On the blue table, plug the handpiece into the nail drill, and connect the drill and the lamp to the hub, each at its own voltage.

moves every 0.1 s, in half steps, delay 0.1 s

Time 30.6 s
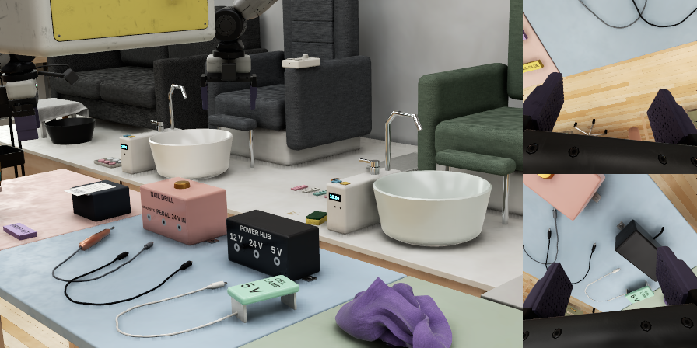C514 R479574688495600505600504504094e542476668 L378577649504600506522505403094e337548577

hold
B500500498
B500500492
B501500483
B501500473
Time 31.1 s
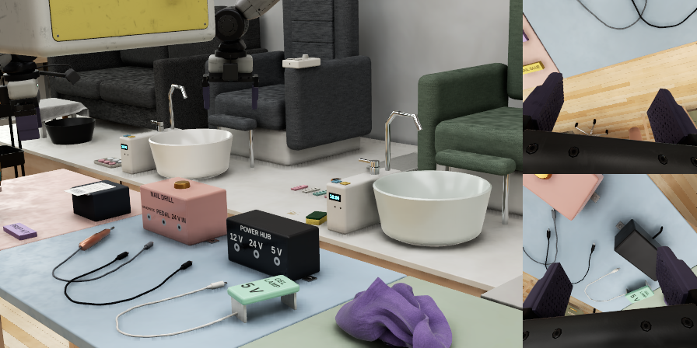C514 R481574687495600505600504502094e543476667 L379577650504600506521505402094e337548578

B502500465
B502500457
B502500449
B503500442
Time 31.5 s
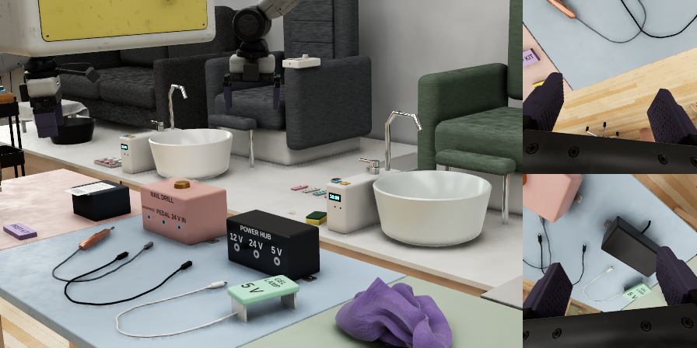C514 R494573683496600505600505491094e553476657 L389577657504600505510505401094e339548588

B503501436
B503501431
B503501426
B504501422
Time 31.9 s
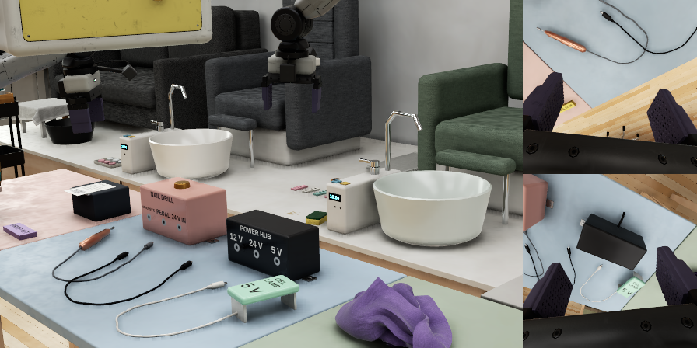C514 R516574671497600506596505472094e569476635 L408577665505600504491505401094e346548607

B504501418
B504502416
B504502414
B504502414
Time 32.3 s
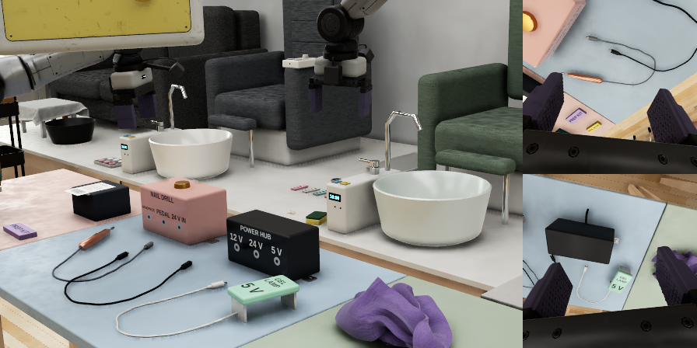C514 R540573650499600507587505450094e582476604 L434577670506600503467505406094e359548628

B504503415
B503503417
B503502420
B503502423
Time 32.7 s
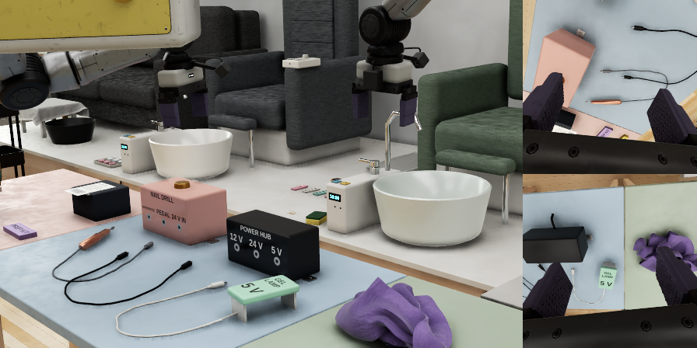C514 R558574623500600507572505431094e587476568 L460577669507600501445505416094e377548647

B503503427
B502503432
B501503438
B501502446
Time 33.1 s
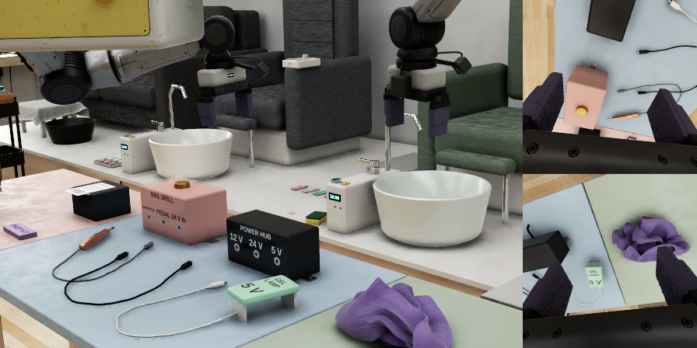C514 R567573597502600507556505417094e585476536 L481577663507600500429505430094e396548659

B502501453
B501501461
B500502469
B500501477
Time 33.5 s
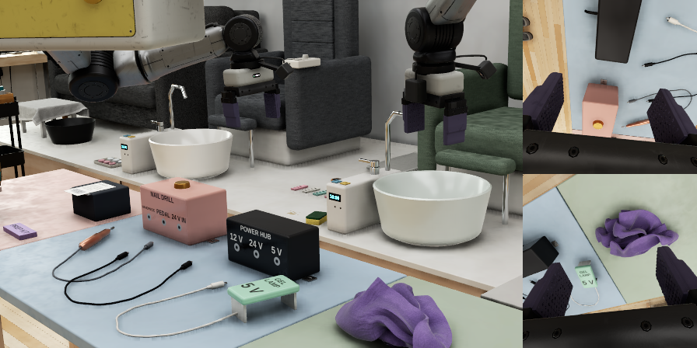C514 R570573580503600506544505411094e579476516 L493577656507600499420505440094e409548664

B501501486
hold
hold
hold
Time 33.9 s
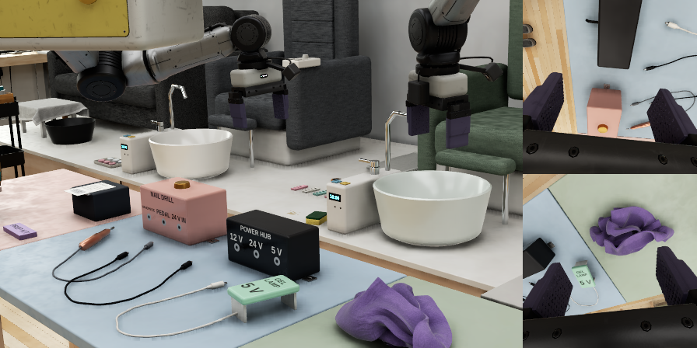C514 R570573576503600506541504409094e576476509 L496577655507600499418505443094e414548665

hold
hold
hold
L485512504503506499460
L468524512504512500460
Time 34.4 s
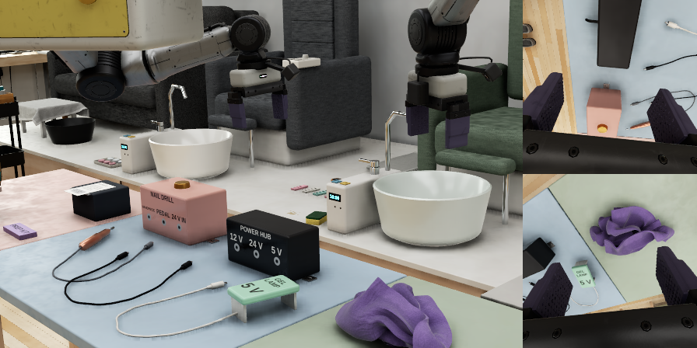C514 R570574576503600506541504409094e576476510 L496577655507600499418505442094e414548665

L446540517509518500460
L435548521512522499500
L419562527513530500460
L407572530515536500460e399502513
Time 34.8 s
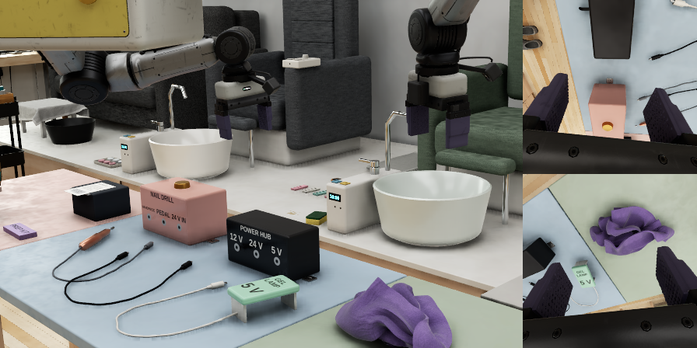C514 R570573576503600506541504409094e576476510 L487584658508600504412509453080e403550667

L398578535517540501460e393494512
L398580535519542502468e396492507
L400580535522546506500e403490501
L401580534523548506500e410486498
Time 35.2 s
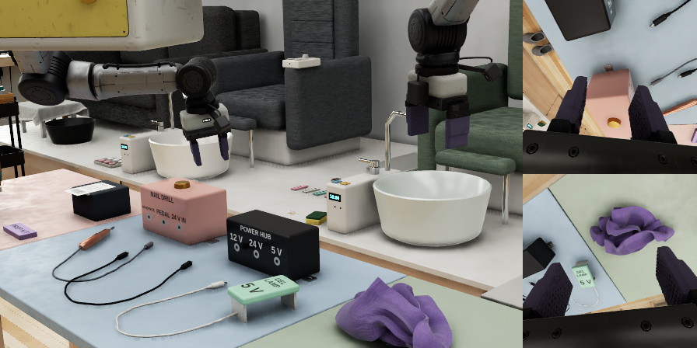C514 R570574576503600506541504409094e576476510 L466600665510599513403512481044e381550669

L405580533527552508500e420484496
L407580534526552510500e431486492
L412580534520538509500e440490488
L415580531511522505500e449496486
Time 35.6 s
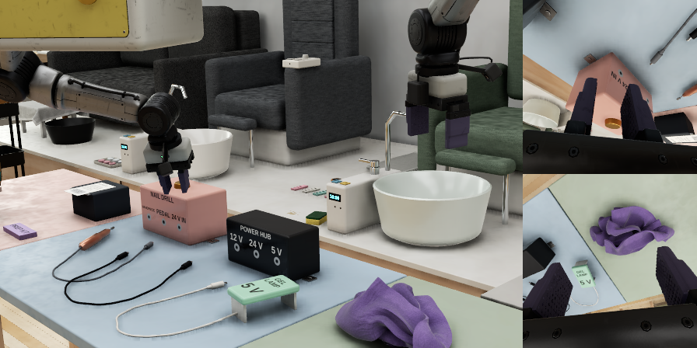C514 R570574576503600506541504409094e576476510 L446617672512595528402506519030e364547669

L428576526505512503500
L443566524505508503500
L465554519505508503500
L480542515504508502500
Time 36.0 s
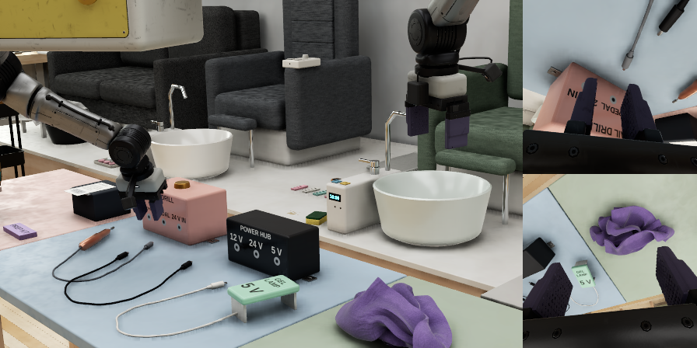C514 R570574576503600506541504409094e576476510 L431633678513594532405502532030e356547665

L492524507
hold
hold
hold
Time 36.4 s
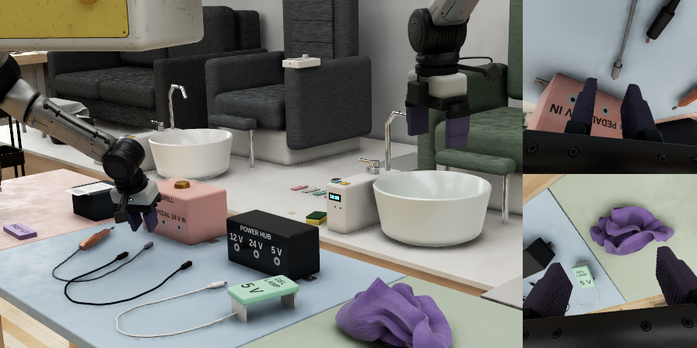C514 R570574576503600506541504409094e576476510 L428639680513593533406501535030e356548664

L496520505498496504500
L491542511496494505500
L494554513495494502500e528518496
L497552516497496501500
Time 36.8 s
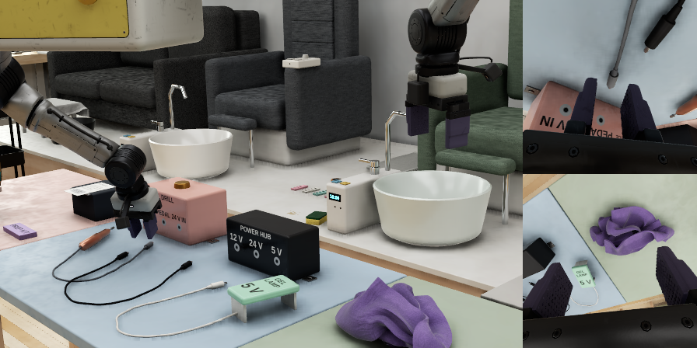C514 R570574576503600506541504409094e576476510 L427645682510594532405499532030e358550663

L500542513
L500530509
L500516504
hold
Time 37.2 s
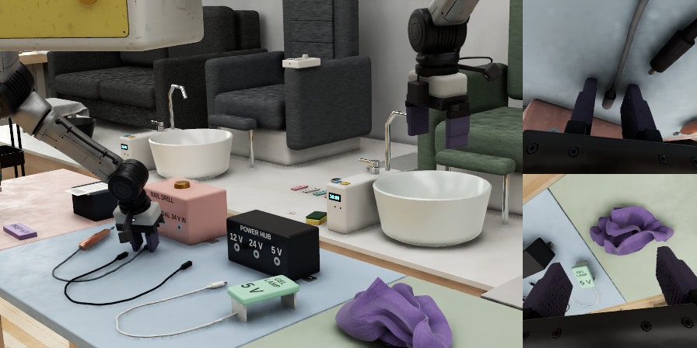C514 R570573576503600506541504409094e576476510 L427652684510595531405500531030e363553662

hold
L501504503502500501470
hold
hold
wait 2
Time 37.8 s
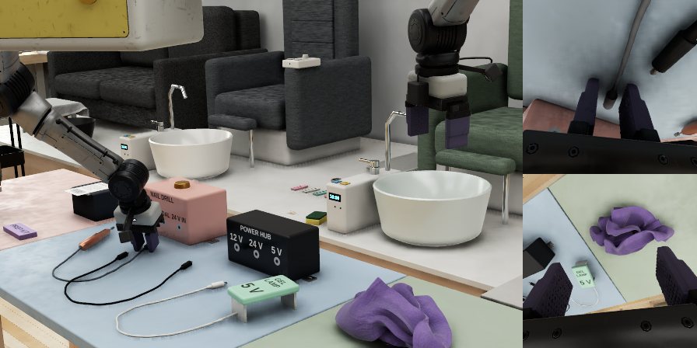C514 R570574576503600506541504409094e576476510 L428652684510595531405500532021e363553662

hold
hold
hold
L496502500
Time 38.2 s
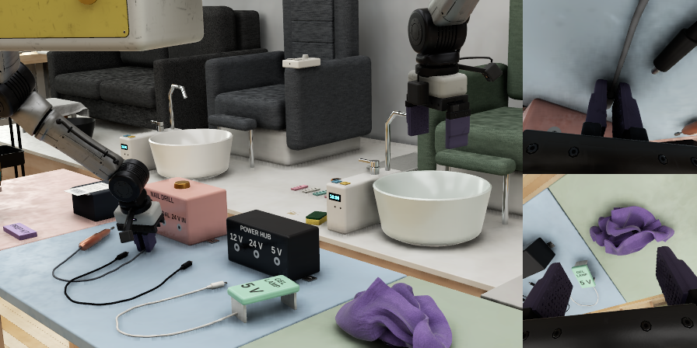C514 R570574576503600506541504409094e576476510 L428652684510595531405500531010e363553662

L493488506499506502500
L491472511499514502500
L486462526498522499500
L478466538498528499500
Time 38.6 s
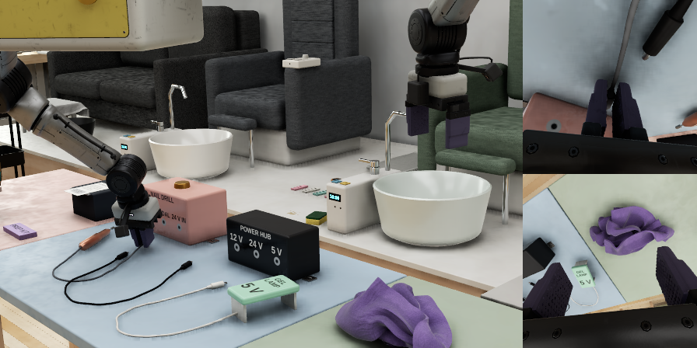C514 R570574576503600506541504409094e576476510 L426649686511595530407499538010e361551664

L469478548498532499500
L468488551500534500500e489458528
L466494555500532500500
L469494554500532500500
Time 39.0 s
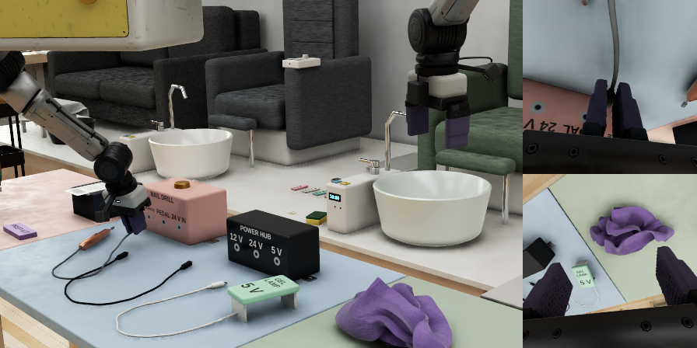C514 R570573576503600506541504409094e576476510 L420645696518595526419500558010e357543669

L473496549500528500500
L482498544501524498500
L495500540501518498500
L503500532500512500500
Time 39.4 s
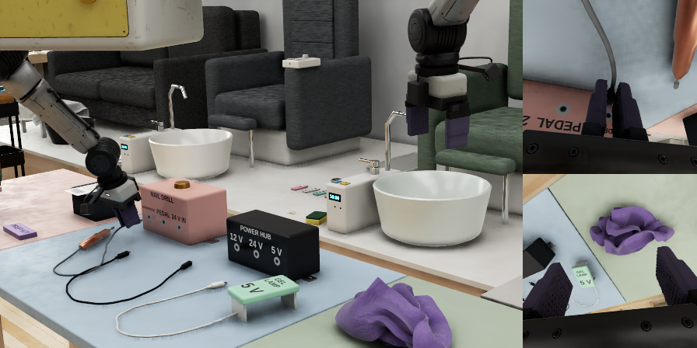C514 R570574576503600506541504409094e576476510 L415644706524595522431500573010e358536674

L504500520500506500500
L501500507
hold
hold
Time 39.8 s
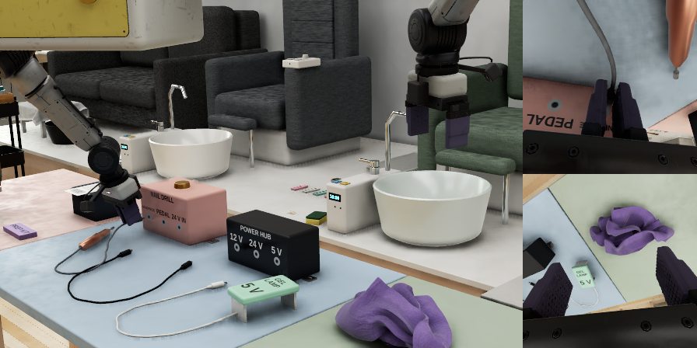C514 R570574576503600506541504409094e576476510 L416644710525595521434500575010e361535676

L506500505502502501500
L513500510
L518500513
L517500515
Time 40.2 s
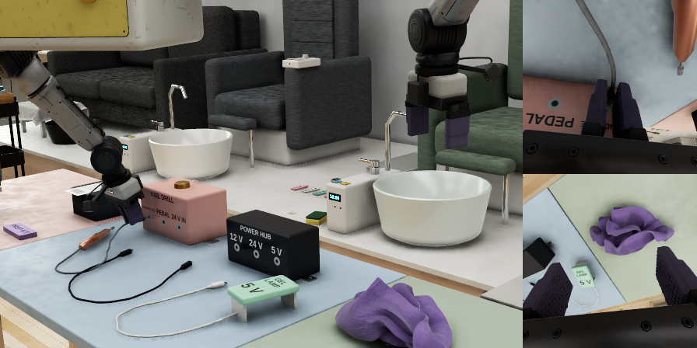C514 R570574576503600506541504409094e576476510 L418644711525594522435500576010e363535676

L517498515
L522494519
L530490525e530494512
L534488527
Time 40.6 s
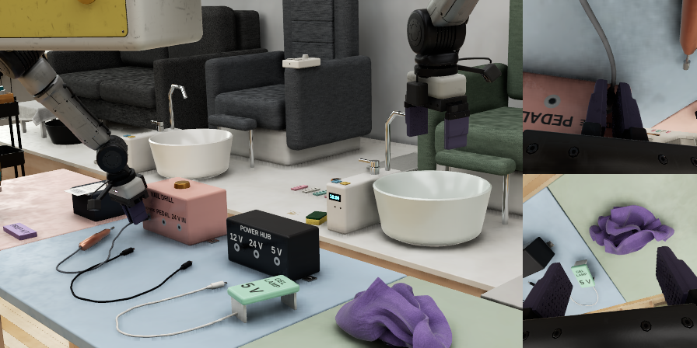C514 R570574576503600506541504409094e576476510 L419644712523595521435499576010e367535677

L539486531
L539486531
L539486529505500494500
L538486528
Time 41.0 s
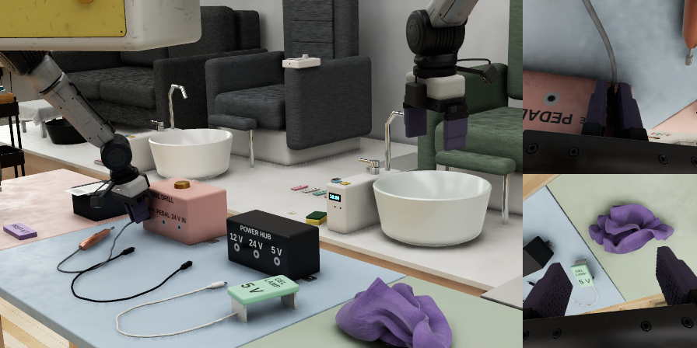C514 R569574575502600506541504409094e576476510 L420644713521596519435499576011e370534679

L529490522
L519494515
L510496507
L502500501
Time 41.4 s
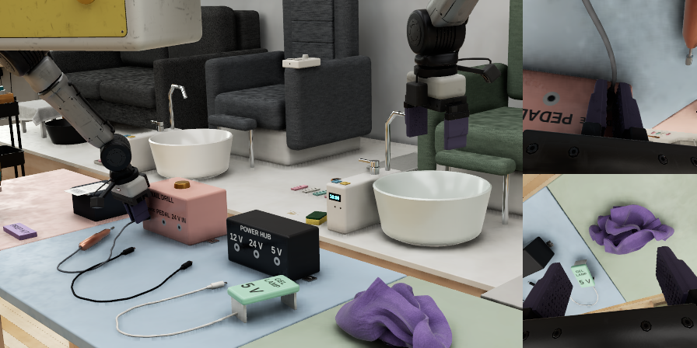C514 R570574575502600506541504409094e576476510 L420644713522595520435499576011e369534678

L501500498
hold
hold
L501500498500500500519
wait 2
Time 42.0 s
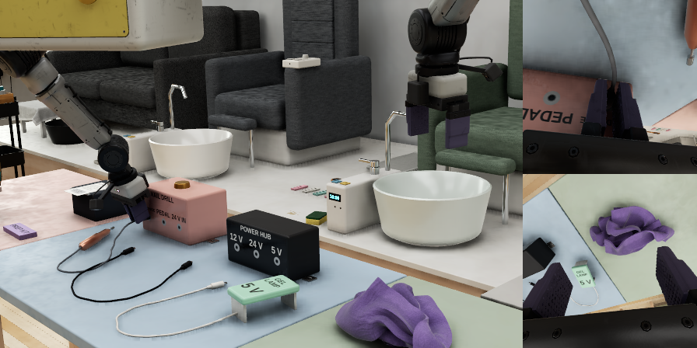C514 R570574576503600506541504409094e576476509 L420644713524595522435499576011e367535678

hold
hold
hold
hold
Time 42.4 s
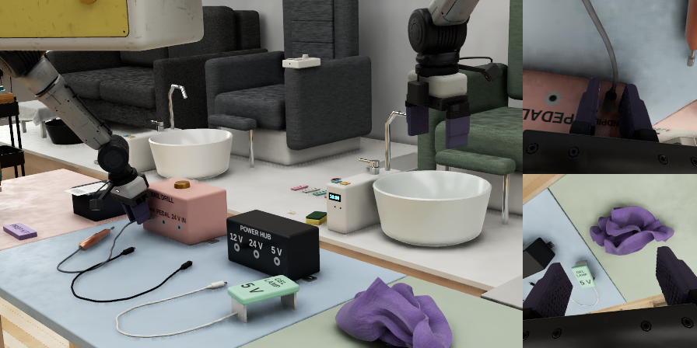C514 R570574576503600506541504409094e576476510 L420644713524595522435499576028e367535677

hold
L498498499
L491480491
L484464477
L481464451500492500500
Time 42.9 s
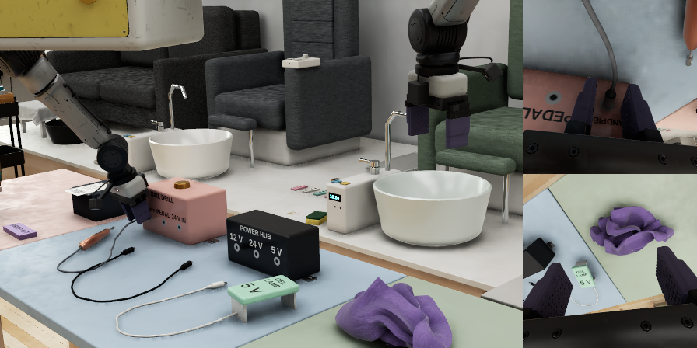C514 R571573576503600506541504409094e576476510 L420642712524595522435499576030e365534678

L485476427501484498500
L491492405501480498500
L491500399501478498500e453526463
L495504396501476498500e463530461
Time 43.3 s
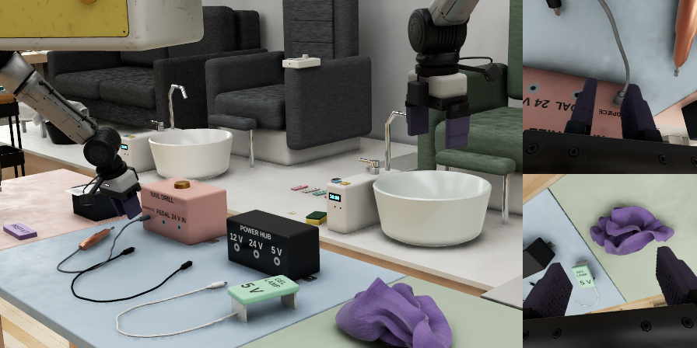C514 R570574576503600506541504409094e576476510 L416637698522594524428499569030e351534673

L494504398501476498500e468532459
L494506398501476498500e473534459
L493504406502478496500e478532461
L495504425502482496500
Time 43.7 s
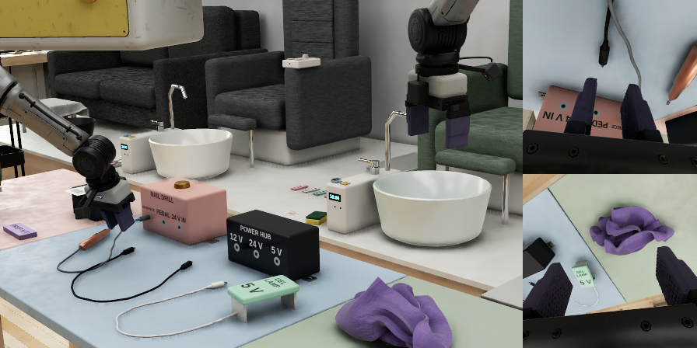C514 R570574576503600506541504409094e576476510 L415638677519594529417499556030e344540664

L496502446503488499500
L500502471
L501500489500498500500
hold
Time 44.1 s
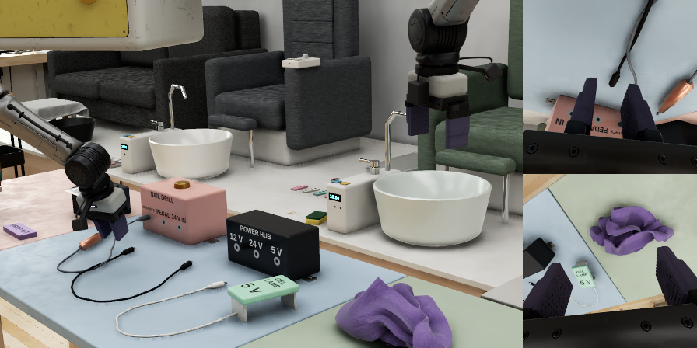C514 R570573576503600506541504409094e576476510 L414638665517593532412500548030e342545659

hold
L505510518497504501494
L509520537497506501500
L513526552497508503500
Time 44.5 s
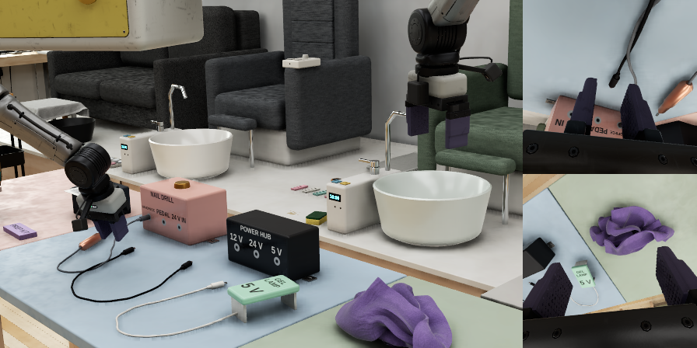C514 R570574576503600506541504409094e576476510 L414639666517594531412500548030e342545659

L514532555497510503500
L512536545497508501500
L508536530497504501500e533508511
L502532510497502501500e524510505
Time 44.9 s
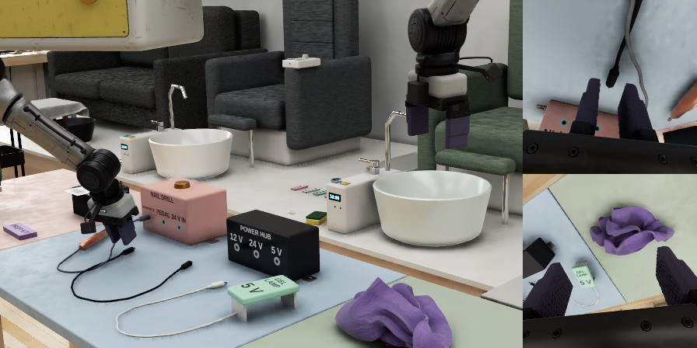C514 R570573576503600506541504409094e576476510 L417645677518594528415500553024e349546663

L501526503e516512499
L497520497
L495514496
L494510495
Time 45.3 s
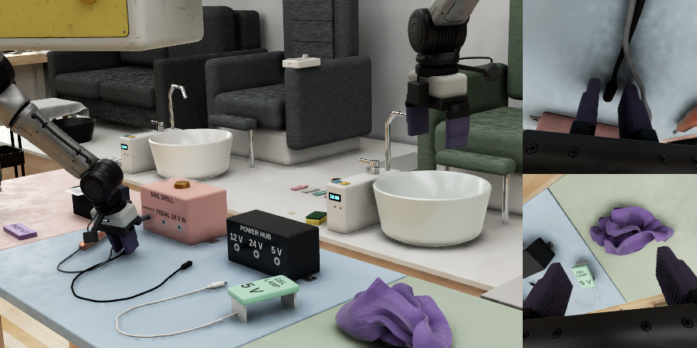C514 R570574576503600506541504409094e576476510 L417651678517595527416500554024e353548663

L493508492
hold
hold
hold
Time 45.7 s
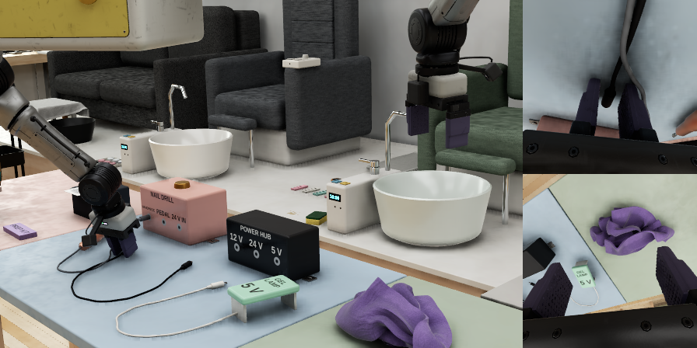C514 R571573576503600506541504409094e576476510 L416652677518595527416500554024e352549662

L495504496500500500476
hold
hold
hold
hold
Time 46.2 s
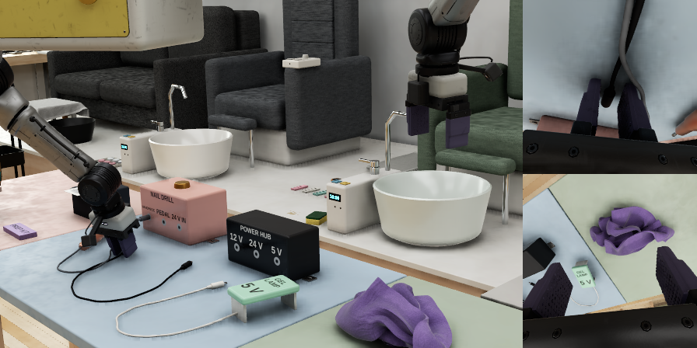C514 R570574576503600506541504409094e576476510 L416652677518594528416500554018e352549662

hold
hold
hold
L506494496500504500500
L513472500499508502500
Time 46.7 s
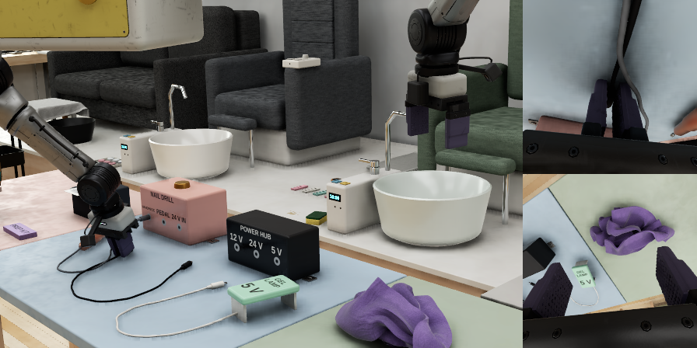C514 R570574576503600506541504409094e576476510 L416652677518595527416500554010e352549662

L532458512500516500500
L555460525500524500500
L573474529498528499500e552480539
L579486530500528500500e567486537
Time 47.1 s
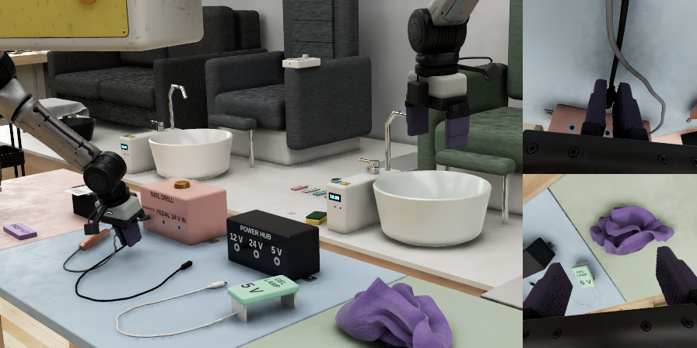C514 R570574576503600506541504409094e576476510 L422646679520595525423500563012e354545666

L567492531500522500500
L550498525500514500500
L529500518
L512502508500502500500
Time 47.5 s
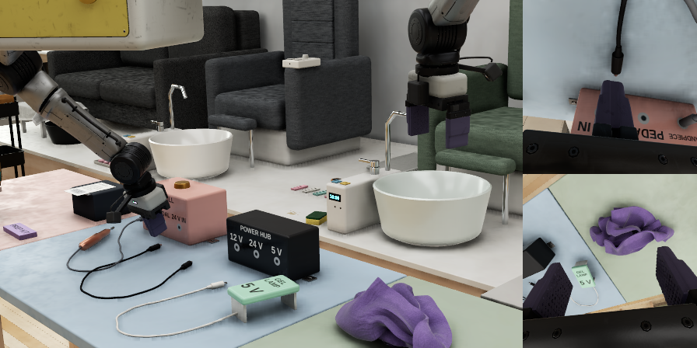C514 R570573576503600506541504409094e576476510 L436644685524595521434500575000e366543672

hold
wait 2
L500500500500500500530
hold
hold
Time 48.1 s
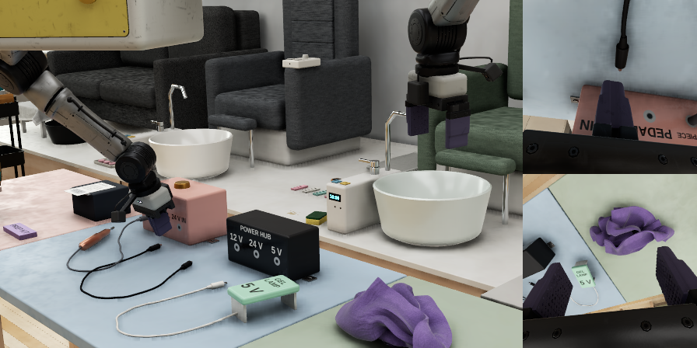C514 R570574576503600506541504409094e576476510 L438644686524595521434500576000e368543672

hold
hold
hold
hold
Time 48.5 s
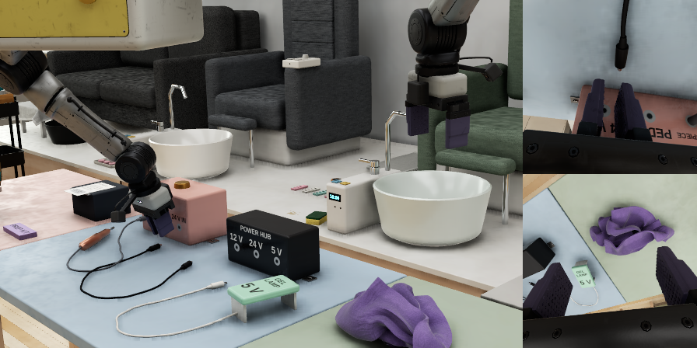C514 R570574576503600506541504409094e576476510 L438644686524595521434500576020e368543672

hold
L494502495500496500500
L481504485500490500500
L468508474500484500500
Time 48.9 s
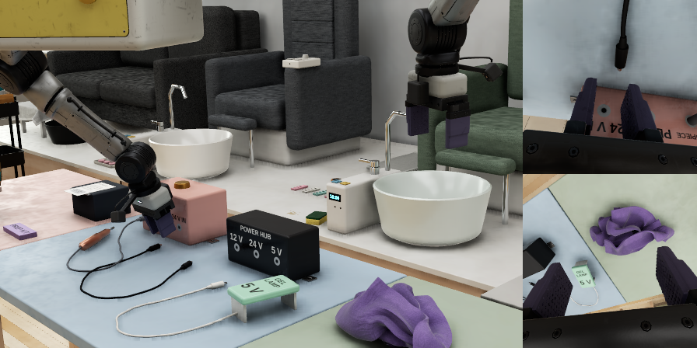C514 R571573576503600506541504409094e576476510 L437644686524595521434500575030e367543672

L461512469500478500500
L467520476500480500500
L484530488500488500500
L496534500
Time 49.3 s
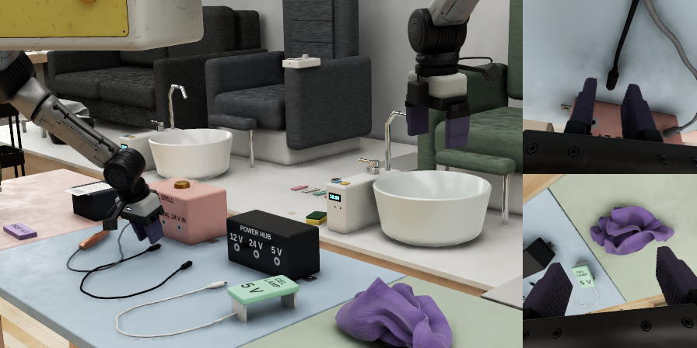C514 R570574576503600506541504409094e576476510 L430647680521595524424500565030e361547667

L503528503
L503518503
hold
hold
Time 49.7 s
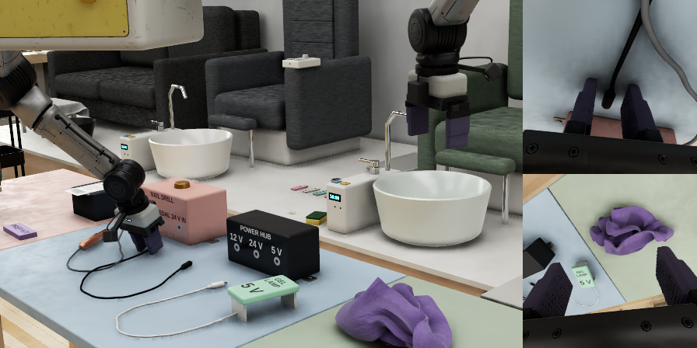C514 R570573576503600506541504409094e576476510 L430652681521595525423500564030e363550665

L501502503501500498470
hold
hold
hold
L502502501500500500500
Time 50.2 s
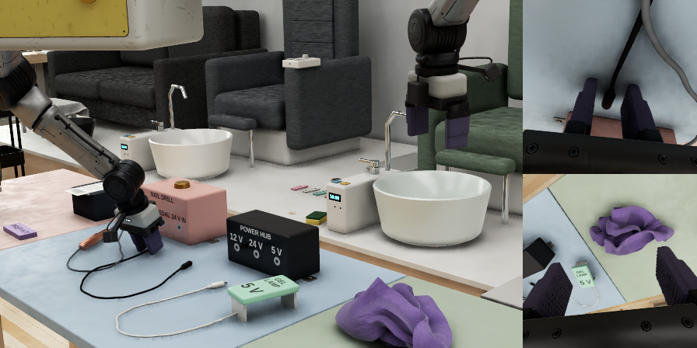C514 R570574576503600506541504409094e576476510 L430652681521595525423500564028e363550665

hold
hold
hold
hold
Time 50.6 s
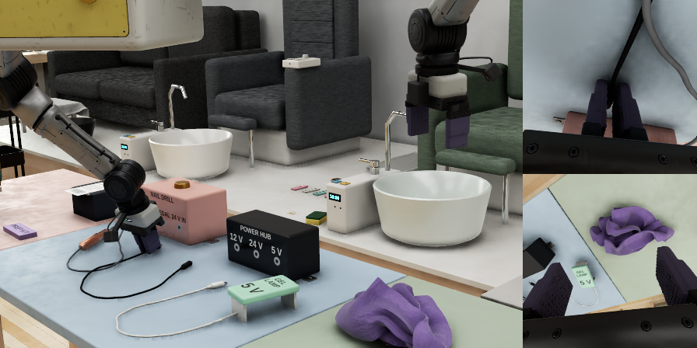C514 R570574576503600506541504409094e576476510 L430652681521595525423500564010e363550665

L500486500500506500500
L504468502500512500500e491474520
L515456511500516500500e498466528
L527460519500518500500e511468529
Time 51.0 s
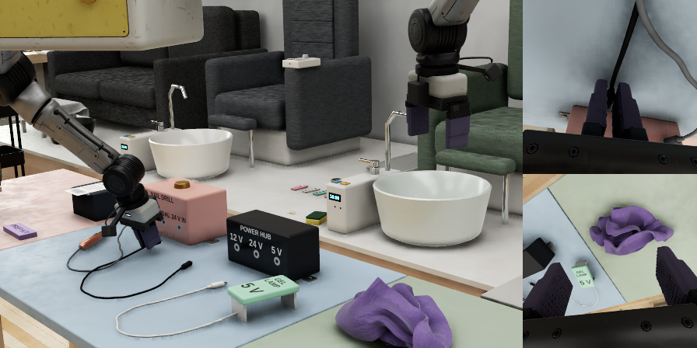C514 R570574576503600506541504409094e576476510 L431648681522595524427500568010e362548667

L532476521500516500500
L528492520500512500500
L518498513
L506500505500502500500
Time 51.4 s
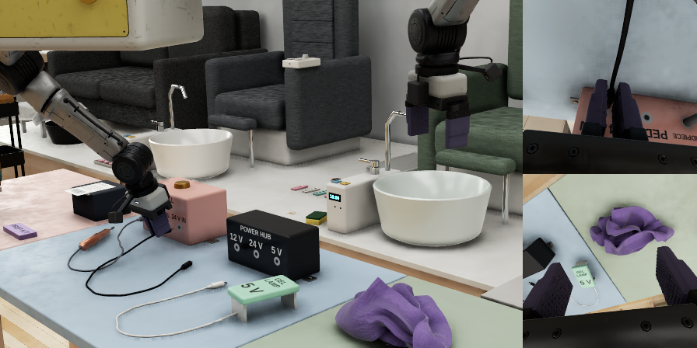C514 R570574576503600506541504409094e576476510 L437644685524595521434500575010e366543672

hold
hold
L506500507
L510502511
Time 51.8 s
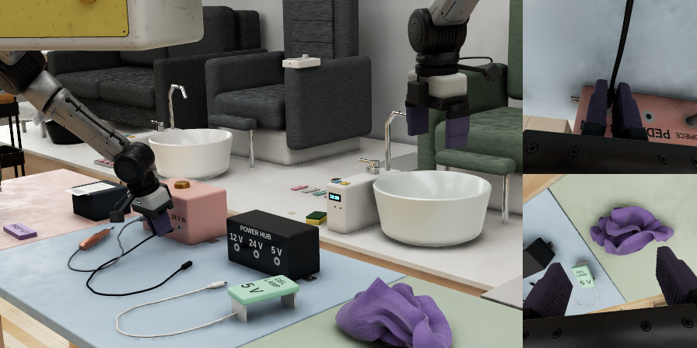C514 R570573576503600506541504409094e576476510 L437644685525595521434500575010e367543672

L516500514
L516500514
L517498515
L520494518
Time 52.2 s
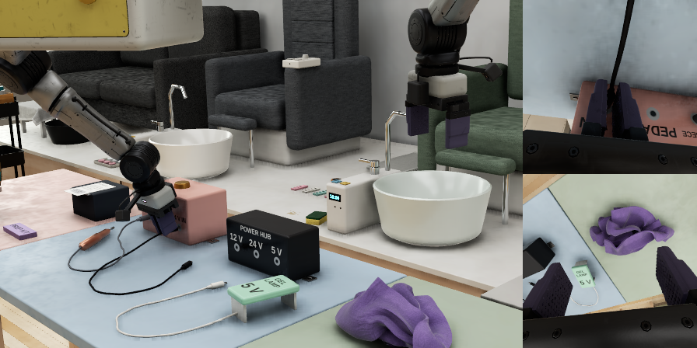C514 R570574576503600506541504409094e576476510 L440644688524595521434500575010e370543673

L527492523
L529490527
L534488531
L532488530
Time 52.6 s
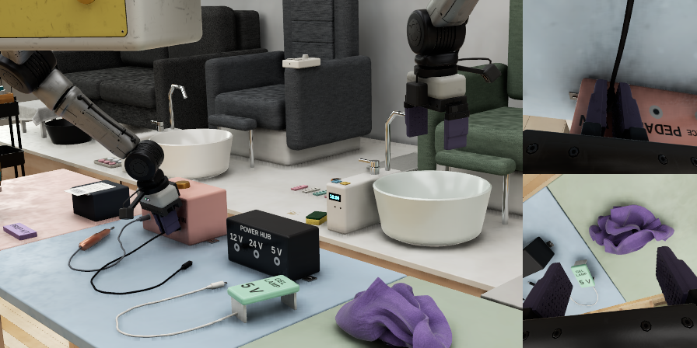C514 R570574575502600506541504409094e576476510 L441644689522596519434500575010e373543673

L534488531
L532488530
L524492524
L515494516
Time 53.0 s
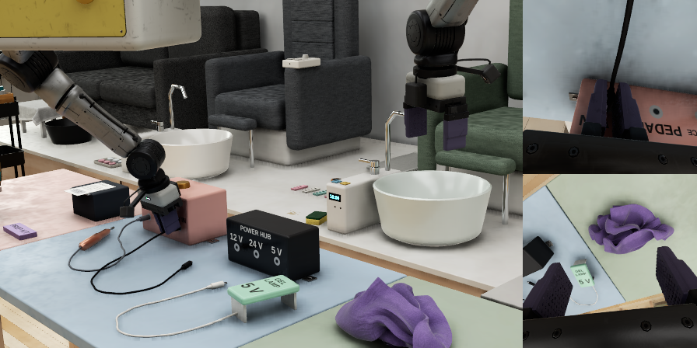C514 R569574575502600506541504409094e576476510 L441644689521596518434500575010e374542674

L507498508
L499500502e488502497
L498500499
hold
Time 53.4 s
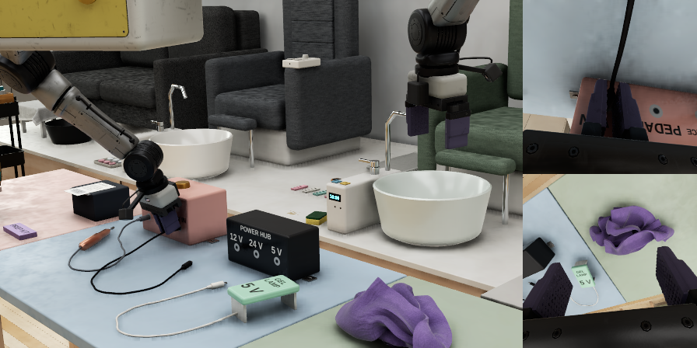C514 R571574576503600506541504409094e576476509 L441644689524595521434500576010e372543673

hold
L498502499500500500519
hold
hold
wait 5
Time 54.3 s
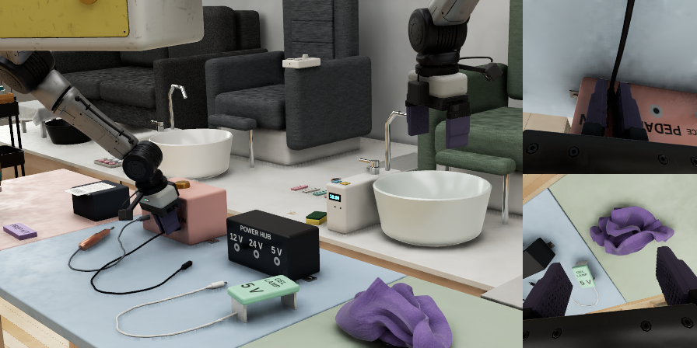C514 R571573576503600506541504409094e576476510 L441644689525594521435500576010e371543673

hold
hold
L501494498
L493480492
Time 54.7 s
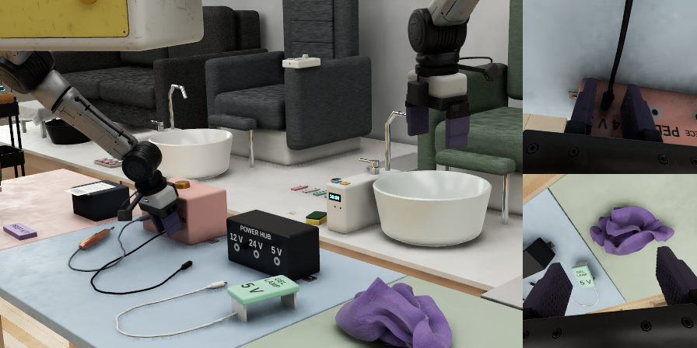C514 R570574576503600506541504409094e576476510 L441644689525595521434500575029e371543673

L489464482
L495464458502494501500
L509474434503486499500
L522490413501480498500e496530476
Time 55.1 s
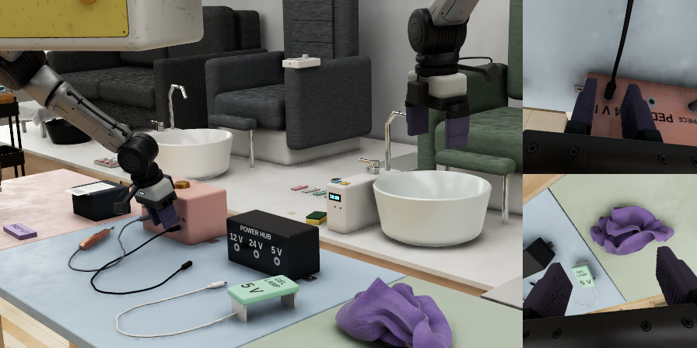C514 R570574576503600506541505409094e576476510 L439638685524595522433500574029e366541673

L527500407501478498500e513540471
L535504406501476498500
L533506405501476498500
L531504409503478499500
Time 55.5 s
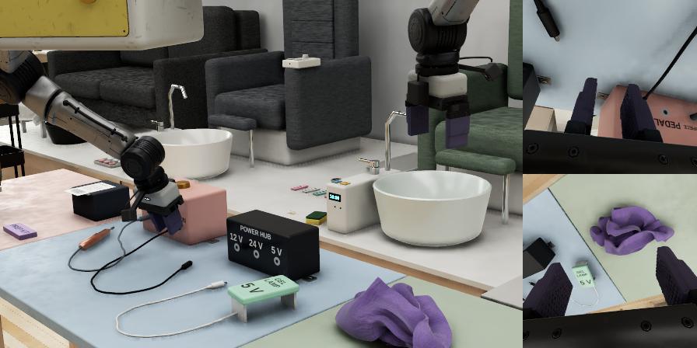C514 R570573576503600506541504409094e576476510 L444637666521594526422500563029e367549667

L527504418503480499500
L524502434501484498500e525534470
L515502452501488498500e520522481
L509500476
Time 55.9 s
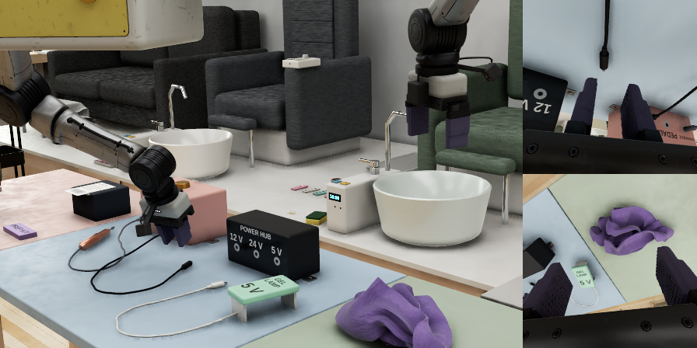C514 R570574576503600506541504409094e576476510 L450638649518594530414500551029e372559659

hold
hold
hold
hold
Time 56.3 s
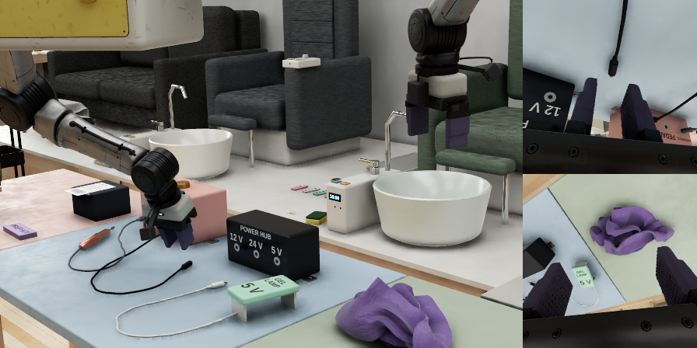C514 R570574576503600506541504409094e576476510 L451638645518593531413500549029e374560657

L498516504497496501500
L499532506497492503500
L500544509497490503500
L502548510497492503500
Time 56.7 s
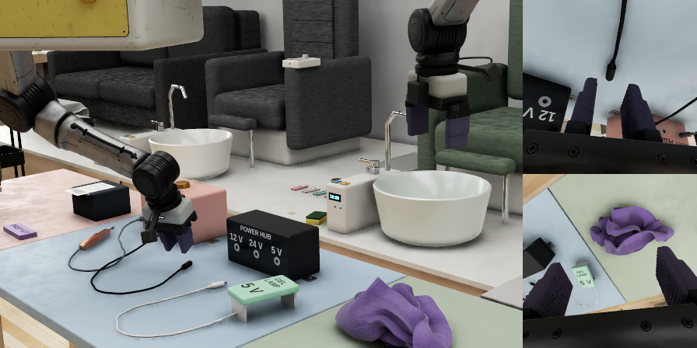C514 R570574576503600506541504409094e576476510 L451641646516594531411500546029e375561656

L501544512497494501500
L502536510
L503526508
L504520506
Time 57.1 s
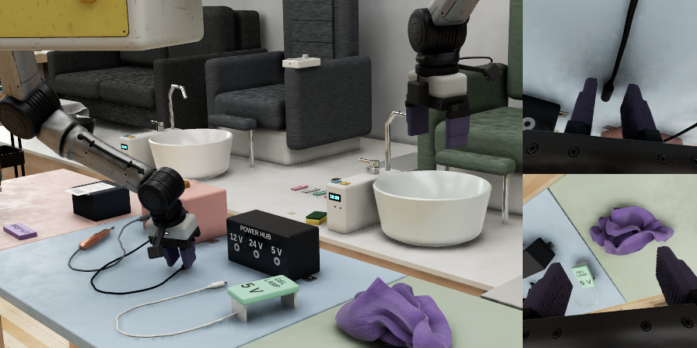C514 R570574576503600506541504409094e576476510 L451650648514595530409500542029e378564653

hold
hold
hold
L500504500500500500470
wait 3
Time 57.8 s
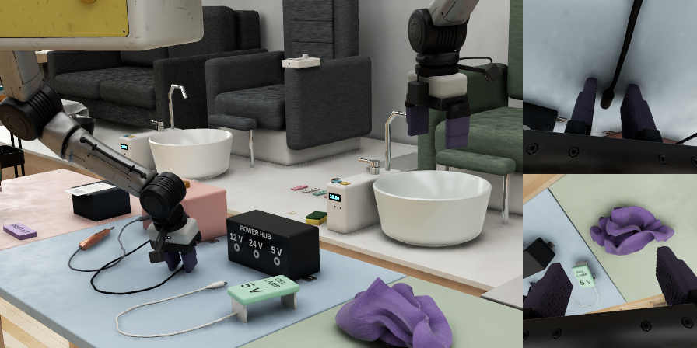C514 R570574576503600506541504409094e576476510 L452652649514595529409500542029e379565652

hold
hold
hold
hold
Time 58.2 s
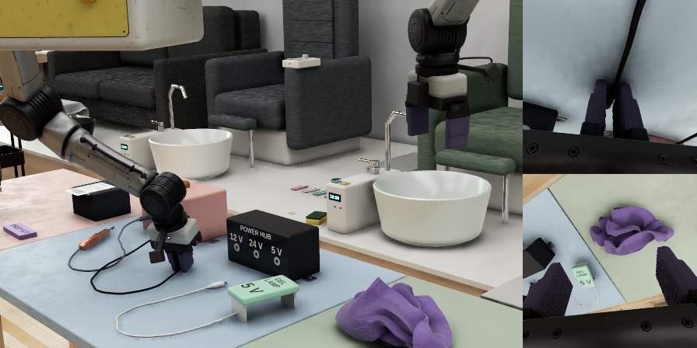C514 R570574576503600506541504409094e576476510 L452652649514595529409500542011e379565652

L505492498500504500500e505494509
L515472491500510500500e505488518
L533460482500518500500e516488518
L550464468500526500500e533492511
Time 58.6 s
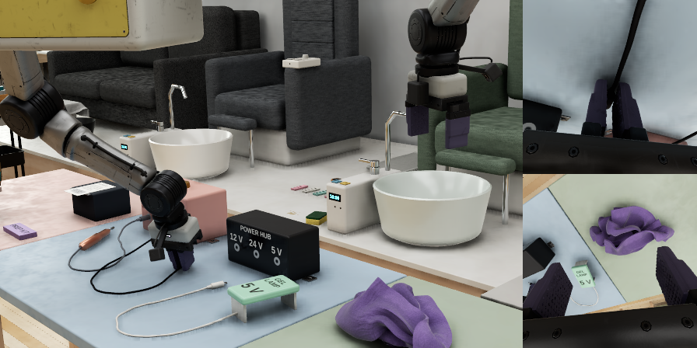C514 R570574576503600506541504409094e576476510 L453650648515595529411500545010e379564654

L571476456500530500500e555500501
L585486449500530500500e571506493
L587492450500530500500e576506489
L577494458500530500500e569500488
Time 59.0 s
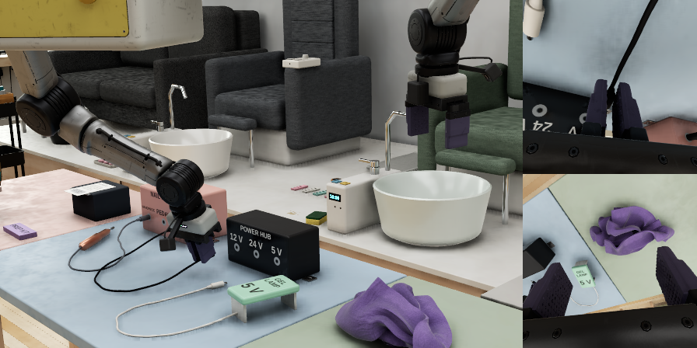C514 R570574576503600506541504409094e576476510 L467644640520595525422500562010e390563655

L563498474500524500500e556498488
L551500490500514500500e545498492
L536500499498508499500e530498496
Le513498500
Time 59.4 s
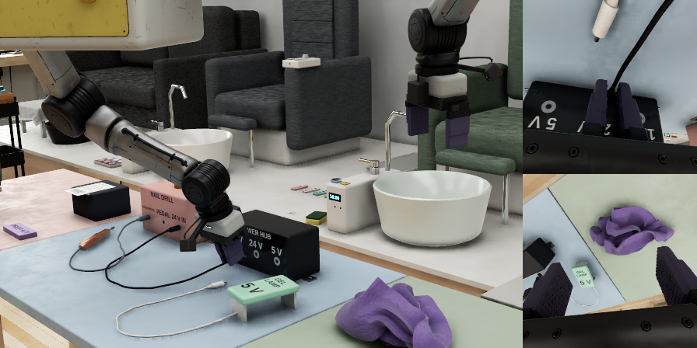C514 R570574576503600506541504409094e576476510 L480644634524595522433500574010e402563652

hold
hold
hold
hold
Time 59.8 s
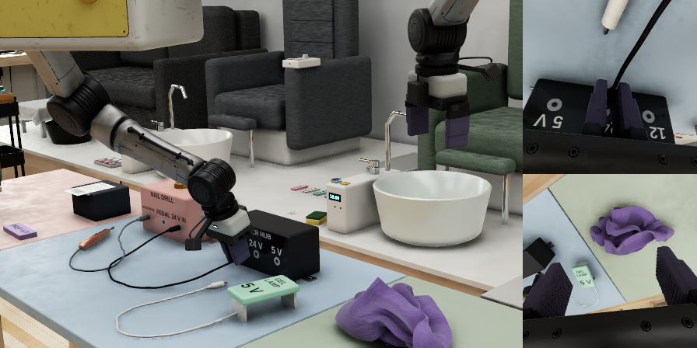C514 R570574576503600506541504409094e576476510 L483644634524595521435500576010e404563652

L506500505503500499500
L511500509
L516500512
L517500515
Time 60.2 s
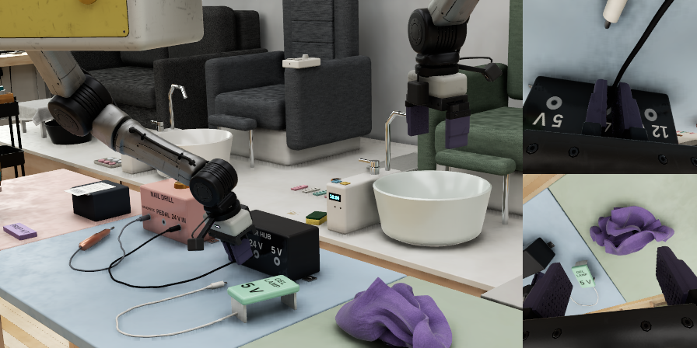C514 R570574576503600506541504409094e576476510 L484644635525594522435500576010e405563652

L517498516
L519494520
L522494523
L525492527
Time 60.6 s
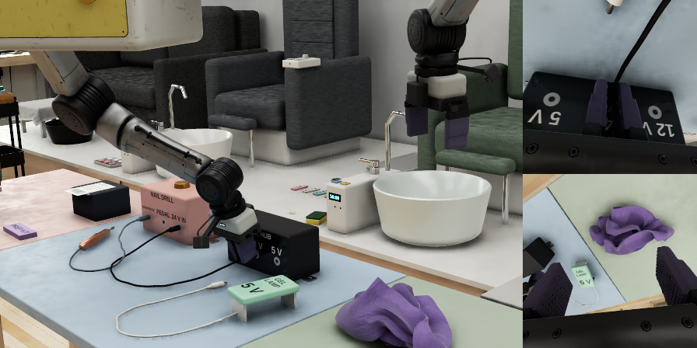C514 R570574576503600506541504409094e576476510 L486644637524595521435500576010e407562652

L526490530
L531490534
L532490535
L531490534
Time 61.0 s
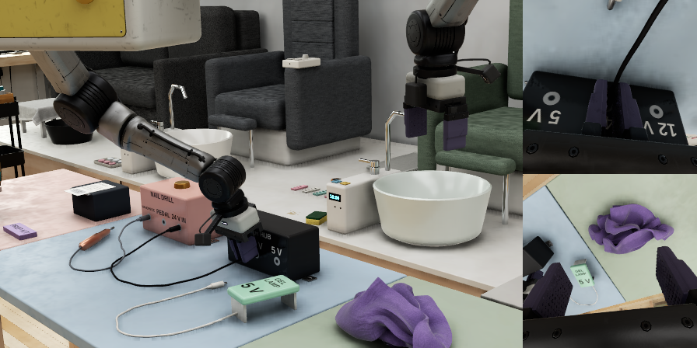C514 R569574575502600506541504409094e576476510 L487644637522596519435500576010e409562652

L525492527
L516496518e499498502
L509498509
L503500503
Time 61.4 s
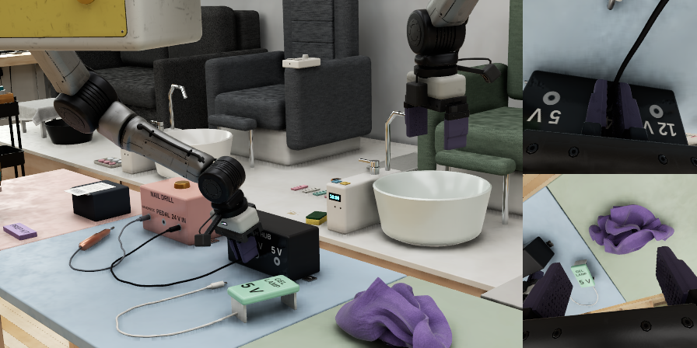C514 R570574575502600506541504409094e576476510 L487644637523595520435500576010e408562652

L502500501
hold
hold
L502500501501500498519
hold
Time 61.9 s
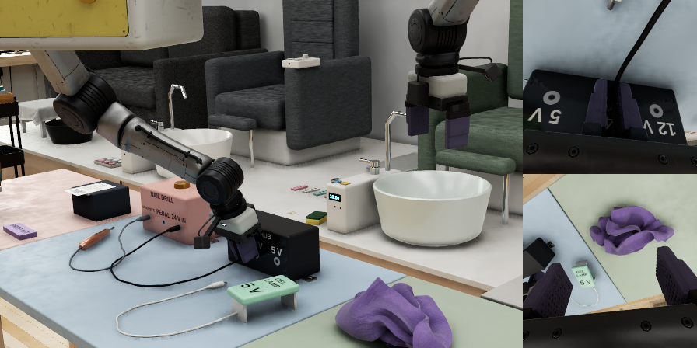C514 R570574576503600506541504409094e576476510 L487644637525594522435500576010e407562652

hold
hold
hold
hold
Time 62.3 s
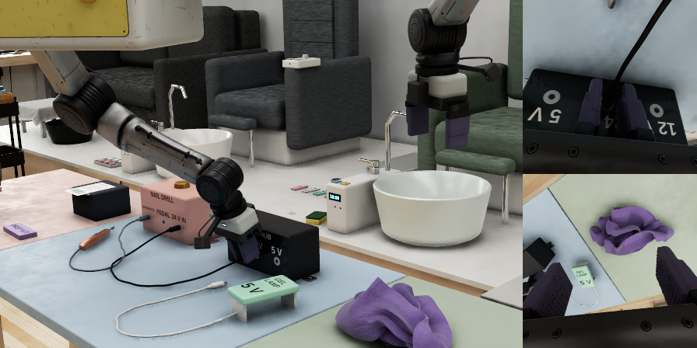C514 R570574576503600506541504409094e576476510 L487644637525594522434500576024e407562652

hold
hold
L494490495
L484470486
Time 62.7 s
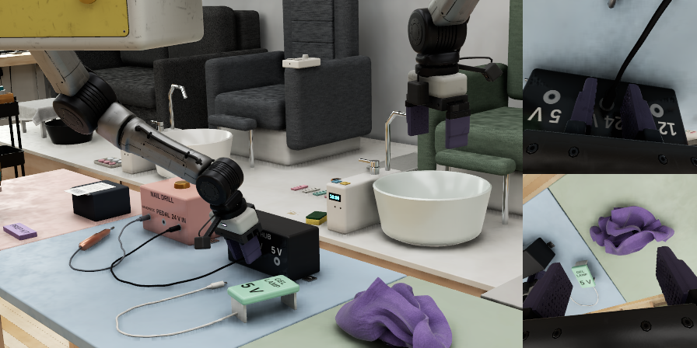C514 R570574576503600506541504409094e576476510 L487644637525594522434500576029e407562652

L470462471500504500500
L452472451500514500500e459498517
L437488436501522498500e454502510
L432498431501524498500e453506502
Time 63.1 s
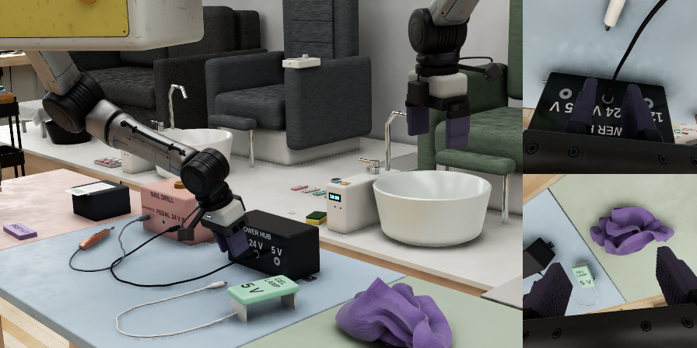C514 R571574576503600506541504409094e576476510 L479637629527594520440500580029e401562655

L441504437501522498500e459508494
L455506450501518498500e469508495
L470504469501512498500
hold
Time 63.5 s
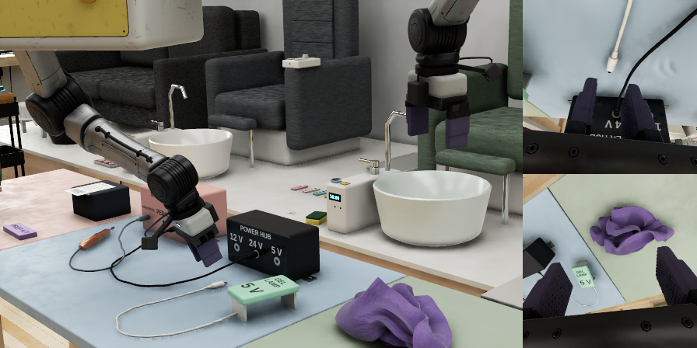C514 R570574576503600506541504409094e576476510 L467638618531593517452500588029e392563654

hold
L502500501
hold
L502504501500500500493
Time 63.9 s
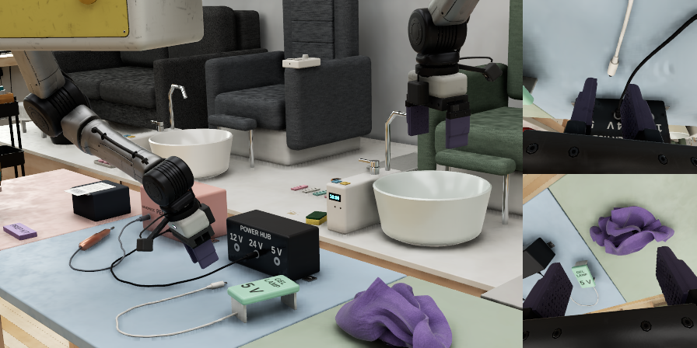C514 R570573576503600506541504409094e576476510 L467638617532593517453500588029e391563654

L505512503499500502500
L506522505498500504500
L508530506498500504500
L508536506498500504500
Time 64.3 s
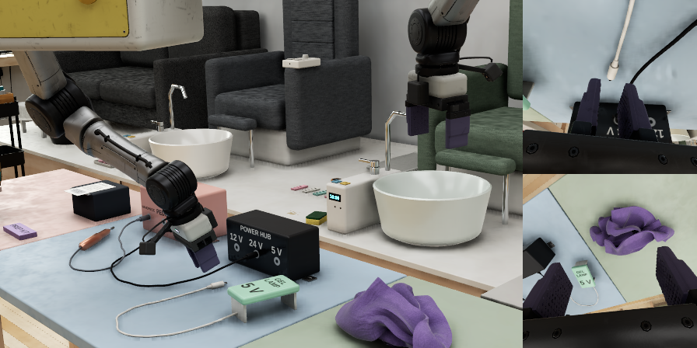C514 R570573576503600506541504409094e576476510 L468641618530594516453500588022e392564653

L506538505
L503536503
L500530500e511504490
L500522500
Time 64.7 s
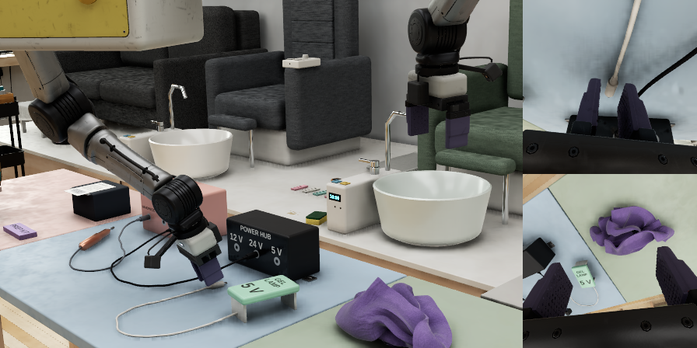C514 R570574576503600506541504409094e576476510 L469649619529594515453500588022e395566650

L501516503
L501512503
L500510504
hold
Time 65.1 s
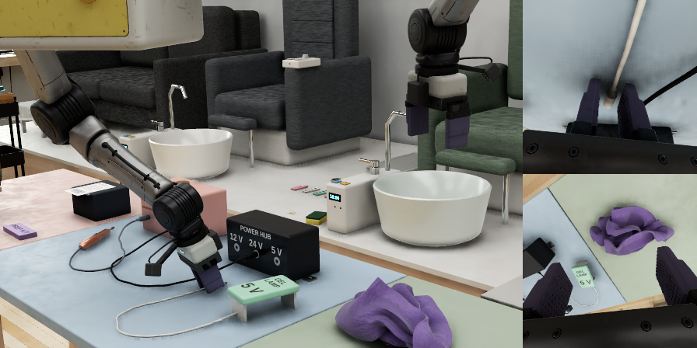C514 R570574576503600506541504409094e576476510 L469652619529594515453500588022e396566649

hold
L499504502500500500477
hold
hold
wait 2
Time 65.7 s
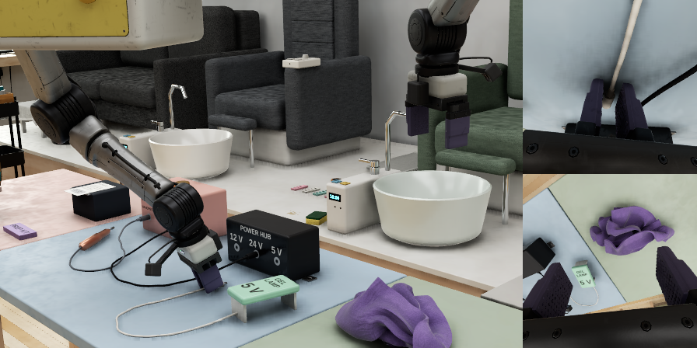C514 R570574576503600506541504409094e576476510 L469652620529595515453500588013e396566649

hold
L503500499500498500500
L510482498500494500500
L522462499500490500500
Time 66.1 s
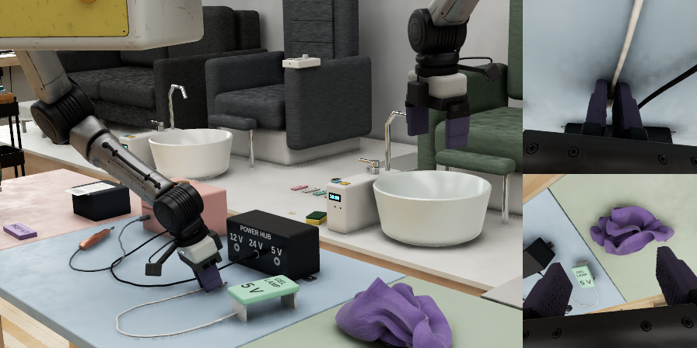C514 R570574576503600506541504409094e576476510 L469652619528595516452500588010e396566649

L550458501500484500500
L576466502500480500500e558500485
L588480501500478500500e571500475
L583488507500480500500e570500473
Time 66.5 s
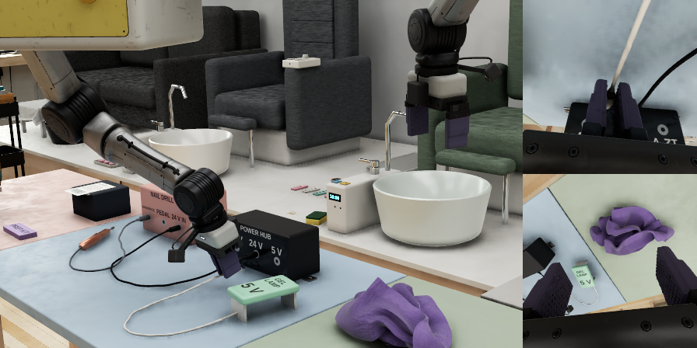C514 R570574576503600506541504409094e576476510 L481644619526595519442500581010e402566648

L563496511500484500500e555498477
L544500514
L522502510
L506500505500498500500
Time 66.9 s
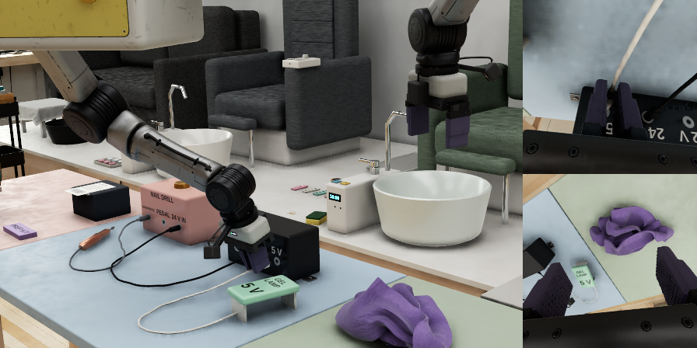C514 R570573576503600506541504409094e576476510 L493644621524595521435500576010e414566643

hold
hold
L505500504
L508500510501500498500
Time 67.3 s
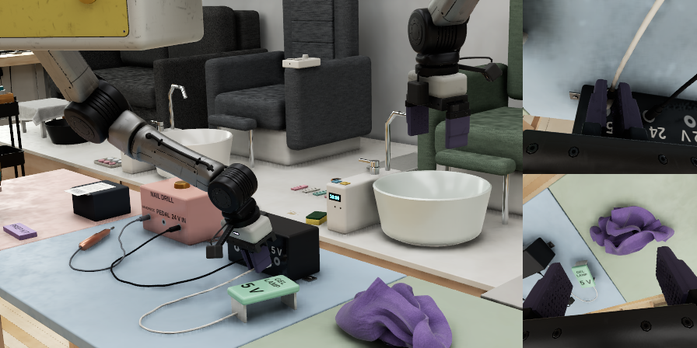C514 R570573576503600506541504409094e576476510 L493644622524595521434500575010e415566643

L514500513
L516500514
L517498515
L518496519
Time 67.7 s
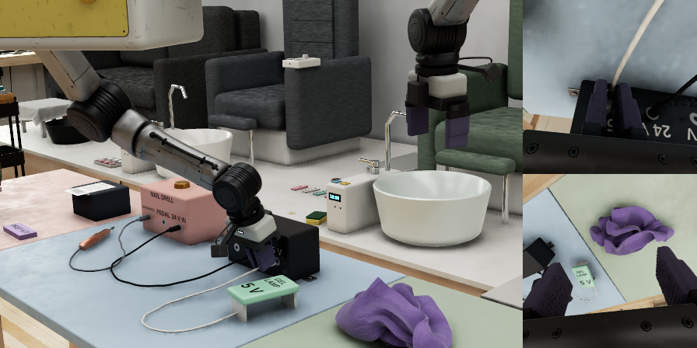C514 R570574576503600506541504409094e576476510 L496644624525595521434500575010e416565643

L521494525
L526492530
L528492535
L530492536
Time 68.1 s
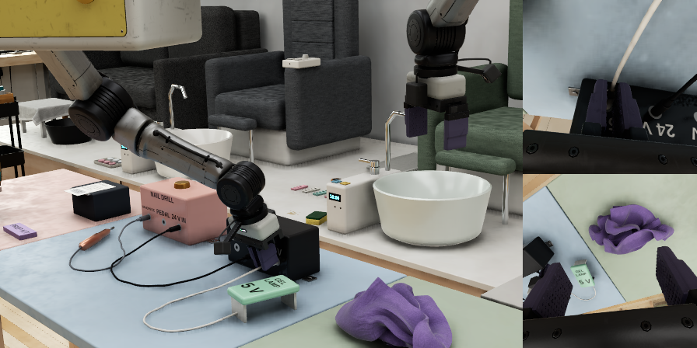C514 R570574575502600506541504409094e576476510 L497644625523595519434501575011e418564643

L526492534
hold
L521494527
L511496518
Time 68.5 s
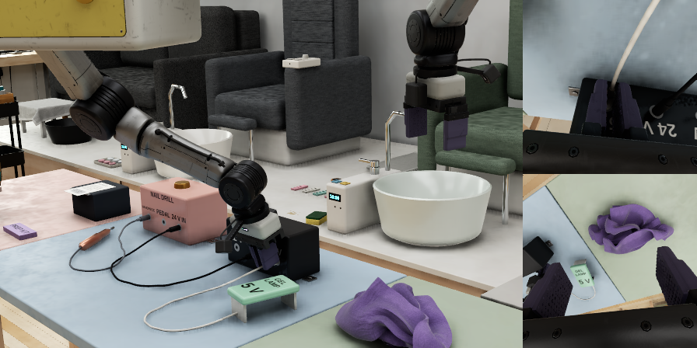C514 R569574575502600506541504409094e576476510 L497644625522596519434501575010e419564643

L505498509
L499500502e495500502
L497500501
hold
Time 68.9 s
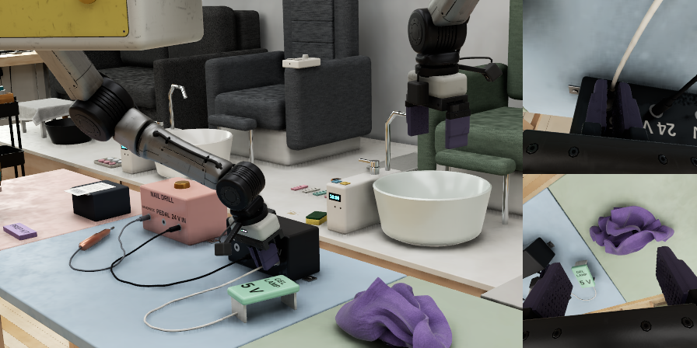C514 R571573576503600506541504409094e576476510 L497644625525595521434501575010e417565643

hold
L497500501500500500529
hold
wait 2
L498500499
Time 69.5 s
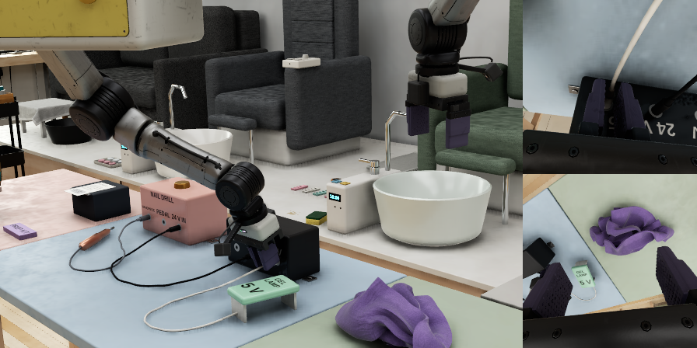C514 R570573576503600506541504409094e576476510 L497644625525594521434501575018e417564643

hold
hold
hold
L495490496
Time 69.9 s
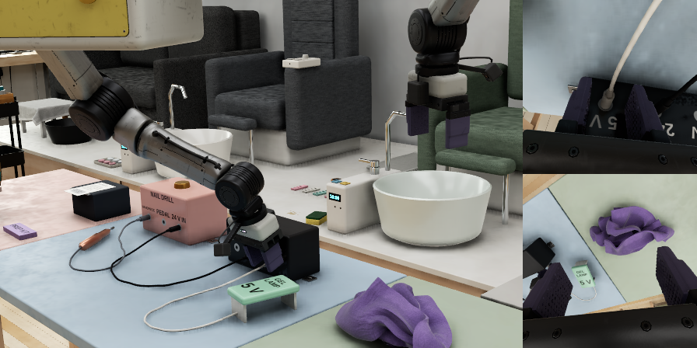C514 R570574576503600506541504409094e576476510 L497644625525594521434500575039e417564643

L489474491
L481454485
L473440477
L467430472503500499500
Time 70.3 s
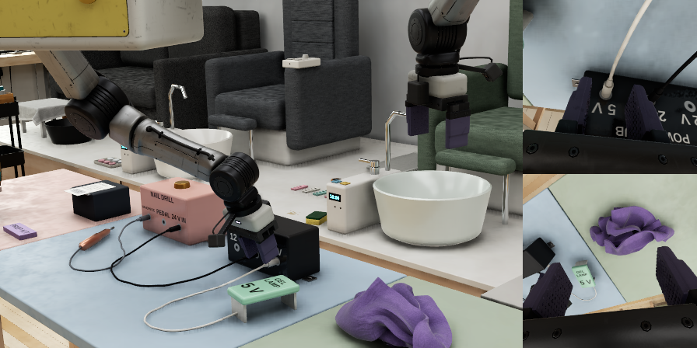C514 R570574576503600506541504409094e576476510 L494637623525594521434501575039e414564645

L462428467e473492525
L462428467503500499500e478492523
L466432469e481494518
L471444473501500498500e484496510
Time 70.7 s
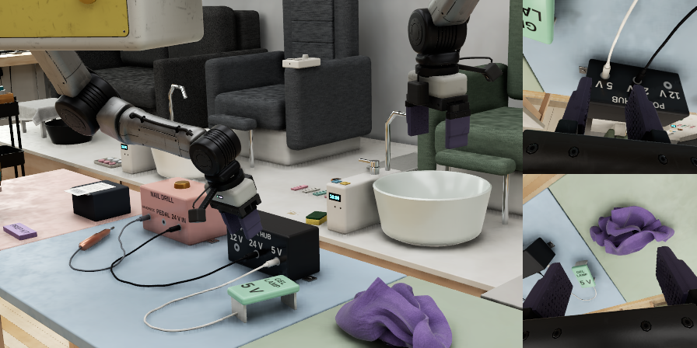C514 R570574576503600506541504409094e576476510 L486622616526594523434500576039e409563650

L477456478e490498507
L486474487e494498504
L494488495
hold
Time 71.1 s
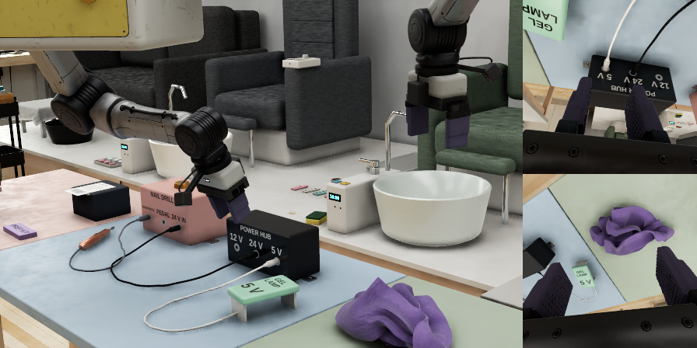C514 R570573576503600506541504409094e576476510 L482614612527594523434500576039e406562652

hold
hold
hold
hold
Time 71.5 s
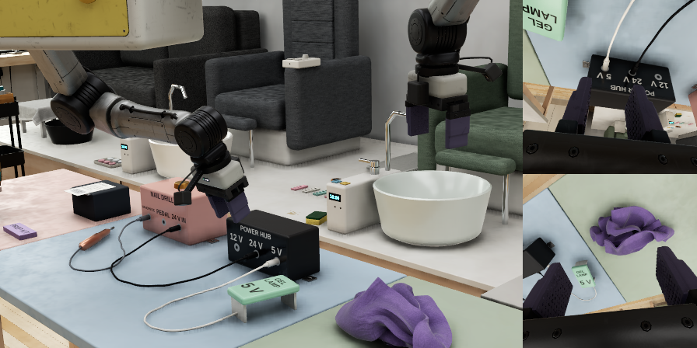C514 R570574576503600506541504409094e576476510 L482614612527594523434500575039e406562652

hold
hold
hold
hold
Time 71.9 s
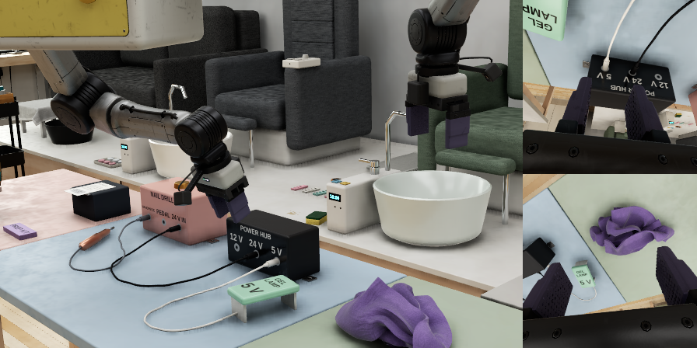C514 R570574576503600506541504409094e576476510 L482614612527594523434500575039e406562652

done
